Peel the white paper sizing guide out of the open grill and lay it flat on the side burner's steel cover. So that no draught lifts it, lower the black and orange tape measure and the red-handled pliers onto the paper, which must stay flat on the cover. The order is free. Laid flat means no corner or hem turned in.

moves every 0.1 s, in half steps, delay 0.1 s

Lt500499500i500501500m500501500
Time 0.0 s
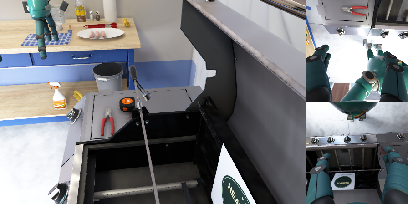C535 R415553348500600499485500599126t500425646i512574647m488574647e409531284 L414573433499600500515500401126t500575645i512426647m488426647e347544448

L506510501502494498500t500491500i500509500m500509500
L514526500502484498500t500488500i500512500m500512500
L522542499505474497500t500489500i500511500m500511500e507508509
L530554500507468495500t500492500i500511500m500511500e512512514
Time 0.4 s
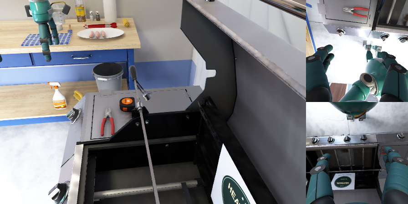C535 R415553348500600499485500599126t500425646i512574647m488574647e409531284 L416576434500600501523501403112t500565646i512436647m488436647e347544449

L532558501507466493500t500494500i500511500m500511500e513510510
L532560501507464493500t500494500i500511500m500511500e517510510
L532560501507464493500t500494500i500511500m500511500e524514514
L532558501507466493500t500493500i500511500m500511500e527514512
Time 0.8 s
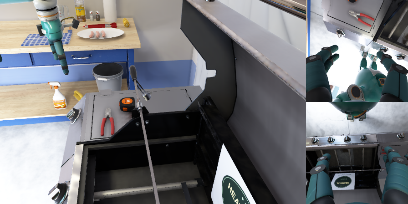C535 R415553348500600499485500599126t500425646i512574647m488574647e409531284 L423589434503600508548505412091t500557646i512449647m488449647e350546451

L532560501507464495500t500492500i500510500m500510500e527512506
L532560501507464495500t500492500i500504500m500504500e532512505
L534558501507464493500t500491500i500504500m500504500e534514505
L534558501505464493500t500491500e536514505
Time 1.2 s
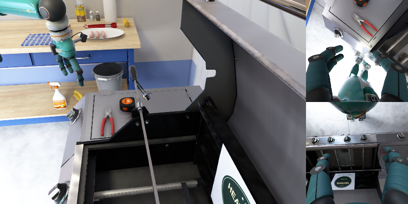C535 R415553348500600499485500599126t500425646i512574647m488574647e409531284 L430602434504599514569508428072t500548646i512459647m488459647e357549453

L532560501507466493500t500499499i500505499m500505499e538514503
L532560501507466493500t500488498i500513498m500513498e540516500
L533560499507464493500t500496500i500503500m500503500e545518496
L534558501507464493500t500499500i500496500m500496500e547520495
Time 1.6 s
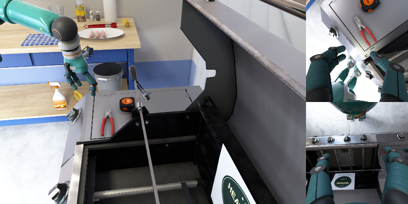C535 R415553348499600499485500599126t500425646i512574647m488574647e409531284 L437615435504598521586507450054t500538645i512467646m488467646e365552453

L534558501507464493500i500493501m500493501e547520495
L532560501507464495500e550524493
L535560499505464493500e550526491
L534560501507464493500e550530489
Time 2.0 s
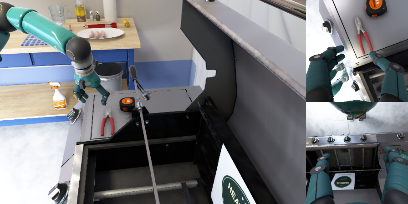C535 R415553348500600499485501599126t500425646i512574647m488574647e409531284 L445630435501596528598505479061t500540645i512461647m488461647e379558451

L534558501507464493500e550534489
L532560501507466493500e550542491
L530554500505468495500e544554500
L524546499505474495500e540576514
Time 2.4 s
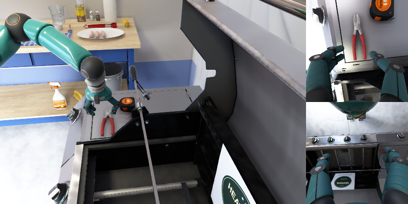C535 R415553348500600499485500599126t500425646i512574647m488574647e409531284 L451641435498595532600502502061t500540645i512461647m488461647e387564449

L518530501505482497500e524564516
Le508536511
hold
hold
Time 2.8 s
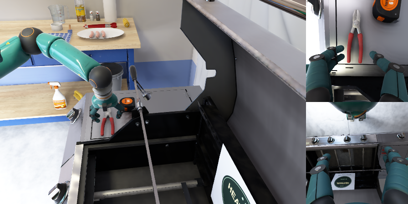C535 R415553348500600499485501599126t500425646i512574647m488574647e409531284 L454646435495594534599500513062t500540645i512461647m488461647e393576451

L498504500500500500500
L500502500
L500502502498500500500
L497508506492500499500
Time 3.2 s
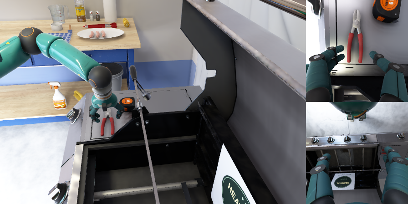C535 R415553348499600499485500599126t500425646i512574647m488574647e409531284 L454647435496594534599500513062t500540645i512461647m488461647e393576452

L494516511484500498500
L492520515480502497500
L492524515478502497500e474504525
L494530515480502499500e479500517
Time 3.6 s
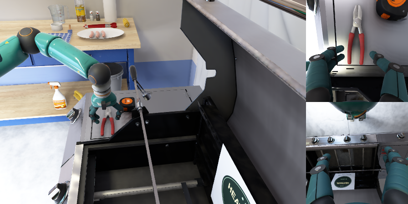C535 R415553348499600499485500599126t500425646i512574647m488574647e409531284 L453650437497597523599500512062t500540645i512461647m488461647e389577456

L494532511484500498500e484498512
L497532508492500499500e493496503
L499530504
L502516500
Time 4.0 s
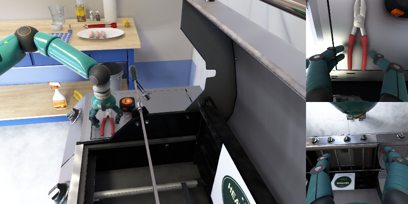C535 R415553348500600499485500599126t500425646i512574647m488574647e409531284 L452657439498599514599500512062t500540645i512461647m488461647e386577458

hold
hold
L500504500
L500506500
hold
L500506500
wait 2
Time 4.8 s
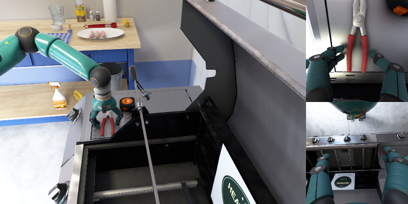C535 R415553348500600499485500599126t500425646i512574647m488574647e409531284 L452659439498599514599500512062t500540645i512461647m488461646e387578458

Lt500495500i500505500m500505500
hold
Lt500495500i500505500
Lt500495500i500505500
Lt500500501i500505500m500505501
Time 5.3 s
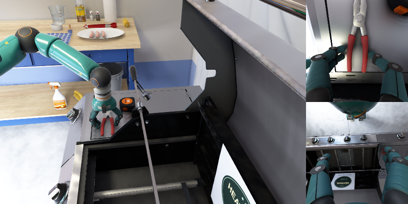C535 R415553348500600499485500599126t500425646i512574647m488574647e409531284 L452659439498599514599501512055t500536645i512465647m488462646e387578458

Lt500501500i500505500m500500501
Lt500499500i500501500
Lt500486497i500509498m500509499
Lt500474493i500518495m500519497
Lt500467488i500526492m500527494
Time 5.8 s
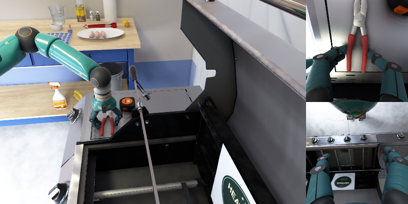C535 R415553348500600499485500599126t500425646i512574647m488574647e409531284 L452659439498599514599501512050t500533646i512469647m488463646e387578458

Lt500470488i500527491m500522495
Lt500468487i500529490m500524494
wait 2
L501482494500502498500
L500462488500508498500
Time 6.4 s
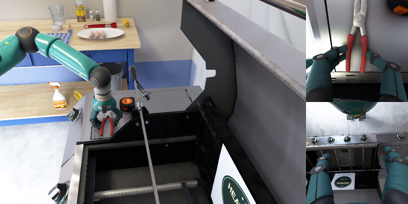C535 R415553348500600499485500599126t500425646i512574647m488574647e409531284 L452659439498599514599500512045t500530645i512469647m488466646e387578458

L500466484500520498500
L500484484500532500500
L502494484500538500500
L502496484500538500500
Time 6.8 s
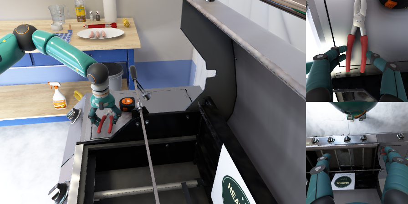C535 R415553348500600499485500599126t500425646i512574647m488574647e409531284 L452653436500599514600500498045t500530645i512469647m488467646e386575457

L500498484500538500500
L500498484502538500500e497504504
L500498486502538500500
L502500488500538500500
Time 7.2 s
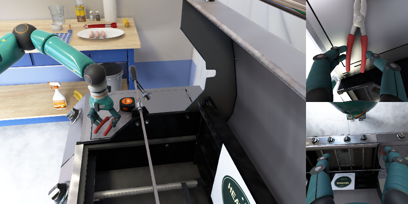C535 R415553348500600499485500599126t500425646i512574647m488574647e409531284 L452653433504599513595500469045t500530645i512469647m488467646e385575458

L505498493500538500500
L507500497500538500500
L508500499500536500500
L508502499500536500500
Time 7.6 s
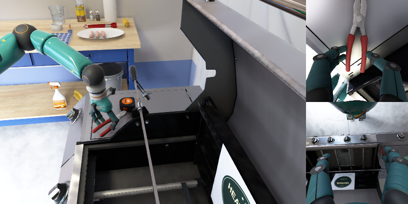C535 R415553348500600499485500599126t500425646i512574647m488574647e409531284 L453653431508599511582500443045t500530645i512469647m488467646e385575458

L508502501500538500500
L508502501500538500500
L508502501500538498500e499510506
L508502501500538498500e495504505
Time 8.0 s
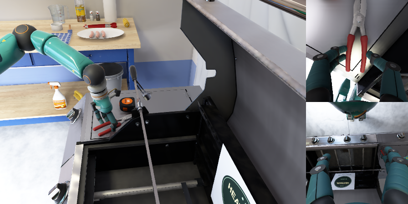C535 R415553348500600499485500599126t500425646i512574647m488574647e409531284 L455653431511599508563500422045t500530645i512469647m488467646e384576459

L508500501500538500500e498496500
L508500501502538500500e500496498
L508500499502538500500
L508502501500538500500
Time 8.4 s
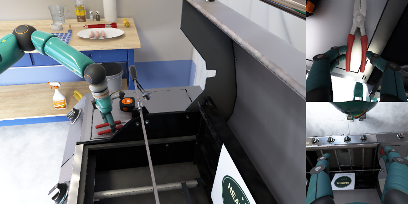C535 R415553348500600499485500599126t500425646i512574647m488574647e409531284 L457654431513599505538500408045t500530645i512469647m488467646e384576459

L510504501500536500500
L512508502500532498500
L512518500500520500500
L512522502500508500500
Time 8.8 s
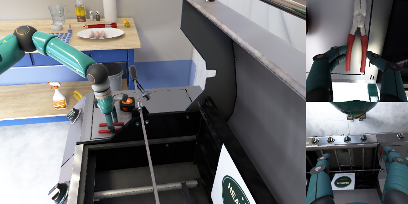C535 R415553348500600499485500599126t500425646i512574647m488574647e409531284 L460656432514599501510500401045t500530645i512469647m488467646e386578459

L508516501
hold
hold
L500498500
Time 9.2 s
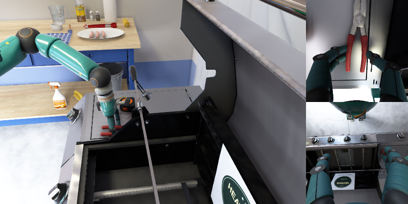C535 R415553348500600499485500599126t500425646i512574647m488574647e409531284 L461659432514599501509500400045t500530645i512469647m488467646e387578458

Lt500476492i500523494m500518496
Lt500492498i500508498m500506499
L500500500t500501500i500499500m500499500
Lt500502500i500498500m500498500
Lt500502500i500497500m500497500
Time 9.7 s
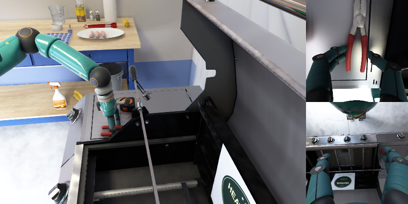C535 R415553348500600499485500599126t500425646i512574647m488574647e409531284 L461659432514599501509500400049t500532645i512468647m488465646e387578458

Lt500503500i500496500m500496500
Lt500508500i500493500m500493500
Lm500496500
Lm500499501
hold
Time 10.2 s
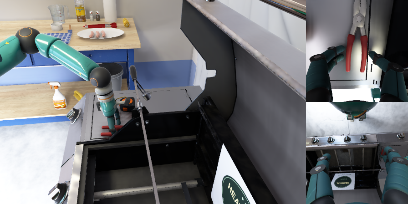C535 R415553348499600499485500599126t500425646i512574647m488574647e409531284 L461659432514599501509500400062t500539645i512462647m488459646e387578458

hold
hold
L490472503501500490500t500504500i500496500m500496500
L478444509501500478500t500513501i500487500m500486500
L475436537502500470500t500513501i500487500
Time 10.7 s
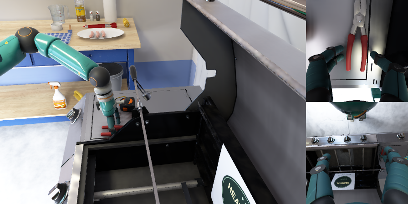C535 R415553348499600499485500599126t500425646i512574647m488574647e409531284 L460656432517599502509500400066t500542645i512459647m488459647e384577459

L476446567503500466500t500509500
L481460590503498466500
L485472603503498468500
L487476605503498468500t500501500i500499500
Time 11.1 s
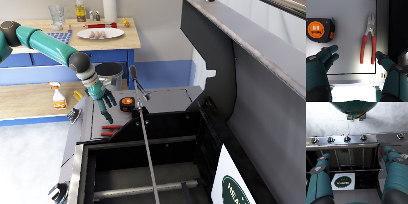C535 R415553348499600499485500599126t500425646i512574647m488574647e409531284 L455644448543590504510500400091t500554646i512447647m488446647e359578472

L487476603503496468500
L487480589502498472500
L490484571503498478500
L496490542502498488500
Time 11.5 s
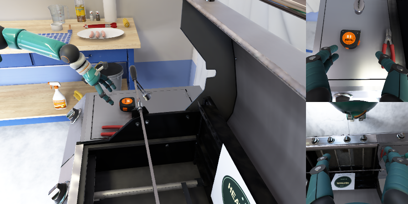C535 R415553348499600499485500599126t500425646i512574647m488574647e409531284 L453639466560580506511500401092t500555646i512447647m488446647e345582475

L500496514
hold
hold
L518518503501502496500t500499500
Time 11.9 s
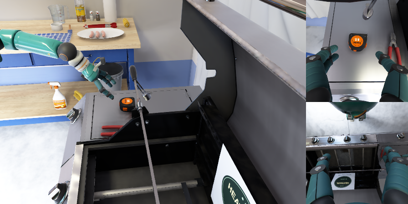C535 R415553348499600499485500599126t500425646i512574647m488574647e409531284 L453638472564577507512500401092t500555646i512447647m488446647e342584476

L536536505501502492500t500495500i500503500m500503500
L545548509501502492500t500498500i500501500m500502500
L549552509501502490500t500495500i500503500m500504500
L546548507t500502500i500499500m500500499
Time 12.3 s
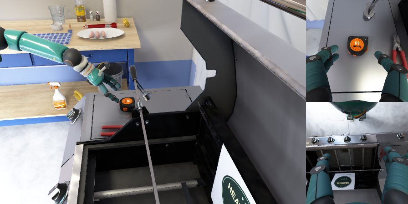C535 R415553348500600499485500599126t500425646i512574647m488574647e409531284 L459644473567574507511500401088t500552646i512448647m488448647e348583475

L538542503501500496500t500497500i500504500m500503500
L532534503501500496500t500502500i500499500m500499500
L528528504i500499500
L516516502
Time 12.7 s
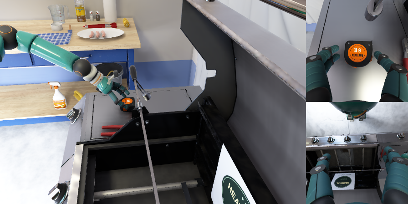C535 R415553348500600499485500599126t500425646i512574647m488574647e409531284 L468653474570571507510500400085t500551646i512450647m488449647e359581473

L506506501
hold
hold
Lt500496500i500503500m500504500
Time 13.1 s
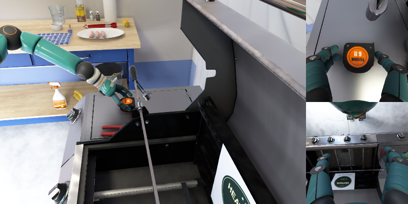C535 R415553348500600499485500599126t500425646i512574647m488574647e409531284 L470656474571571507510500400088t500553646i512448647m488448647e362581472

Lt500495500i500504500m500505500
Li500504500m500505500
Lt500502500i500504500m500505500
Li500504500m500505500
Li500504500m500505500
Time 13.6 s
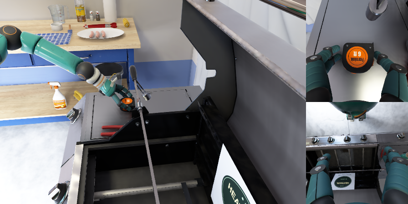C535 R415553348500600499485500599126t500425646i512574647m488574647e409531284 L470656474570571507510500400080t500550646i512452647m488454647e362581472

Li500505500m500505500
Li500505500m500505500
Li500505500m500505500
Li500505500m500501500
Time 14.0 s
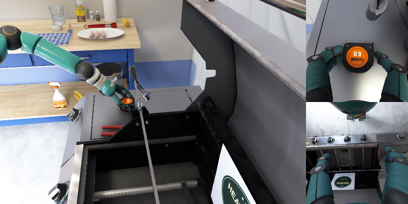C535 R415553348499600499485500599126t500425646i512574647m488574647e409531284 L470656474570571507510500400077t500552646i512457647m488459647e362581472

Li500505500
Li500505500m500499500
Lt500495500i500501500m500502500
Lt500489499i500505499m500506499
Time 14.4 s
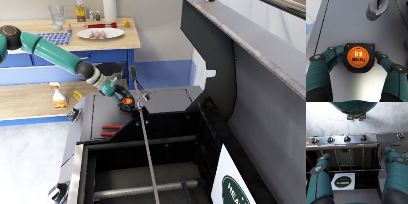C535 R415553348500600499485500599126t500425646i512574647m488574647e409531284 L470656474570571507510500400073t500551646i512462647m488461647e362581472

Lt500483499i500510498m500511499
Lt500481498i500514497m500513498
Lt500482499
Lt500481499i500516498m500515498
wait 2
L483478490500502500500
L465460477500504500500
L443466461500510500500
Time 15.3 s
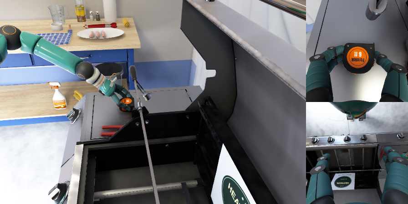C535 R415553348499600499485500599126t500425646i512574647m488574647e409531284 L469654474570571507510500400070t500549645i512462647m488462646e360581473

L423486448500516500500
L413496443500518500500
L413500443500518500500
L421506446498516500500
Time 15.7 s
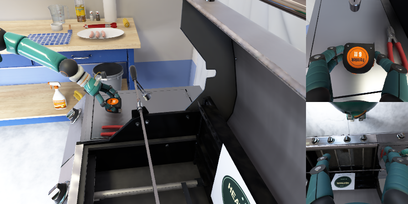C535 R415553348499600499485500599126t500425646i512574647m488574647e409531284 L454650463571571500500501400070t500549645i512462647m488462646e343585476

L432512454498514502500
L458522470500510502500
L482530485
L495522495
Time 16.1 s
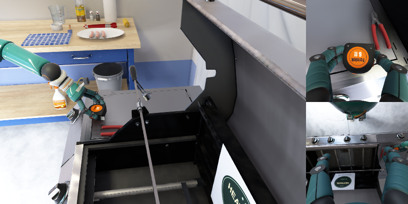C535 R415553348499600499485500599126t500425646i512574647m488574647e409531284 L440652454570571493490500400069t500549645i512462647m488462646e330590477

L498508500
hold
hold
Lt500485499i500511498m500511498
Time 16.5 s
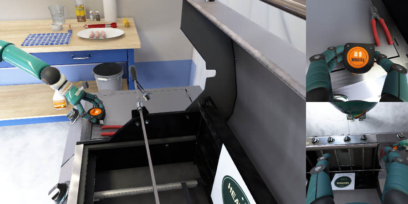C535 R415553348500600499485500599126t500425646i512574647m488574647e409531284 L439655453570571493490500401069t500549645i512462647m488462646e330590477

Lt500495500i500504500m500504500
Lt500501500i500499500m500499500
Lt500502500i500498500m500498500
Lt500503500i500497500m500497500
Lt500504500i500496500m500496500
Lt500506500i500489500m500489500
L500502500t500502500
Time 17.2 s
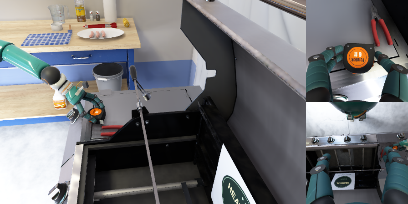C535 R415553348500600499485500599126t500425646i512574647m488574647e409531284 L439655453570571493490500401077t500553645i512459647m488459647e330590477

Lt500498500
hold
hold
hold
L496474499t500499500
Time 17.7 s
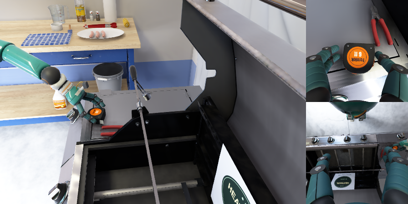C535 R415553348499600499485500599126t500425646i512574647m488574647e409531284 L439655453570571493490500401087t500553645i512449647m488449647e330590477

L492446497
L491422493500502498500
L494412487499504496500
L498420484499504494500
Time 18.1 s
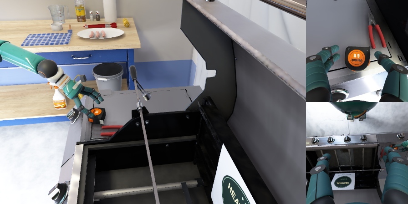C535 R415553348499600499485500599126t500425646i512574647m488574647e409531284 L438642452571570492489500401086t500552645i512449647m488449647e324592476

L504438484499506494500e494498499
L503466490
L503490496
hold
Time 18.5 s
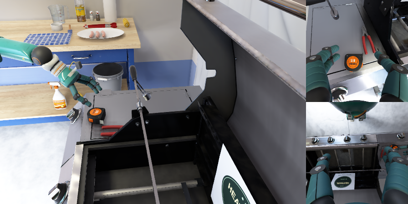C535 R415553348499600499485500599126t500425646i512574647m488574647e409531284 L438632449573568489486500401086t500552645i512449647m488449647e324592476

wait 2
L500500500
L500498498
L502496498
L505494497498500498500e504512503
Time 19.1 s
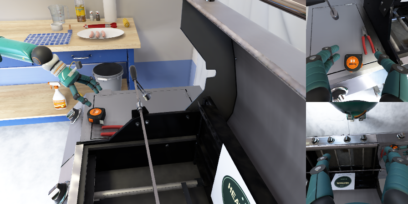C535 R415553348500600499485500599126t500425646i512574647m488574647e409531284 L438631449573568489486500401086t500552645i512449647m488449647e324592476

L507492495e505520505
L509490493499500496500e505520505
L509490491499500496500e510516503
L510486489497502495500e512522504
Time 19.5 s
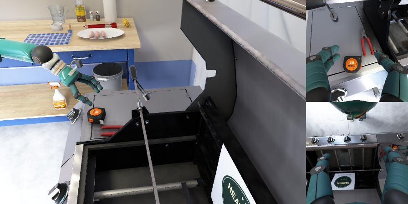C535 R415553348499600499485500599126t500425646i512574647m488574647e409531284 L440630448574566489486499401086t500552645i512449647m488449647e325595477

L512484488497502495500e516522504
L514484486497502495500e521526505
L517482482497502495500e525526506
L517480480499504494500e523524505
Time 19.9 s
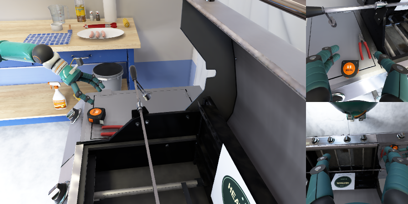C535 R415553348500600499485500599126t500425646i512574647m488574647e409531284 L442626445576564486484497401086t500552645i512449647m488449647e329600478

L517480478499504494500e525526506
L517478478497504495500e532522505
L520474477497504495500e532522503
L520474475499504494500e534516501
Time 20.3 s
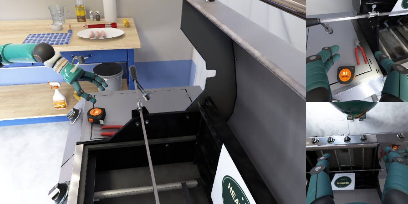C535 R415553348499600499485500599126t500425646i512574647m488574647e409531284 L447621440578560483481496402086t500552645i512449647m488449647e336606479

L518474472501506494500e536514501
L516474472501506494500e534512501
L516474472499504496500e536514501
L514474474499504496500e532510501
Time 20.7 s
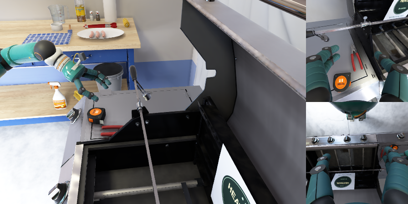C535 R415553348500600499485500599126t500425646i512574647m488574647e409531284 L451616435580557480478497403086t500552645i512449647m488449647e342608480

L512476475501506496500e533506499
L511478477503504496500e533506499
L509480479503504496500e529504498
L509480481501504496500e520498499
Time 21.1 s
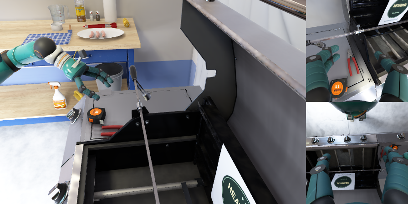C535 R415553348499600499485501599126t500425646i512574647m488574647e409531284 L454611429581555478475498403086t500552645i512449647m488449647e350610480

L506486485e518500499
L503488490500502498500e514502498
L503492492
hold
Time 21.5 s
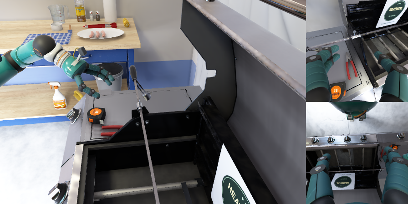C535 R415553348500600499485500599126t500425646i512574647m488574647e409531284 L455607426581553476473499404086t500552645i512449647m488449647e354609479

hold
hold
L521494481501506496500t500493500i500506500m500507500
L546488460499510494500t500488500i500512500m500512500e541476496
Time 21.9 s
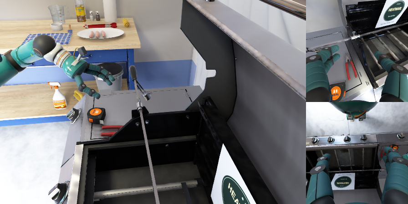C535 R415553348499600499485500599126t500425646i512574647m488574647e409531284 L455607426581553476472500404086t500552645i512449647m488449647e354609479

L562486450497512492500t500489500m500512500e564488489
L569486443495514491500t500493500i500512500m500512500e583514482
L574484438495516491500t500496500i500512500m500512500e599532472
L578482434495518491500t500492500i500512500m500512500e604538462
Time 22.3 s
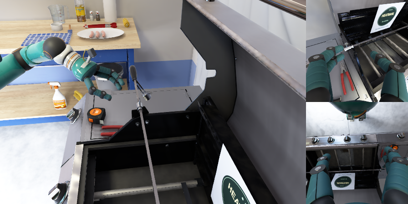C535 R415553348500600499485501599126t500425646i512574647m488574647e409531284 L470604414581548467462500407060t500540645i512463647m488464647e373609475

L579482431495518489500t500489500i500512500m500511500
L579482429495516489500t500488500i500506500m500505500
L581486429497516492500t500493500i500502500
L581492431497516492500t500491498i500508498m500508498
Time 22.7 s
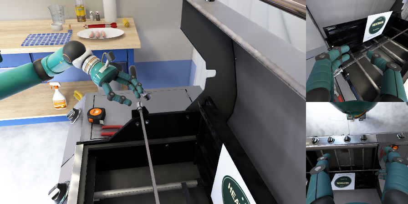C535 R415553348500600499485501599126t500425646i512574647m488574647e409531284 L485600400580542456452500412039t500530645i512474647m488475647e389614468

L579498431497514492500t500496500i500502500m500502500
L579504429497512493500t500492498i500507498m500506498
L577510428497510495500t500501501i500499501m500498501
L577514428496508497500t500502501
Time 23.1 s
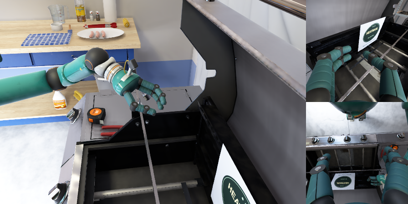C535 R415553348500600499485501599126t500425646i512574647m488574647e409531284 L502600385576537447442501418027t500522645i512479646m488479646e407616454

L570516435496508497500i500497501m500498501
L558514446498506498500
L535508467498504498500
L514502488
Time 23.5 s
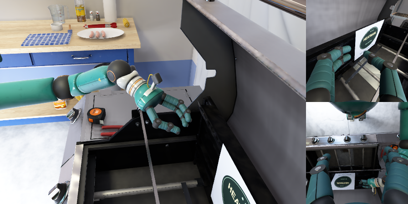C535 R415553348500600499485501599126t500425646i512574647m488574647e409531284 L518603370573535441437500422030t500524645i512477647m488477647e418616439

hold
hold
hold
hold
L517518492t500499500i500501500m500501500
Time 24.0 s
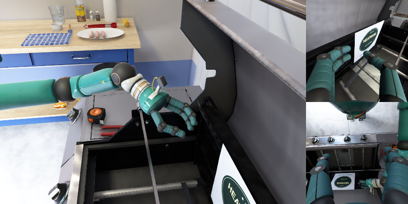C535 R415553348500600499485500599126t500425646i512574647m488574647e409531284 L519603369573534440437500423030t500524645i512477647m488477647e419616437

L537534481498502498500t500495499i500504499m500503499
L548546475t500498500i500502500m500502500
L550548473498502498500t500496499i500504499m500503499
L550546473498504498500t500501500i500499500m500500501
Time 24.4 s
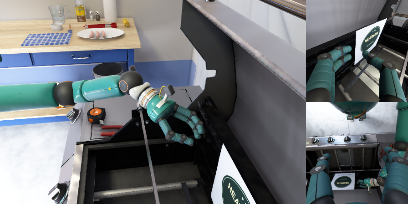C535 R415553348499600499485500599126t500425646i512574647m488574647e409531284 L526609365572533439436500423025t500521645i512479646m488479646e422618431

L547542470i500499500
L537532467498502498500
L530518462i500497501
L522510461500504500500i500498501
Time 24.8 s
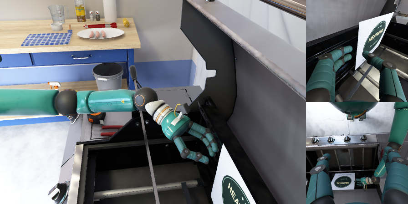C535 R415553348500600499485501599126t500425646i512574647m488574647e409531284 L536619358571531437434500425025t500522645i512480646m488479647e427619416

L514506460
L510504461500504500500
L509504465i500501500
L507502479
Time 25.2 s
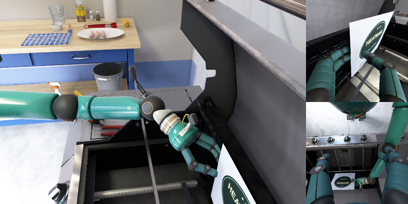C535 R415553348500600499485501599126t500425646i512574647m488574647e409531284 L539620350570531435432500427026t500522645i512478647m488479647e428617409

hold
L500500500
hold
Lt500497501i500505500m500505500
Lt500496501i500506500m500506500
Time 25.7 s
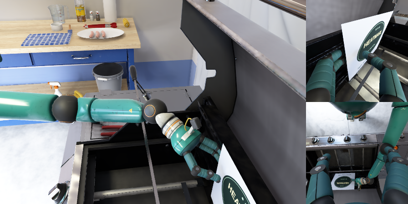C535 R415553348500600499485501599126t500425646i512574647m488574647e409531284 L540620348570531435432500427026t500522645i512479647m488479647e429615406

Lt500496500m500506499
Lt500494500i500506500m500506500
Lt500494500i500506500m500506500
Lt500495500i500506500m500505500
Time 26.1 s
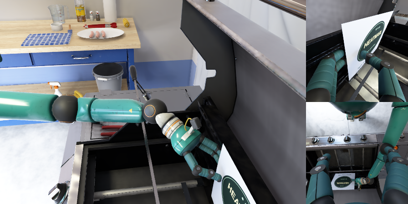C535 R415553348500600499485500599126t500425646i512574647m488574647e409531284 L540620348570531435432500427015t500517646i512485647m488485647e429615406

Lt500494500i500506500m500506500
Lt500494500i500506500m500506500
Lt500495500i500506500m500506500
Lt500494500i500507500m500506500
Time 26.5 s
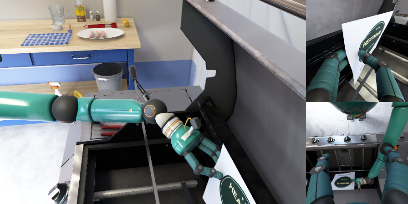C535 R415553348500600499485500599126t500425646i512574647m488574647e409531284 L540620348570531435432500427001t500510646i512492647m488492647e429615406

Lt500494499i500507499m500507499
Lt500497499i500505498m500504499
Lt500485492i500514493m500512494
Lt500474485i500523488m500521489
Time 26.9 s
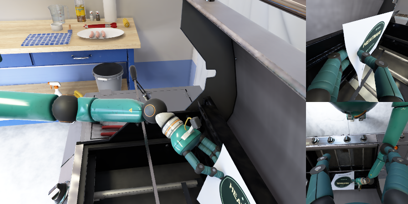C535 R415553348500600499485501599126t500425646i512574647m488574647e409531284 L540620348570531435432500427000t500509647i512493649m488495648e429615406

Lt500466478i500529483m500527484
Lt500467478
Lm500524485
hold
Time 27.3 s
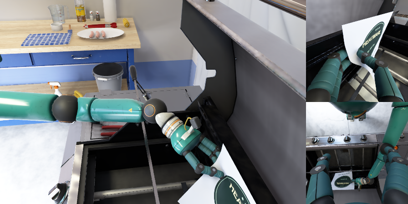C535 R415553348500600499485500599126t500425646i512574647m488574647e409531284 L540620348570531435432500427000t500508646i512493648m488498647e429615406

hold
hold
hold
hold
L480498497504502503500
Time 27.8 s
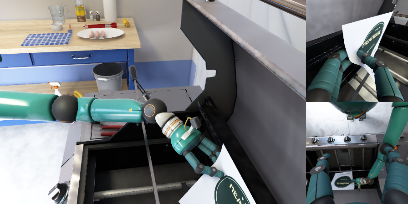C535 R415553348500600499485501599126t500425646i512574647m488574647e409531284 L540620348570530435432500427000t500508646i512493648m488498647e429615406

L460492494505504505500
L451488493507506507500
L451486493509508507500m500523486
L452480495511510506500
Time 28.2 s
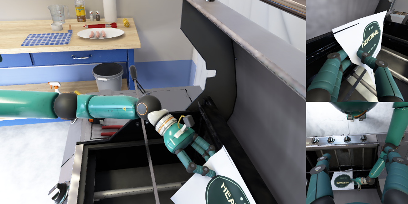C535 R415553348499600499485500599126t500425646i512574647m488574647e409531284 L533618346567534434430500429000t500508646i512493649m488498646e428617413

L458468498516510504500
L468456499518510505500
L474446496520512505500
L482438497519510509500
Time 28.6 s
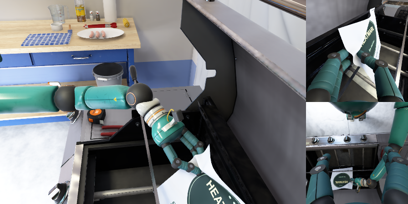C535 R415553348499600499485500599126t500425646i512574647m488574647e409531284 L524612344561544434425505434000t500507646i512494648m488499646e427612417

L488430496517506510500
L490424497514502514500
L490422499510500516500
L481420505504498515500
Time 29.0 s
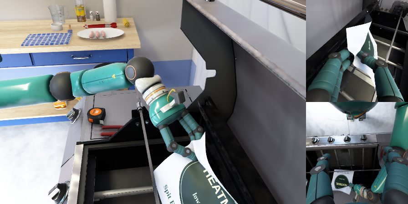C535 R415553348499600499485501599126t500425646i512574647m488574647e409531284 L521598343553556437421506439000t500507646i512497647m488499646e429595410

L472422512500498512500
L463424521497498510500t500469479
L454426524493498507500
L447428529493496505500i500523486e490486539
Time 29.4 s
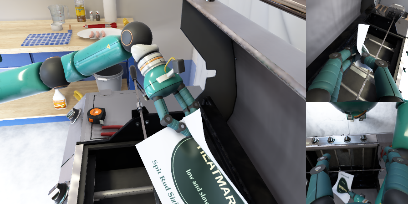C535 R415553348499600499485500599126t500425646i512574647m488574647e409531284 L515579346548562438422498438000t500506646i512499646m488499646e426580409

L441432532493496503500
L437436533492496501500
L432440537492496499500
L431444545494496497500
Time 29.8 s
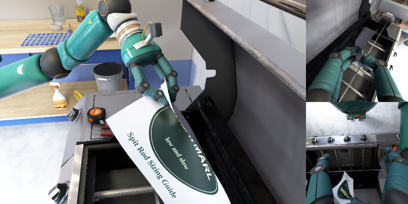C535 R415553348500600500485500599126t500425646i512574647m488574647e409531284 L503566352549559436424494436000t500506646i512499646m488499646e425579417

L430452555494494497500
L432466567494494499500
L434478579494494499500
L435486588494494497500
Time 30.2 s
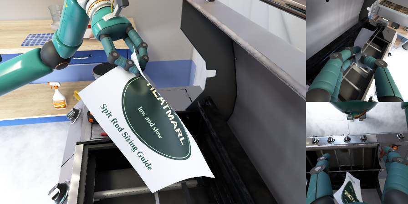C535 R415553348499600500485500599126t500425646i512574647m488574647e409531284 L488556363554555436427493432000t500506645i512500646m488499646e419579432

L435490590496494497500
L437492588496494497500
L437492588496494497500
L437494590496494499500
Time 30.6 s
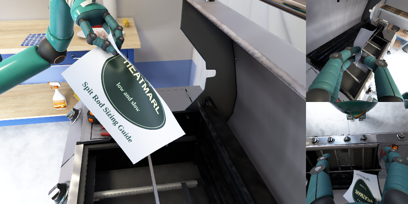C535 R415553348499600499485500599126t500425646i512574647m488574647e409531284 L474553382558552437430492429000t500506645i512500646m488499646e409583449

L437494590496494499500
L437498590496492499500
L437502590498490502500
L439510590499488506500
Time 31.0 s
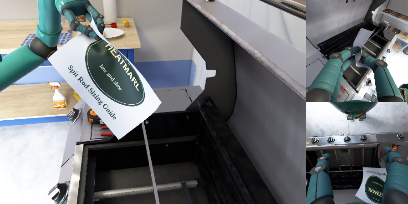C535 R415553348499600500485500599126t500425646i512574647m488574647e409531284 L460552402562549439434491425000t500505645i512500646m488499646e394587463

L441518588501486508500
L443526589503486510500e422512537
L445530589502484514500e423514531
L447534587504482517500
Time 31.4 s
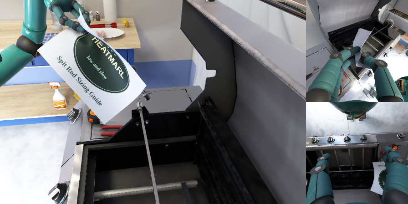C535 R415553348499600500485500599126t500425646i512574647m488574647e409531284 L446555422566552446443488419000t500505645i512500646m488500646e376590473

L447532587504482515500
L447536587504482515500
L447536587504482517500
L450536584499478518500e464526509
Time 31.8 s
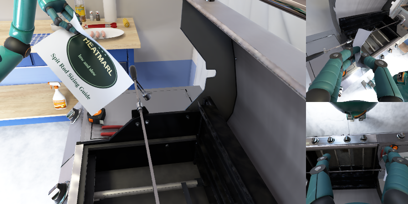C535 R415553348500600500485500599126t500425646i512574647m488574647e409531284 L434562441567560455455484412000t500505645i512500646m488500646e362593477

L453534576493474517500e452520509
L466524556488472514500e452516507
L479514533482472510500e463514505
L489514521478470509500
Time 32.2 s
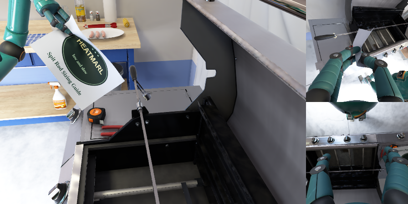C535 R414552348500600500485500599126t500425646i512574647m488574647e409530283 L424569457567565465477474406000t500505645i512500646m488500646e352599479

L491512517478468509500e486516502
L490508517479470507500e481514503
L488508516477470507500e486518502
L488508516477470507500e488516502
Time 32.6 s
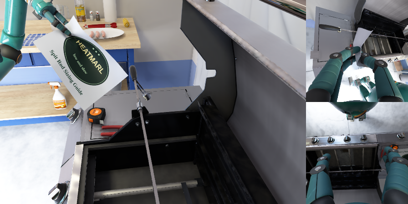C535 R415553348499600499485501599126t500425646i512574647m488574647e409531284 L422572461570564469497460409000t500505645i512500646m488500646e350602480

L492512515477470509500e482514501
L492508515478470509500e478508501
L490508515479470507500e482508501
L488510514477470507500e488514500
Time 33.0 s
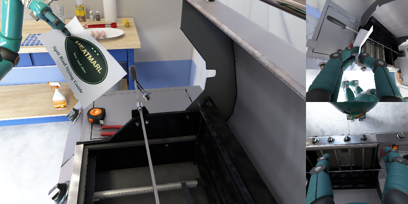C535 R415552348500600499485501599126t500425646i512574647m488574647e409531284 L419573465574563475519445419000t500505645i512500646m488500645e346605480

L490510517477470507500e488512500
L491506517477470507500e476502501
L490512515477472509500
L490508515479472507500
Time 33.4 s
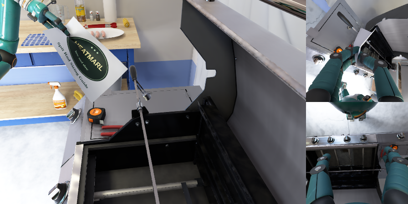C535 R415553348499600499485500599126t500425646i512574647m488574647e409531284 L417575468576563481539434436000t500504645i512500646m488500645e342607480

L490506515479470507500t500472481e484502500
L490510515477470507500e478500499
L490510517477470507500e480502499
L491508517477470507500
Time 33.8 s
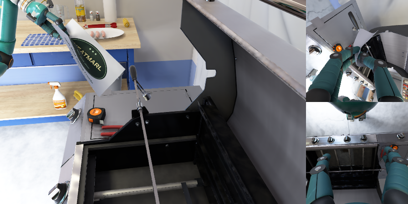C535 R415553348500600499485501599126t500425646i512574647m488574647e409531284 L415577472576564487554427458000t500504645i512500646m488500645e339607480

L492510515477470507500
L490508515477470505500e478502499
L488512514478470501500e472510498
L486512512481474489500
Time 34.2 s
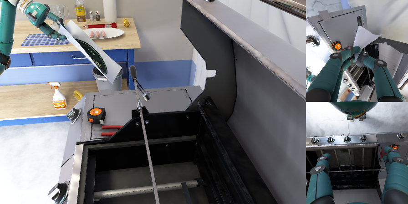C535 R415553348499600499485500599126t500425646i512574647m488574647e409531284 L412579475575565493564425485000t500504644i512500646m488500645e335608479

L487516508485478478500
L485516504488482470500
L485516504490484468500
L485516504491484466500
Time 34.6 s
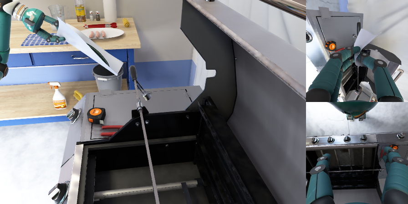C535 R415553348500600499485500599126t500425646i512574647m488574647e409531284 L409582477585553500553415504000t500503644i512500646m488500645e331620478

L488516502493484467500
L490514501494486471500
L492512501493490477500
L494506501496494485500
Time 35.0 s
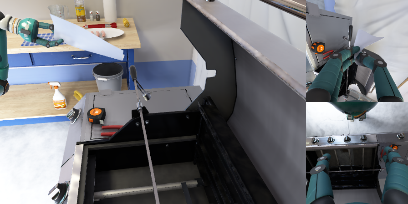C535 R415553348500600499485500599126t500425646i512574647m488574647e409532284 L407585478594532508531406514000t500503644i512499647m488500645e329637473

hold
hold
hold
hold
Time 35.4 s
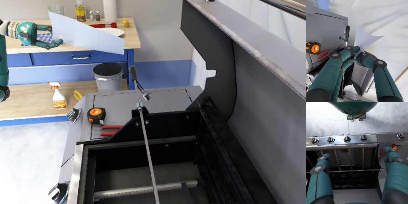C535 R415553348500600499485500599126t500425646i512574647m488574647e409531284 L406585478596526510524404516000t500503644i512499647m488500645e329642471

hold
hold
L500500500
hold
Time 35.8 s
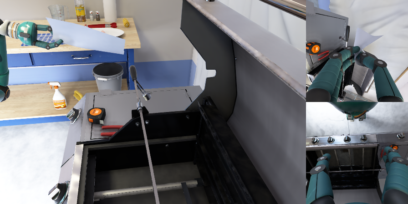C535 R415553348500600499485500599126t500425646i512574647m488574647e409532284 L406585478596526510524404516000t500503644i512499647m488500645e329642471

hold
hold
hold
hold
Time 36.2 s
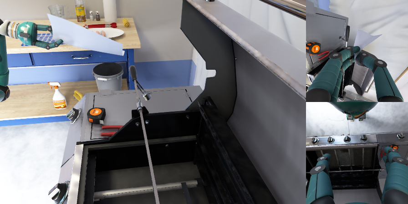C535 R415553348500600499485500599126t500425646i512574647m488574647e409532284 L406585478596526510524404516000t500503644i512499647m488500645e329642471

hold
hold
hold
hold
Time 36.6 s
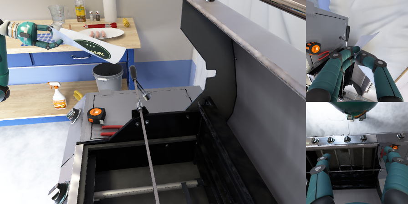C535 R415553348500600499485500599126t500425646i512574647m488574647e409532284 L406586478596526510524404516000t500502644i512499647m488500645e329642471

hold
hold
hold
hold
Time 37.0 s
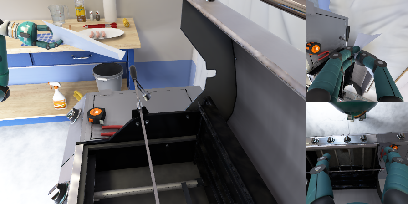C535 R415553348500600499485500599126t500425646i512574647m488574647e409532284 L406585478596526510524404516000t500503644i512499647m488500645e329642471

hold
hold
hold
hold
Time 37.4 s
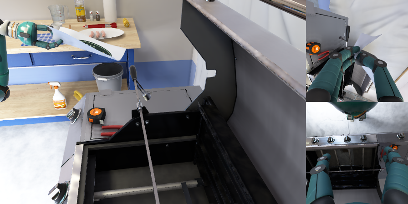C535 R415553348500600499485500599126t500425646i512574647m488574647e409532284 L406585478596526510524404516000t500503644i512499647m488500645e329642471

hold
hold
hold
hold
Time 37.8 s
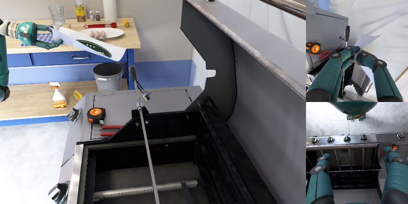C535 R415553348500600499485500599126t500425646i512574647m488574647e409532284 L406585478596526510524404516000t500503644i512499647m488500645e329642471

hold
hold
R504510501 L502510500500500502500
R508526501500500502500e510518497 L504526501e492518497
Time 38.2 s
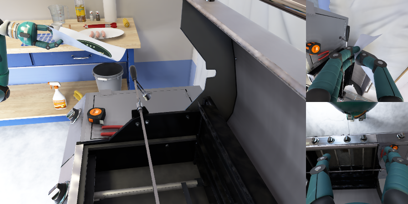C535 R415553348500600499485500599126t500425646i512574647m488574647e409532284 L406586478596526510524404516000t500503644i512499647m488500645e329642471

R520550503499500506500e522544501 L504540501e488532498
R530572504499500510500e538564503 L502550502e488544498
R534580505498500512500e542568502 L500550502e488546496
R528574504499500510500e536564501 L500546500500500500500e490544497
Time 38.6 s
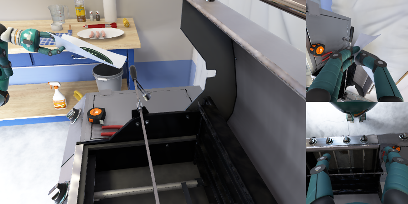C535 R420566349494600499485500599126t500425646i512574647m488574647e416544284 L407595478596527510526405516000t500503644i512499647m488500645e326651470

R522562503499500508500e528558504 L498540500e494538499
R518554503499500506500e522554503 L498536500e494536499
R516550502499500506500e520550505 L500536500e494536499
R516550502499500504500e520550503 L500538500e494538497
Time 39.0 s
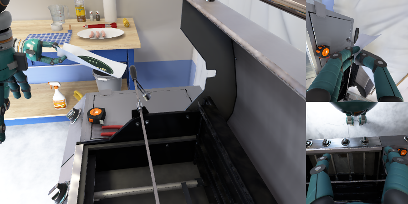C535 R424578350489599498485501599126t500425646i512574647m488574647e421553285 L407603478596528510526405516000t500503644i512499647m488500645e325657470

R514550502499500504500e518548503 L498538500e492538497
R512548502499500506500e516548502 L498536500500500498500e490536497
R512546502e516548504 L498534500e490534499
R512538502499500504500e511544508 L498528500e492528501
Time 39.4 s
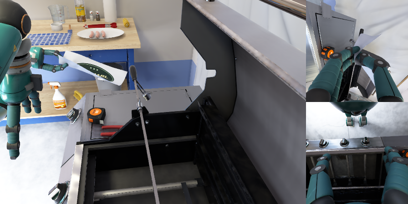C535 R427589350485599497485500599126t500425646i512574647m488574647e425564285 L406612478596527510525405516000t500503644i512499647m488500645e323665469

R506520501e503526505 L498514500e492514501
Re500508502 Le492502499
hold
hold
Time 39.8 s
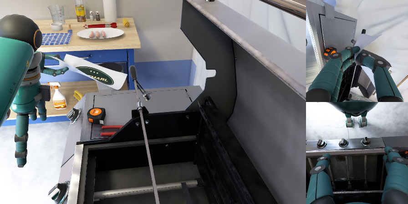C535 R428594350483598497485500599126t500425646i512574647m488574647e426570286 L406615478596527510525404516000t500503644i512499647m488500645e321669469

hold
hold
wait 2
L502502500
L506508499504498501500
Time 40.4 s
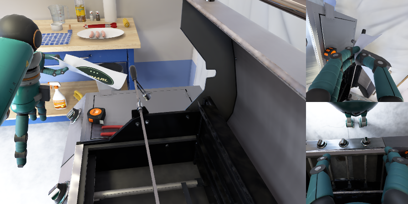C535 R428594350483598497485500599126t500425646i512574647m488574647e426570286 L406615478596527510525404516000t500503644i512499647m488500645e321669469

L510514499510496499500
L514518500514494502500
L514518500514494502500
L514520500514494502500
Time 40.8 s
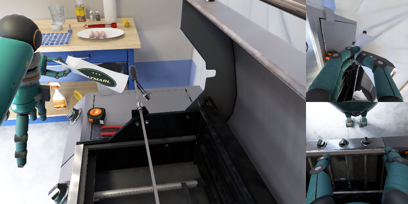C535 R428594350483598497485500599126t500425646i512574647m488574647e426570286 L409618478595527515525404510000t500503644i512499647m488500645e321670469

L514520500514492502500
L514520498514492502500
L514518498514494502500
L514518500514494502500
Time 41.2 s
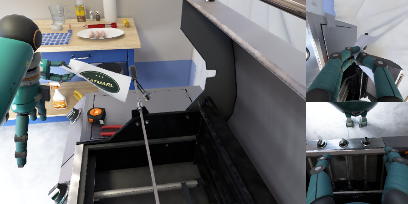C535 R428594350483598497485500599126t500425646i512574647m488574647e426570286 L412622478594526522526404501000t500503644i512499647m488500646e320672467

L514518500514494502500
L512518500512494502500
L512518500512496502500
L508510499508498501500
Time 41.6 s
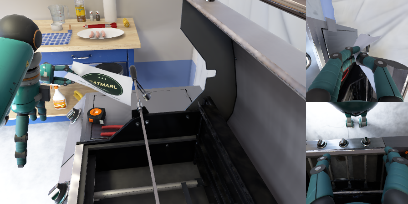C535 R428594350483598497485500599126t500425646i512574647m488574647e426570286 L415627479592525529528404492000t500503644i512499646m488499646e320675466

hold
L500500500
hold
hold
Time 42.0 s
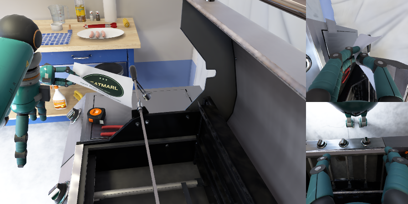C535 R428594350483598497485500599126t500425646i512574647m488574647e426570286 L415627478592525529528405491000t500503644i512499646m488499646e320675466

hold
hold
hold
hold
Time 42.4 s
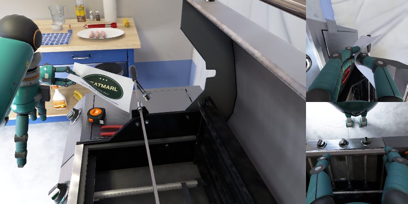C535 R428594350483598497485500599126t500425646i512574647m488574647e426570286 L415627478592525529528405491000t500503644i512499646m488499646e320675466

hold
hold
hold
hold
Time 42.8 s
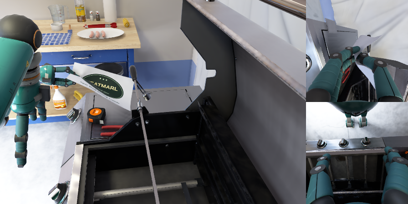C535 R428594350483598497485500599126t500425646i512574647m488574647e426570286 L415627479592525529528405491000t500503644i512499646m488499646e320675466

hold
hold
hold
hold
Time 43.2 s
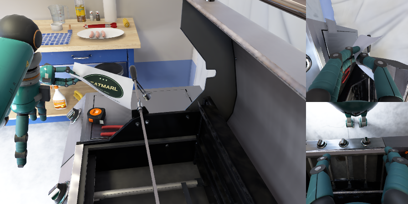C535 R428594350483598497485500599126t500425646i512574647m488574647e426570286 L415627479592525529528405491000t500503644i512499646m488499646e320675466

hold
hold
hold
L502502500
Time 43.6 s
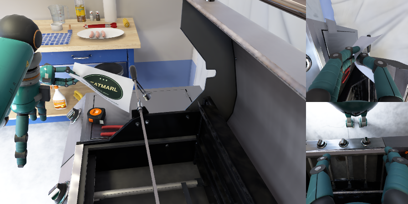C535 R428594350483598497485500599126t500425646i512574647m488574647e426570286 L415627478592525529528405491000t500503644i512499646m488499646e320675466

L518512501501498496500
L535520499501498494500
L542526500501498492500
L544528500499496490500
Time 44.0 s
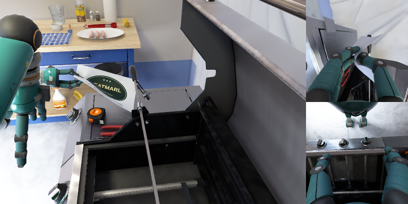C535 R428594350483598497485500599126t500425646i512574647m488574647e426570286 L420630479593522530526404491000t500503644i512499646m488499646e321677465

L547528499499496490500
L547528499499498492500
L547526499501500492500
L548526501501498492500
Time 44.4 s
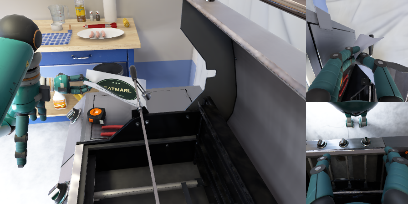C535 R428594350483599497485500599126t500425646i512574647m488574647e426570286 L430636479594516532519402492000t500503644i512499647m488499646e327683463

L548524501501498492500
L548524501499500494500
L548522503501500494500
L548518503501500494500
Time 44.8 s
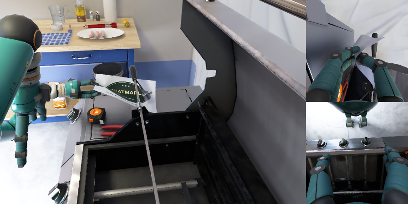C535 R428594350483599497485500599126t500425646i512574647m488574647e426570286 L441641479594510532514401491000t500503644i512499647m488499646e334689461

L548516503501500494500
L546516505501500496500
L544514506501500496500
L544512506
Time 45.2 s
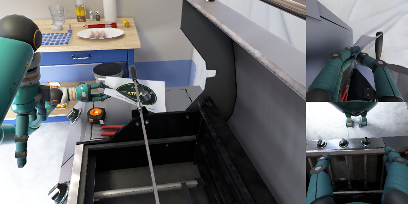C535 R428594350483598497485500599126t500425646i512574647m488574647e426570286 L451645480594507532510401491000t500503644i512499647m488499646e342693459

L542510504500500498500
L540508504e528500502
L536506505
L532504505
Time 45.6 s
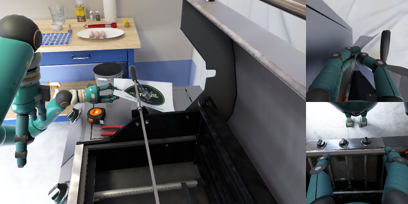C535 R428594350483598497485500599126t500425646i512574647m488574647e426570286 L460647481594505532509401490000t500502644i512499647m488499646e349694459

L520502503
hold
L500500500500500498500
hold
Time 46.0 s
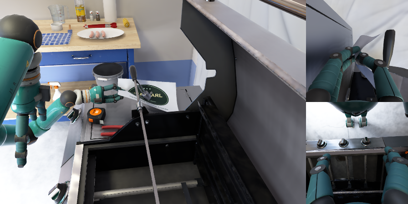C535 R428594350483598497485500599126t500425646i512574647m488574647e426570286 L464647482594505532509401490000t500502644i512499647m488499646e353693459

hold
hold
hold
hold
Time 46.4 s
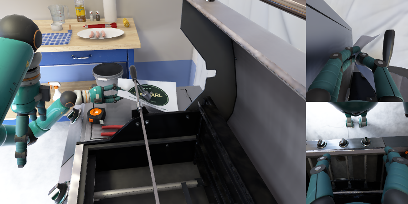C535 R428594350483598497485500599126t500425646i512574647m488574647e426570286 L464647482595505532508401490000t500502644i512499647m488499646e353694459

hold
L500504500499500504500
L500506500499500508500
L500508500497500510500
L500508500497500510500
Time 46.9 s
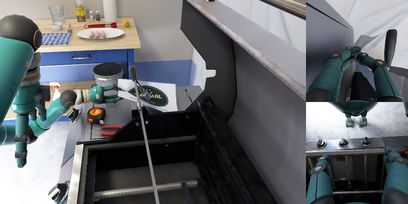C535 R428594350483598497485500599126t500425646i512574647m488574647e426570286 L464648482594508532512401491000t500502644i512499647m488499646e353693460

L500506500499500510500
L500506500499500510500
L498506500497500510500
L496504499497500508500
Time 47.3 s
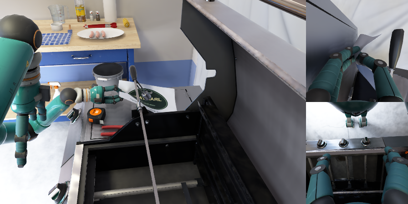C535 R428594350483598497485500599126t500425646i512574647m488574647e426570286 L464650482593516532519402493000t500502644i512499647m488499646e353690462

L494504499497500508500
L494504499497500510500
L494502499497500510500
L494502499497500510500
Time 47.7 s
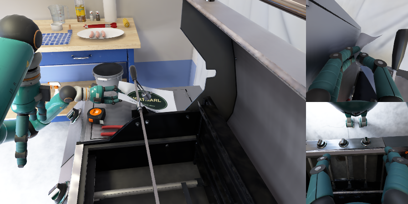C535 R428594350483598497485500599126t500425646i512574647m488574647e426570286 L463651481592523531526404496000t500502644i512499647m488499646e353687464

L492502499497500510500
L492500499497500510500
L490502501497498510500
L490502501499498510500
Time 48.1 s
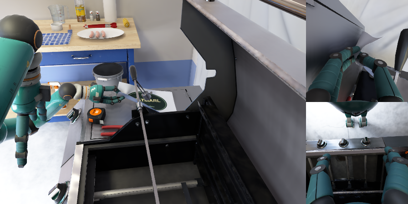C535 R429594350483598497485500599126t500425646i512574647m488574647e426570286 L462652481591529530532405498000t500502644i512499647m488499646e353685466

L492500501499500506500
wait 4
Lt500476484i500520487m500520488
Lt500490493i500507494m500506495
Lt500509500i500489499m500489500
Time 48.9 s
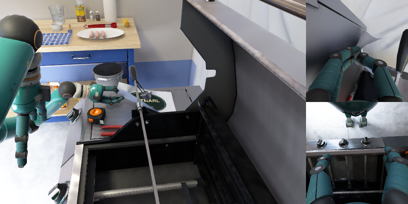C535 R429594350483598497485500599126t500425646i512574647m488574647e426570286 L461652481590532530535406498000t500502644i512499646m488499645e354683467

Lt500518502i500484500m500483501
Lt500521503i500480501m500480502
Li500485501m500483501
Lt500504501i500494501m500493501
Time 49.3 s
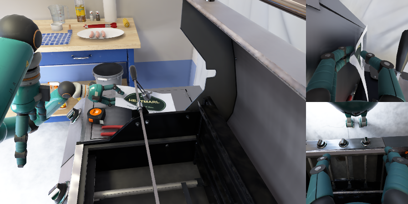C535 R428594350483598497485500599126t500425646i512574647m488574647e426570286 L461652481589533531535406499020t500519645i512483646m488483646e353683467

Lt500499500i500500501
Li500502500m500502500
hold
Lm500502500
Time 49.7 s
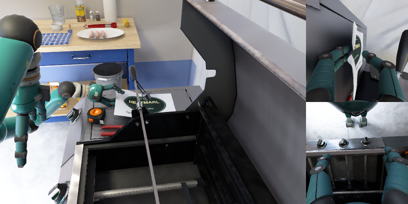C535 R428594350483598497485500599126t500425646i512574647m488574647e426570286 L461652481589533531535406499024t500521646i512480647m488479647e353683467

Lm500502500
hold
hold
L492500499499500504500
L484500498497500510500
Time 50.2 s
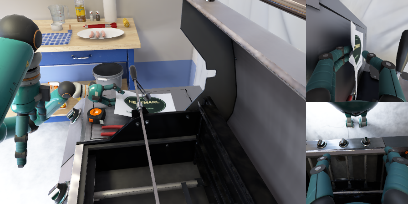C535 R428594350483598497485500599126t500425646i512574647m488574647e426570286 L461652481589533531535406499023t500520646i512481647m488480647e353683467

L478500497496500512500
L476498497496500514500
L472498496494500513500
L468494497496500516500
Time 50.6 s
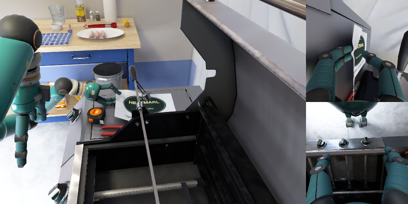C535 R428594350483598497485500599126t500425646i512574647m488574647e426570286 L456652480586542529543410501023t500520646i512481647m488480647e352679469

L462490499495502518500
L460484498497506518500
L466482497503512519500
L476480499510518518500
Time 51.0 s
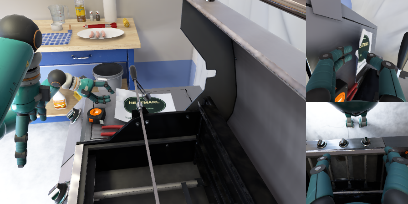C535 R428594350483598497485500599126t500425646i512574647m488574647e426570286 L447649479580554525556417500023t500520646i512481647m488480647e349672474

L486478500512522514500
L490478499514524512500
L492478499516526512500
L494480499516526512500
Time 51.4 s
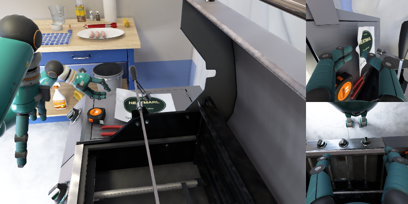C535 R428594350483598497485500599126t500425646i512574647m488574647e426570286 L444645479579559518562423484023t500520646i512481647m488480647e348666476

L494480499516526512500
L494480499514526512500
L494480499512522512500
L496484499511518510500
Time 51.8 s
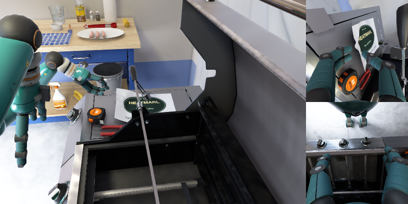C535 R428594350483598497485500599126t500425646i512574647m488574647e426570286 L443641479575566509564433462023t500520646i512481647m488480647e349658478

L498490500507510505500
hold
hold
L500502500500500500500
L502502498502502500500
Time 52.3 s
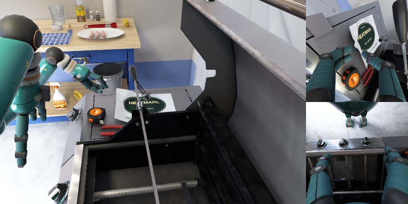C535 R428594350483598497485500599126t500425646i512574647m488574647e426570286 L442639479574567508563436457023t500520646i512481647m488480647e350655479

L513500496509502505500
L523500491519502509500
L533500484526504514500
L539500481532506517500
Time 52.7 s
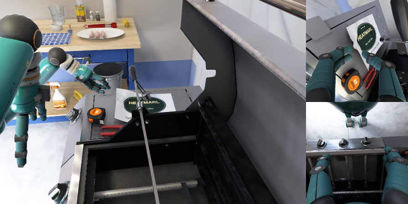C535 R428594350483598497485500599126t500425646i512574647m488574647e426570286 L447640477569571515566446448023t500520646i512481647m488480647e352648480

L543500482534506517500
L543502482534506517500
L543502482532506517500
L544504486532506515500
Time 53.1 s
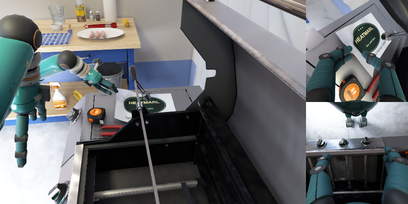C535 R428594350483598497485501599126t500425646i512574647m488574647e426570286 L455640474561574528569468435023t500520646i512481647m488480647e355633480

L544510490530506514500
L545516496528506514500
L547520499526506514500
L546524501527506512500
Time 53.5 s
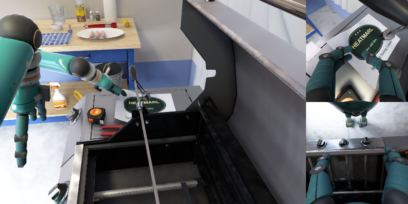C535 R428594350483598497485501599126t500425646i512574647m488574647e426570286 L464643473554572543569491428023t500520646i512481647m488480647e361606473

L540534502519504509500
L531540507511502506500
L521538509
L513532510
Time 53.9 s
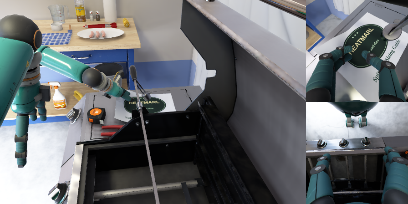C535 R428594350483598497485501599126t500425646i512574647m488574647e426570286 L472651474550570551567505426023t500520646i512481647m488480647e371592462

L506530513
L500524516
L489514521
L478504525
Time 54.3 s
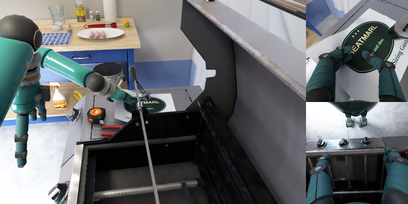C535 R428594350483598497485500599126t500425646i512574647m488574647e426570286 L472657478551570550567505426023t500520646i512481647m488480647e373594463

L474500527
L474502527
L476500529
L474500529
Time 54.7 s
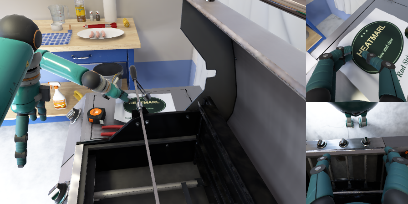C535 R428594350483598497485500599126t500425646i512574647m488574647e426570286 L468656483551570550567504426021t500520646i512481647m488483646e367598468

L472502526
L474502525m500498501
L474500525m500499500
L474500525
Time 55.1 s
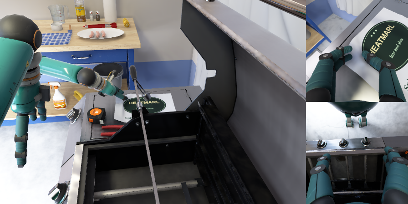C535 R428594350483598497485500599126t500425646i512574647m488574647e426570286 L461657489551570550567505426023t500520646i512481647m488481647e359617477

L472500524
L472498524
L473482522
L475462521
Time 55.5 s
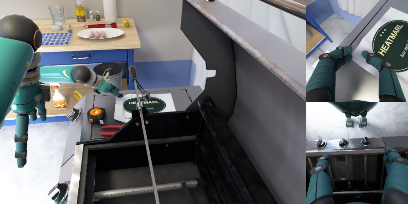C535 R428594350483598497485500599126t500425646i512574647m488574647e426570286 L456656494551570550567505426023t500520646i512481647m488481647e355630480

L480446513
L485440506
L493458503
hold
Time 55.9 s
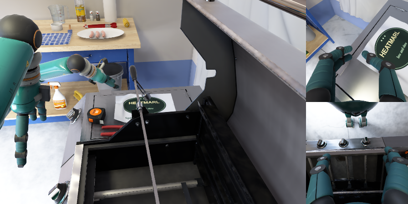C535 R428594350483598497485500599126t500425646i512574647m488574647e426570286 L452645496551570550567505426023t500520646i512481647m488481647e354632480

hold
hold
L508502485502510502500t500504500i500496500m500496500
L517502468502520502500t500513500i500487500m500488500
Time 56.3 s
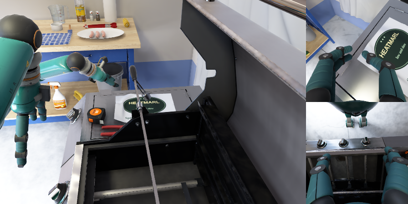C535 R428594350483598497485500599126t500425646i512574647m488574647e426570286 L452644496551570550566505425023t500520646i512481647m488480647e354631480

L522504457501526504500t500518500i500482500m500482500
L525504453501528504500
L527504451501530504500
L527504451502530502500
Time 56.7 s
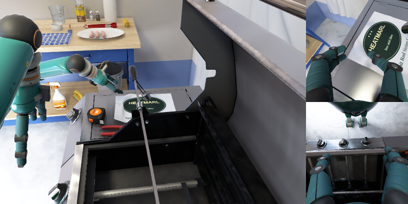C535 R428594350483598497485500599126t500425646i512574647m488574647e426570286 L457645486558571540550508414056t500537646i512464647m488464647e355629480

L527506451502530502500
L527504451501530504500
L527504451501530504500
L527504451499530504500
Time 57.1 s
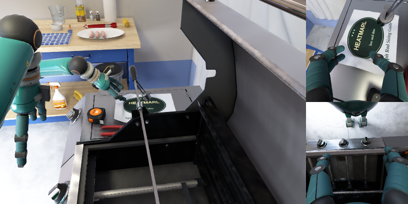C535 R428594350483598497485501599126t500425646i512574647m488574647e426570286 L464646476563572528530510405059t500539646i512463647m488462647e357624479

L527506451499530504500
L527508455501530504500
L524516463502526502500
L518528470500522502500
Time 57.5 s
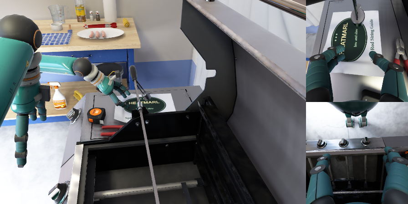C535 R428594350483598497485501599126t500425646i512574647m488574647e426570286 L470648465566574514508512401059t500539646i512463647m488462647e359614476

L511536479500516500500
L506538489500510500500
L497532493500508502500
L489522494499506504500
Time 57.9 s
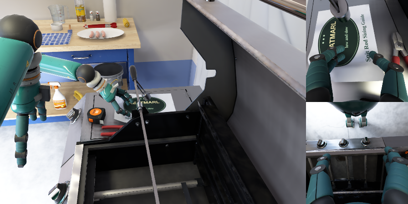C535 R428594350483598497485501599126t500425646i512574647m488574647e426570286 L472655461566575507497512401059t500539646i512463647m488462647e360609475

L479512495499504506500
L472504496499502510500
L470500496501502510500
L470498496501502510500
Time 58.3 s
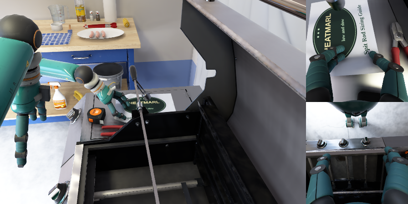C535 R428594350483598497485500599126t500425646i512574647m488574647e426570286 L466658460561579504493511401060t500539646i512463647m488462647e358618478

L470498496501502510500
L470498496499502510500
L470494496499504508500
L470486496499504506500
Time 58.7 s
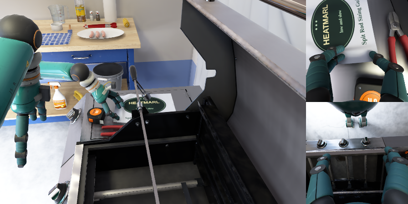C535 R428594350483598497485500599126t500425646i512574647m488574647e426570286 L460657459557582503491510401060t500539646i512463647m488462647e357623479

L477464495500504502500
L482442495500506498500
L473436494495504493500
L457446492489498490500
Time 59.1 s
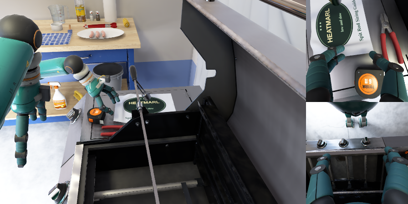C535 R428594350483598497485500599126t500425646i512574647m488574647e426570286 L455648458557582501487510401060t500539646i512463647m488462647e356627480

L449462491486494488500
L453478491485492490500
L470492496491494495500
L490498499
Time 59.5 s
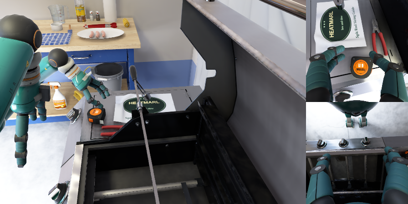C535 R428594350483598497485500599126t500425646i512574647m488574647e426570286 L445640456564577495492501400060t500539646i512463647m488462647e354640481

hold
L502500500500500500500
L500500500t500504500i500496500m500496500
L492506497501498496500t500513500i500487500m500488500
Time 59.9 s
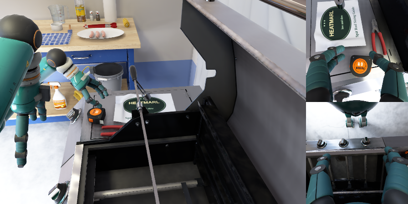C535 R428594350483598497485500599126t500425646i512574647m488574647e426570286 L445640455564577495492500400060t500539646i512462647m488462647e353641481

L485512494499498494500t500515500i500485500m500486500
L479516493499498494500t500511500m500489500
L479516493499498494500
L481516491499498492500
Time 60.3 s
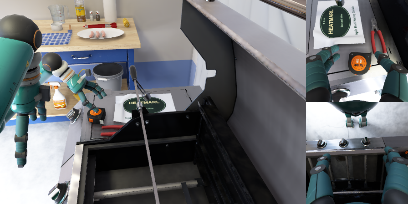C535 R428594350483598497485500599126t500425646i512574647m488574647e426570286 L442643454567574496494500400088t500553646i512448647m488448647e351647480

L481520491499500492500
L487532494
L494542497500500498500
L500546498
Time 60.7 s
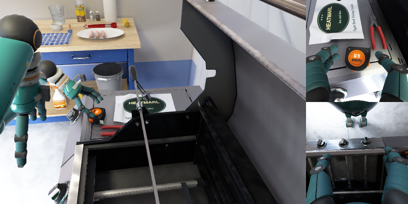C535 R428594350483598497485500599126t500425646i512574647m488574647e426570286 L438648453571571496494500400090t500554646i512447647m488447647e348656479

L502544498
L502526500
L500510500
hold
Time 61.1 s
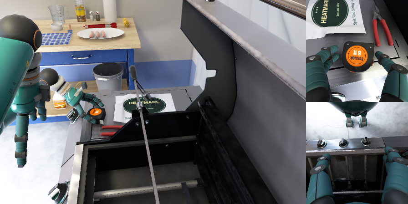C535 R428594350483598497485500599126t500425646i512574647m488574647e426570286 L438656453571571496494500400090t500554646i512447647m488447647e345662477

hold
Lt500494500i500504500m500504500
Li500505500
Li500505500m500504500
Li500505500m500505500
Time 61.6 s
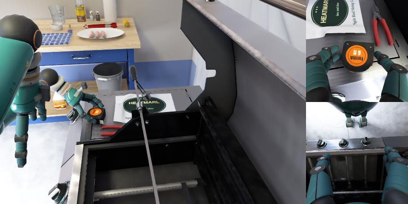C535 R428594350483598497485500599126t500425646i512574647m488574647e426570286 L438656452571571496494500400083t500550646i512450647m488450647e345662477

Li500505500m500505500
Lt500498500i500505500m500505500
Lt500497500i500505500m500505500
Lt500497500i500505500m500505500
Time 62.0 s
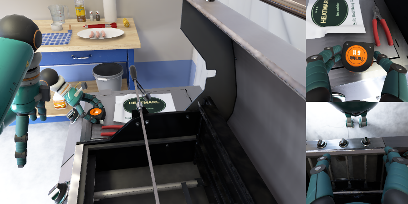C535 R428594350483598497485500599126t500425646i512574647m488574647e426570286 L438656452571571496494500400076t500548646i512456647m488455647e345662477

Lt500501500i500505500m500505500
Lt500498500i500502500m500502500
Lt500490499i500506499m500506499
Lt500483499i500510499m500510499
Lt500482499i500512499m500512499
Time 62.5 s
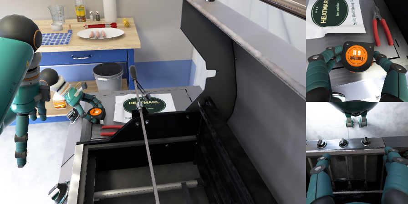C535 R428594350483598497485500599126t500425646i512574647m488574647e426570286 L438656452571571496494500400070t500546646i512459646m488459647e345662477

Lt500481498i500514499m500514499
hold
Li500515498m500515498
hold
L500496502
L505476505
L514454512500498500500
L532456531500494500500
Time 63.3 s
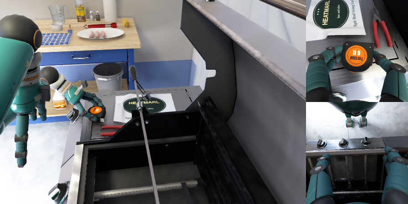C535 R428594350483598497485501599126t500425646i512574647m488574647e426570286 L439652453571571496494500400069t500546646i512459647m488459647e345661477

L551468550500490500500
L564484562500488500500
L569492567500486498500
L571498567500486498500
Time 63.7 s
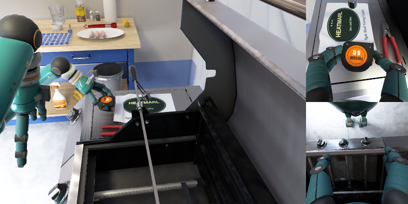C535 R428594350483598497485500599126t500425646i512574647m488574647e426570286 L451647465570571501502500400069t500546646i512459647m488459647e351651480

L571498567500486498500
L570500565500486498500
L564504560500486500500
L544518545500490500500
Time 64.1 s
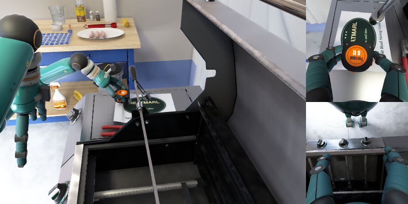C535 R428594350483599497485501599126t500425646i512574647m488574647e426570286 L466647479570571508512500401069t500546646i512459647m488459647e357640480

L525530526
L511536510500498498500
L506532503
L502518500
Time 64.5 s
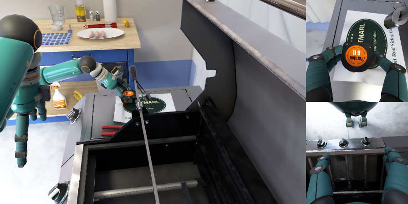C535 R428594351483598497485501599126t500425646i512574647m488574647e426570286 L471654484570571511516500401069t500546646i512459647m488459647e360637480

L500506500
hold
hold
Lt500486499i500511499m500510499
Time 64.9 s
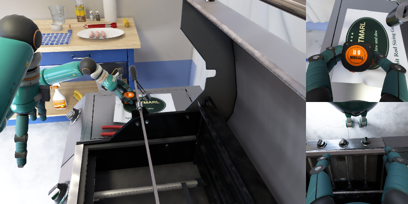C535 R428594350483598497485500599126t500425646i512574647m488574647e426570286 L471655485570571511516500401069t500546646i512459647m488459646e360638480

Lt500495500i500504500m500504500
Lt500501500i500499500m500499500
Lt500502500i500498500m500498500
Lt500503500i500497500m500497500
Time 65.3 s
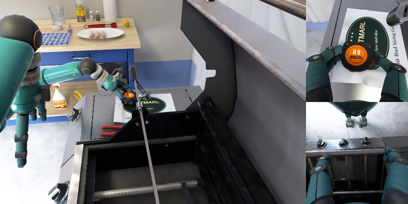C535 R428594350483598497485500599126t500425646i512574647m488574647e426570286 L471655485570571511516500401073t500547646i512458647m488457646e360638480

Lt500504500i500496500m500496500
L500500500t500507500i500491500m500492500
Lt500504500i500493500
Lt500501500
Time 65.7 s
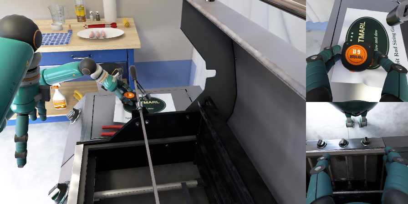C535 R428594350483598497485500599126t500425646i512574647m488574647e426570286 L471655484570571511516500401084t500553646i512451647m488451646e360638480

hold
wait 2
L480482497t500496500m500501500
L461464492t500490500i500505500m500506501
L448454480500502500500t500496500i500503500m500504500
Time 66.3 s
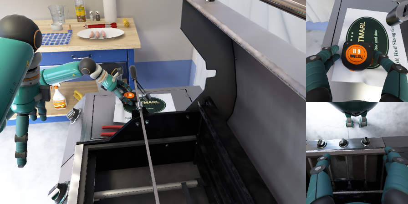C535 R428594350483598497485500599126t500425646i512574647m488574647e426570286 L469654484570571511516500401086t500552646i512449647m488449646e359638480

L446454468t500495500i500504500m500505500
L456468441502504500500t500486499i500511500m500511500
L468484417504508501500t500501500i500502500m500503500
L474492403502508500500t500506500i500498500m500498500
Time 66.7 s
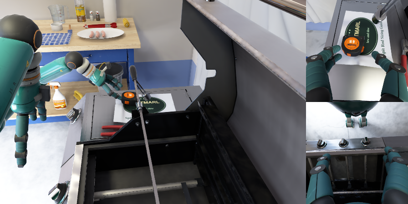C535 R428594350483598497485500599126t500425646i512574647m488574647e426570286 L459645477570570510514500401070t500542646i512455647m488456647e354641481

L476494400502508500500
L478496400502508500500m500496500
L478496402502508500500
L478496402502508500500
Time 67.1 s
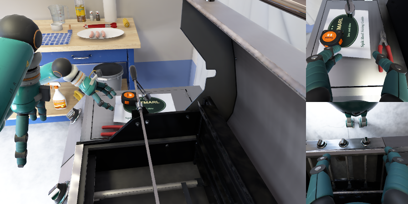C535 R428594350483598497485501599126t500425646i512574647m488574647e426570286 L454643455571570508509503400077t500548646i512454647m488454647e354638481

L479496404502508500500
L482496417502508500500
L485496433
L491498462500504500500
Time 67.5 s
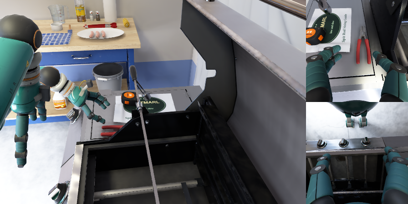C535 R428594350483598497485501599126t500425646i512574647m488574647e426570286 L449642435572570506503505400078t500548646i512453647m488454647e357628480

hold
L500500500
hold
L500502500500500498500t500496500i500504500m500504500
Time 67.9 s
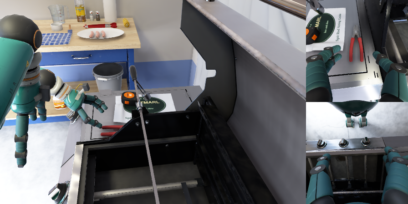C535 R428594350483598497485501599126t500425646i512574647m488574647e426570286 L448642430572570505502505400078t500548646i512453647m488454647e357624479

L504510499503502492500t500495500m500505500
L508520499504504486500i500504500
L512528498507506481500t500496500i500505500m500505500
L513532496507506479500t500498500i500502500m500502500
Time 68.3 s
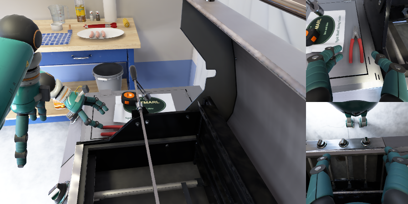C535 R428594350483598497485500599126t500425646i512574647m488574647e426570286 L449644430575566505500507400070t500544646i512457647m488457647e357627480

L508524497507506483500t500488499i500509499m500509499e486530502
L506516499504504488500t500497500i500503500m500503500e484510502
L504512501503502492500t500489498i500510499m500509499e484492500
L503510507503500492500t500504500i500498500m500497500e476476499
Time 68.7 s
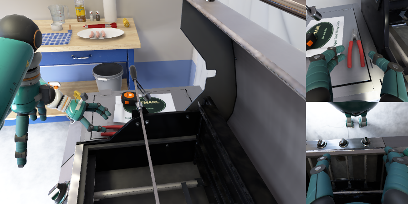C535 R428594350483598497485500599126t500425646i512574647m488574647e426570286 L452649429583556504498511401056t500536645i512463646m488464646e354634481

L503508507503500492500e472456496
L505510495503502492500e483444493
L512522490503504492500e495456495
L519534493501504492500e507474495
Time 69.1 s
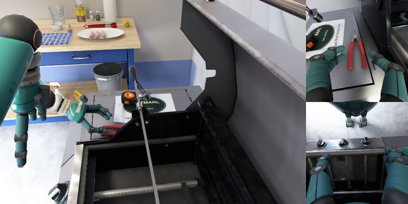C535 R428594350483598497485500599126t500425646i512574647m488574647e426570286 L452651430586550505498514401060t500539645i512462646m488462646e350626480

L520534499501504494500
L518530501
L512518500
L504510501500500500500
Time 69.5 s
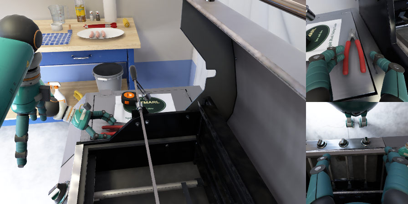C535 R428594350483598497485500599126t500425646i512574647m488574647e426570286 L457658429588547503496515401062t500540645i512461646m488460646e352621479

L502506500m500503501
Lm500504501
hold
Lm500504500
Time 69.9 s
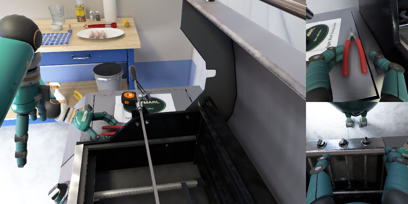C535 R428594350483598497485500599126t500425646i512574647m488574647e426570286 L457659429588547503496515401063t500540645i512461646m488459647e353621479

Lm500504500
hold
hold
L500504500
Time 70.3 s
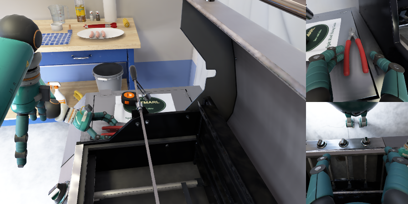C535 R428594350483598497485500599126t500425646i512574647m488574647e426570286 L457659429588547503496515401062t500540645i512461646m488461647e353621479

hold
L500504500m500503499
hold
hold
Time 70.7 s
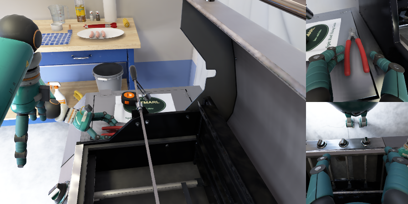C535 R428594350483598497485500599126t500425646i512574647m488574647e426570286 L457659429589546503496515401061t500540645i512461646m488462647e353621479

hold
L500504500m500501500
Lt500495500i500505500
Lm500500501
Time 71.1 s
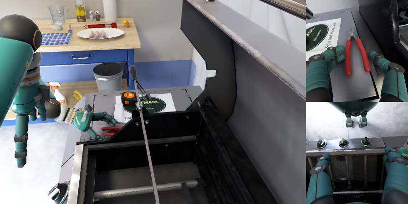C535 R428594350483598497485500599126t500425646i512574647m488574647e426570286 L457659429589546503496515401060t500539645i512461646m488463646e353621479

Li500505500
Lt500495500i500505500
Lt500495500i500505500
Lt500495500i500505500
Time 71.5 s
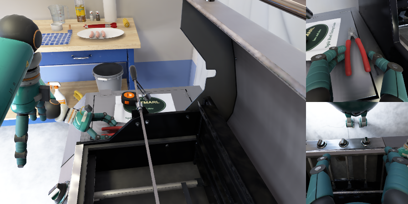C535 R428594350483598497485500599126t500425646i512574647m488574647e426570286 L457659429589546503496515401054t500535645i512467647m488462647e353621479

Lt500495500i500505500
Lt500501500i500505500
Lt500501500i500505500
Li500505500
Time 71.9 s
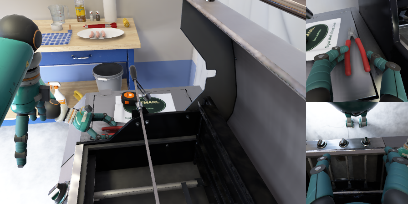C535 R428594350483598497485500599126t500425646i512574647m488574647e426570286 L457659429588546503496515401047t500531645i512473647m488462647e353620479

Li500505500
Li500505500
Li500505500
Li500505500
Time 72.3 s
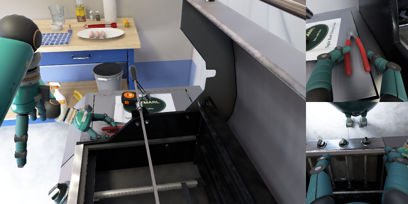C535 R428594350483598497485500599126t500425646i512574647m488574647e426570286 L457659429588546503496515401045t500532645i512479647m488462647e353620479

Li500505500
Li500505500
Li500505500
Li500505500
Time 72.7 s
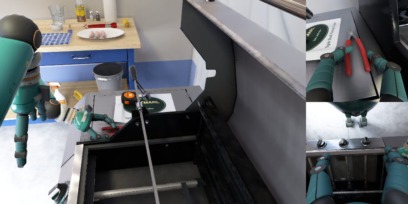C535 R428594350483598497485500599126t500425646i512574647m488574647e426570286 L457659429588546503496515401042t500532645i512484647m488462647e353620479

Li500505500
Li500505500
Li500505500
Li500505500
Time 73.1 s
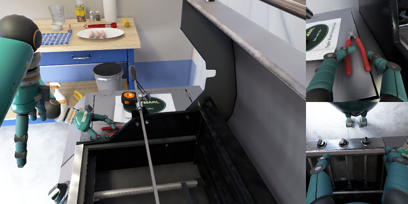C535 R428594350483598497485500599126t500425646i512574647m488574647e426570286 L457659429588546503496515401039t500532645i512491647m488462647e353621479

Lt500497499i500502499m500503499
Lt500484496i500510495m500513498
Lt500473491i500517490m500522495
Lt500470488i500519489m500528493
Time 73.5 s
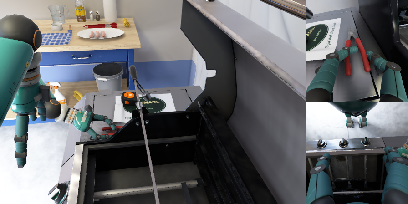C535 R428594350483598497485500599126t500425646i512574647m488574647e426570286 L457659429588546503496515401031t500528645i512498644m488462647e353620479

Lt500473489i500512493m500530493
Li500506497m500534491
Li500502500m500535491
hold
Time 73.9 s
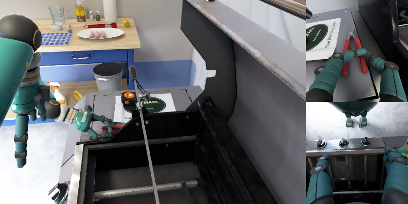C535 R428594350483598497485500599126t500425646i512574647m488574647e426570286 L457659429588547503495515401020t500524643i512513636m488459647e353620479

hold
L503486505498498498500
L505470507499498494500
L509460507501500492500t500478492i500499501m500534492
L513460510501500492500t500485495i500496503m500529494
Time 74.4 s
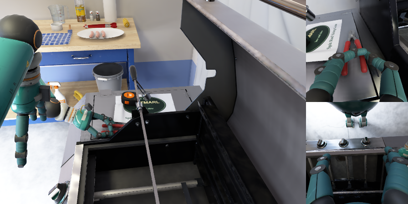C535 R428594350483598497485500599126t500425646i512574647m488574647e426570286 L458657429589545504497515401020t500523643i512514636m488459647e352621479

L514462514499498490500t500491498i500492505m500524496
L514468514499498490500t500488497i500494504m500526495
L509482509501498494500t500484495i500499501m500528494
Lt500479492i500504497m500529493
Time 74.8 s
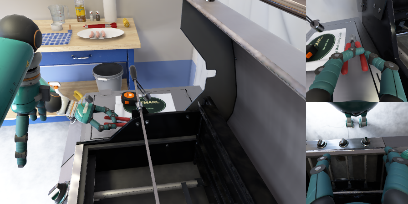C535 R428594350483598497485500599126t500425646i512574647m488574647e426570286 L461649432592539505498515401024t500525645i512508640m488460647e351622479

L500498500t500476490i500507496m500531492
Lt500474489i500507496m500534491
L504498503500498498500i500504497
L516498514500492498500m500536490
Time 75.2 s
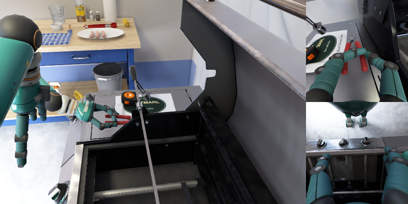C535 R428594350483598497485500599126t500425646i512574647m488574647e426570286 L461648433592539505499516401020t500524644i512513637m488460647e351622479

L532498531501484496500
L545498541501476494500
L550498546501474494500
L554502544501476494500
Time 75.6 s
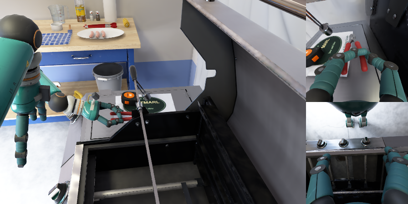C535 R428594350483598497485501599126t500425646i512574647m488574647e426570286 L467648439592537516510516402020t500524644i512514636m488460647e357616477

L555508540503478494500
L556514534503480494500
L553516526501484496500
L547516521500488498500
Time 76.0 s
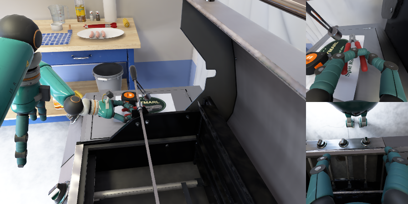C535 R428594350483598497485501599126t500425646i512574647m488574647e426570286 L479650448589533531527517405020t500524644i512514636m488460647e370605471

L544514518
L540512518500496500500e533496482
L536510515
L529508512500500502500
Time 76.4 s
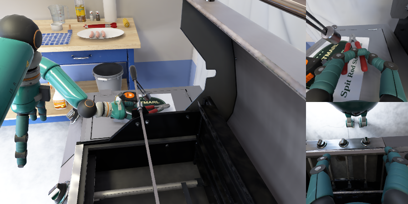C535 R428594350483599497485501599126t500425646i512574647m488574647e426570286 L490653453587532537533516407020t500524644i512514636m488460647e381602464

L519508507497502506500
L509508505497500508500
L504508501497500508500
L502506500497500510500
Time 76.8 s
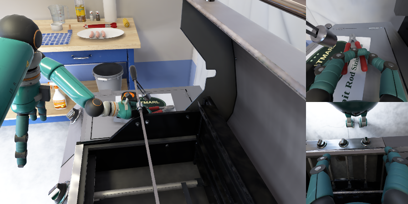C535 R428594350483598497485500599126t500425646i512574647m488574647e426570286 L494655455586536536533516407020t500524644i512514636m488460647e383601463

L500508500497500510500
L500506500497500508500
L502506500497500508500
hold
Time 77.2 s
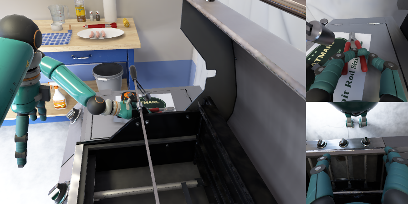C535 R428594350483598497485500599126t500425646i512574647m488574647e426570286 L494657455583543535531515406020t500524644i512514636m488460647e384599461

L500502500500500502500
hold
hold
L500504500
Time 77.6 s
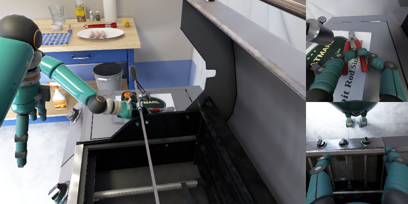C535 R428594350483598497485500599126t500425646i512574647m488574647e426570286 L494658455582545535531515406020t500524644i512514636m488460647e384599461

L500508500
L500508500
hold
hold
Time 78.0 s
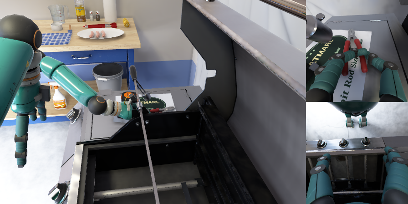C535 R428594350483598497485500599126t500425646i512574647m488574647e426570286 L494659455582545535531515406020t500524644i512514636m488460647e384600461

L500500500
Lt500481493i500501500m500528494
Lt500493498m500510499
Lt500501500i500499500m500499500
Lt500502500i500497500m500498500
Lt500503500i500496500m500498500
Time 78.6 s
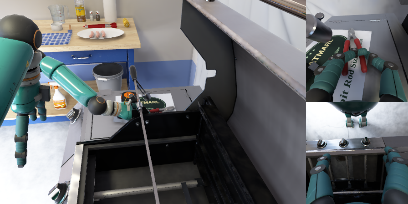C535 R428594350483598497485500599126t500425646i512574647m488574647e426570286 L494659455582545535531516406022t500525644i512514636m488458647e384600461

Lt500504500i500495501m500497500
Lt500513501i500473508m500489500
Lt500516501i500457510m500486500
Lt500512501i500461508m500491500
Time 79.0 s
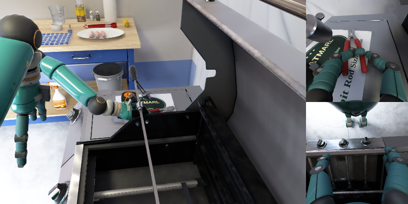C535 R428594350483598497485500599126t500425646i512574647m488574647e426570286 L494659455582545535531515406035t500531645i512505639m488453647e384600461

Lt500508500i500469503m500499499
Lt500505500m500504500
Lt500505500i500490500m500506500
Lm500506500
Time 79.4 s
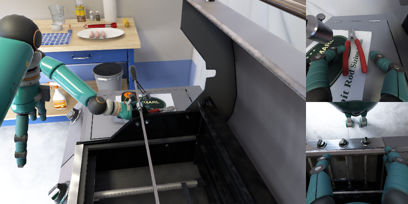C535 R428594350483598497485500599126t500425646i512574647m488574647e426570286 L494659455582545535531515406070t500542645i512463646m488447647e384600461

Lt500504500m500507500
Lm500507500
Li500499500m500506500
hold
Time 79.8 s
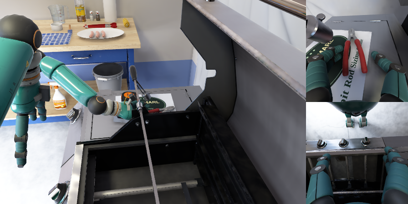C535 R428594350483598497485500599126t500425646i512574647m488574647e426570286 L494659455582545535531515406070t500544645i512459646m488454647e384600461

L498502498
L481498491t500502501
L462490484t500501501
L443482478
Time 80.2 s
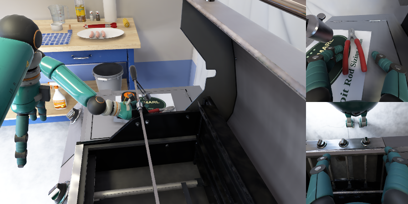C535 R428594350483598497485500599126t500425646i512574647m488574647e426570286 L492659454582545535531515406071t500545645i512458646m488457647e383600462

L429478472t500498500
L419474470500500502500t500498499
L413470469498502502500
L411464471495504503500t500499500
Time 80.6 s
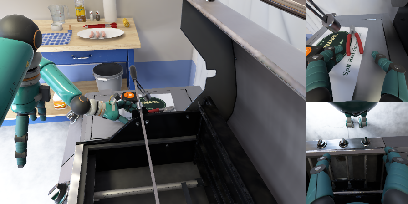C535 R428594350483598497485500599126t500425646i512574647m488574647e426570286 L476653447582545534531515406069t500544646i512458646m488458647e368604471

L411456475493506507500
L412446479491510509500
L416442482488512510500e443582530
L425448485489512508500e455558516
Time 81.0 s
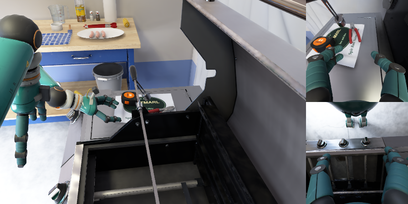C535 R428594350483598497485500599126t500425646i512574647m488574647e426570286 L459644442582550528525511404068t500543646i512458646m488458647e357616477

L439458487491510507500e473542508
L465476493495506505500
hold
hold
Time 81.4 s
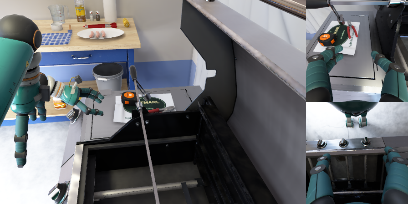C535 R428594350483598497485500599126t500425646i512574647m488574647e426570286 L446636439581555518518506402068t500543646i512458646m488458647e350627480

hold
hold
hold
hold
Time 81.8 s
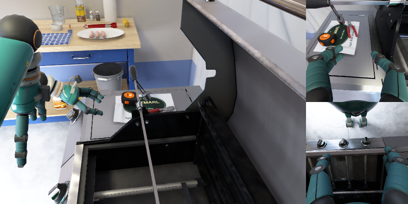C535 R428594350483598497485500599126t500425646i512574647m488574647e426570286 L446636439581556518518506402068t500543646i512458646m488458647e350627480

hold
hold
hold
hold
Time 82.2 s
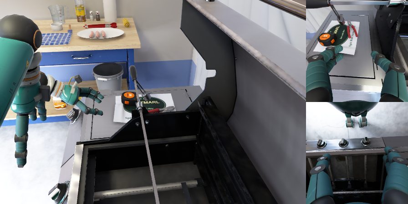C535 R428594350483598497485500599126t500425646i512574647m488574647e426570286 L446636439581556518518506402068t500543646i512458646m488458647e350626480

done
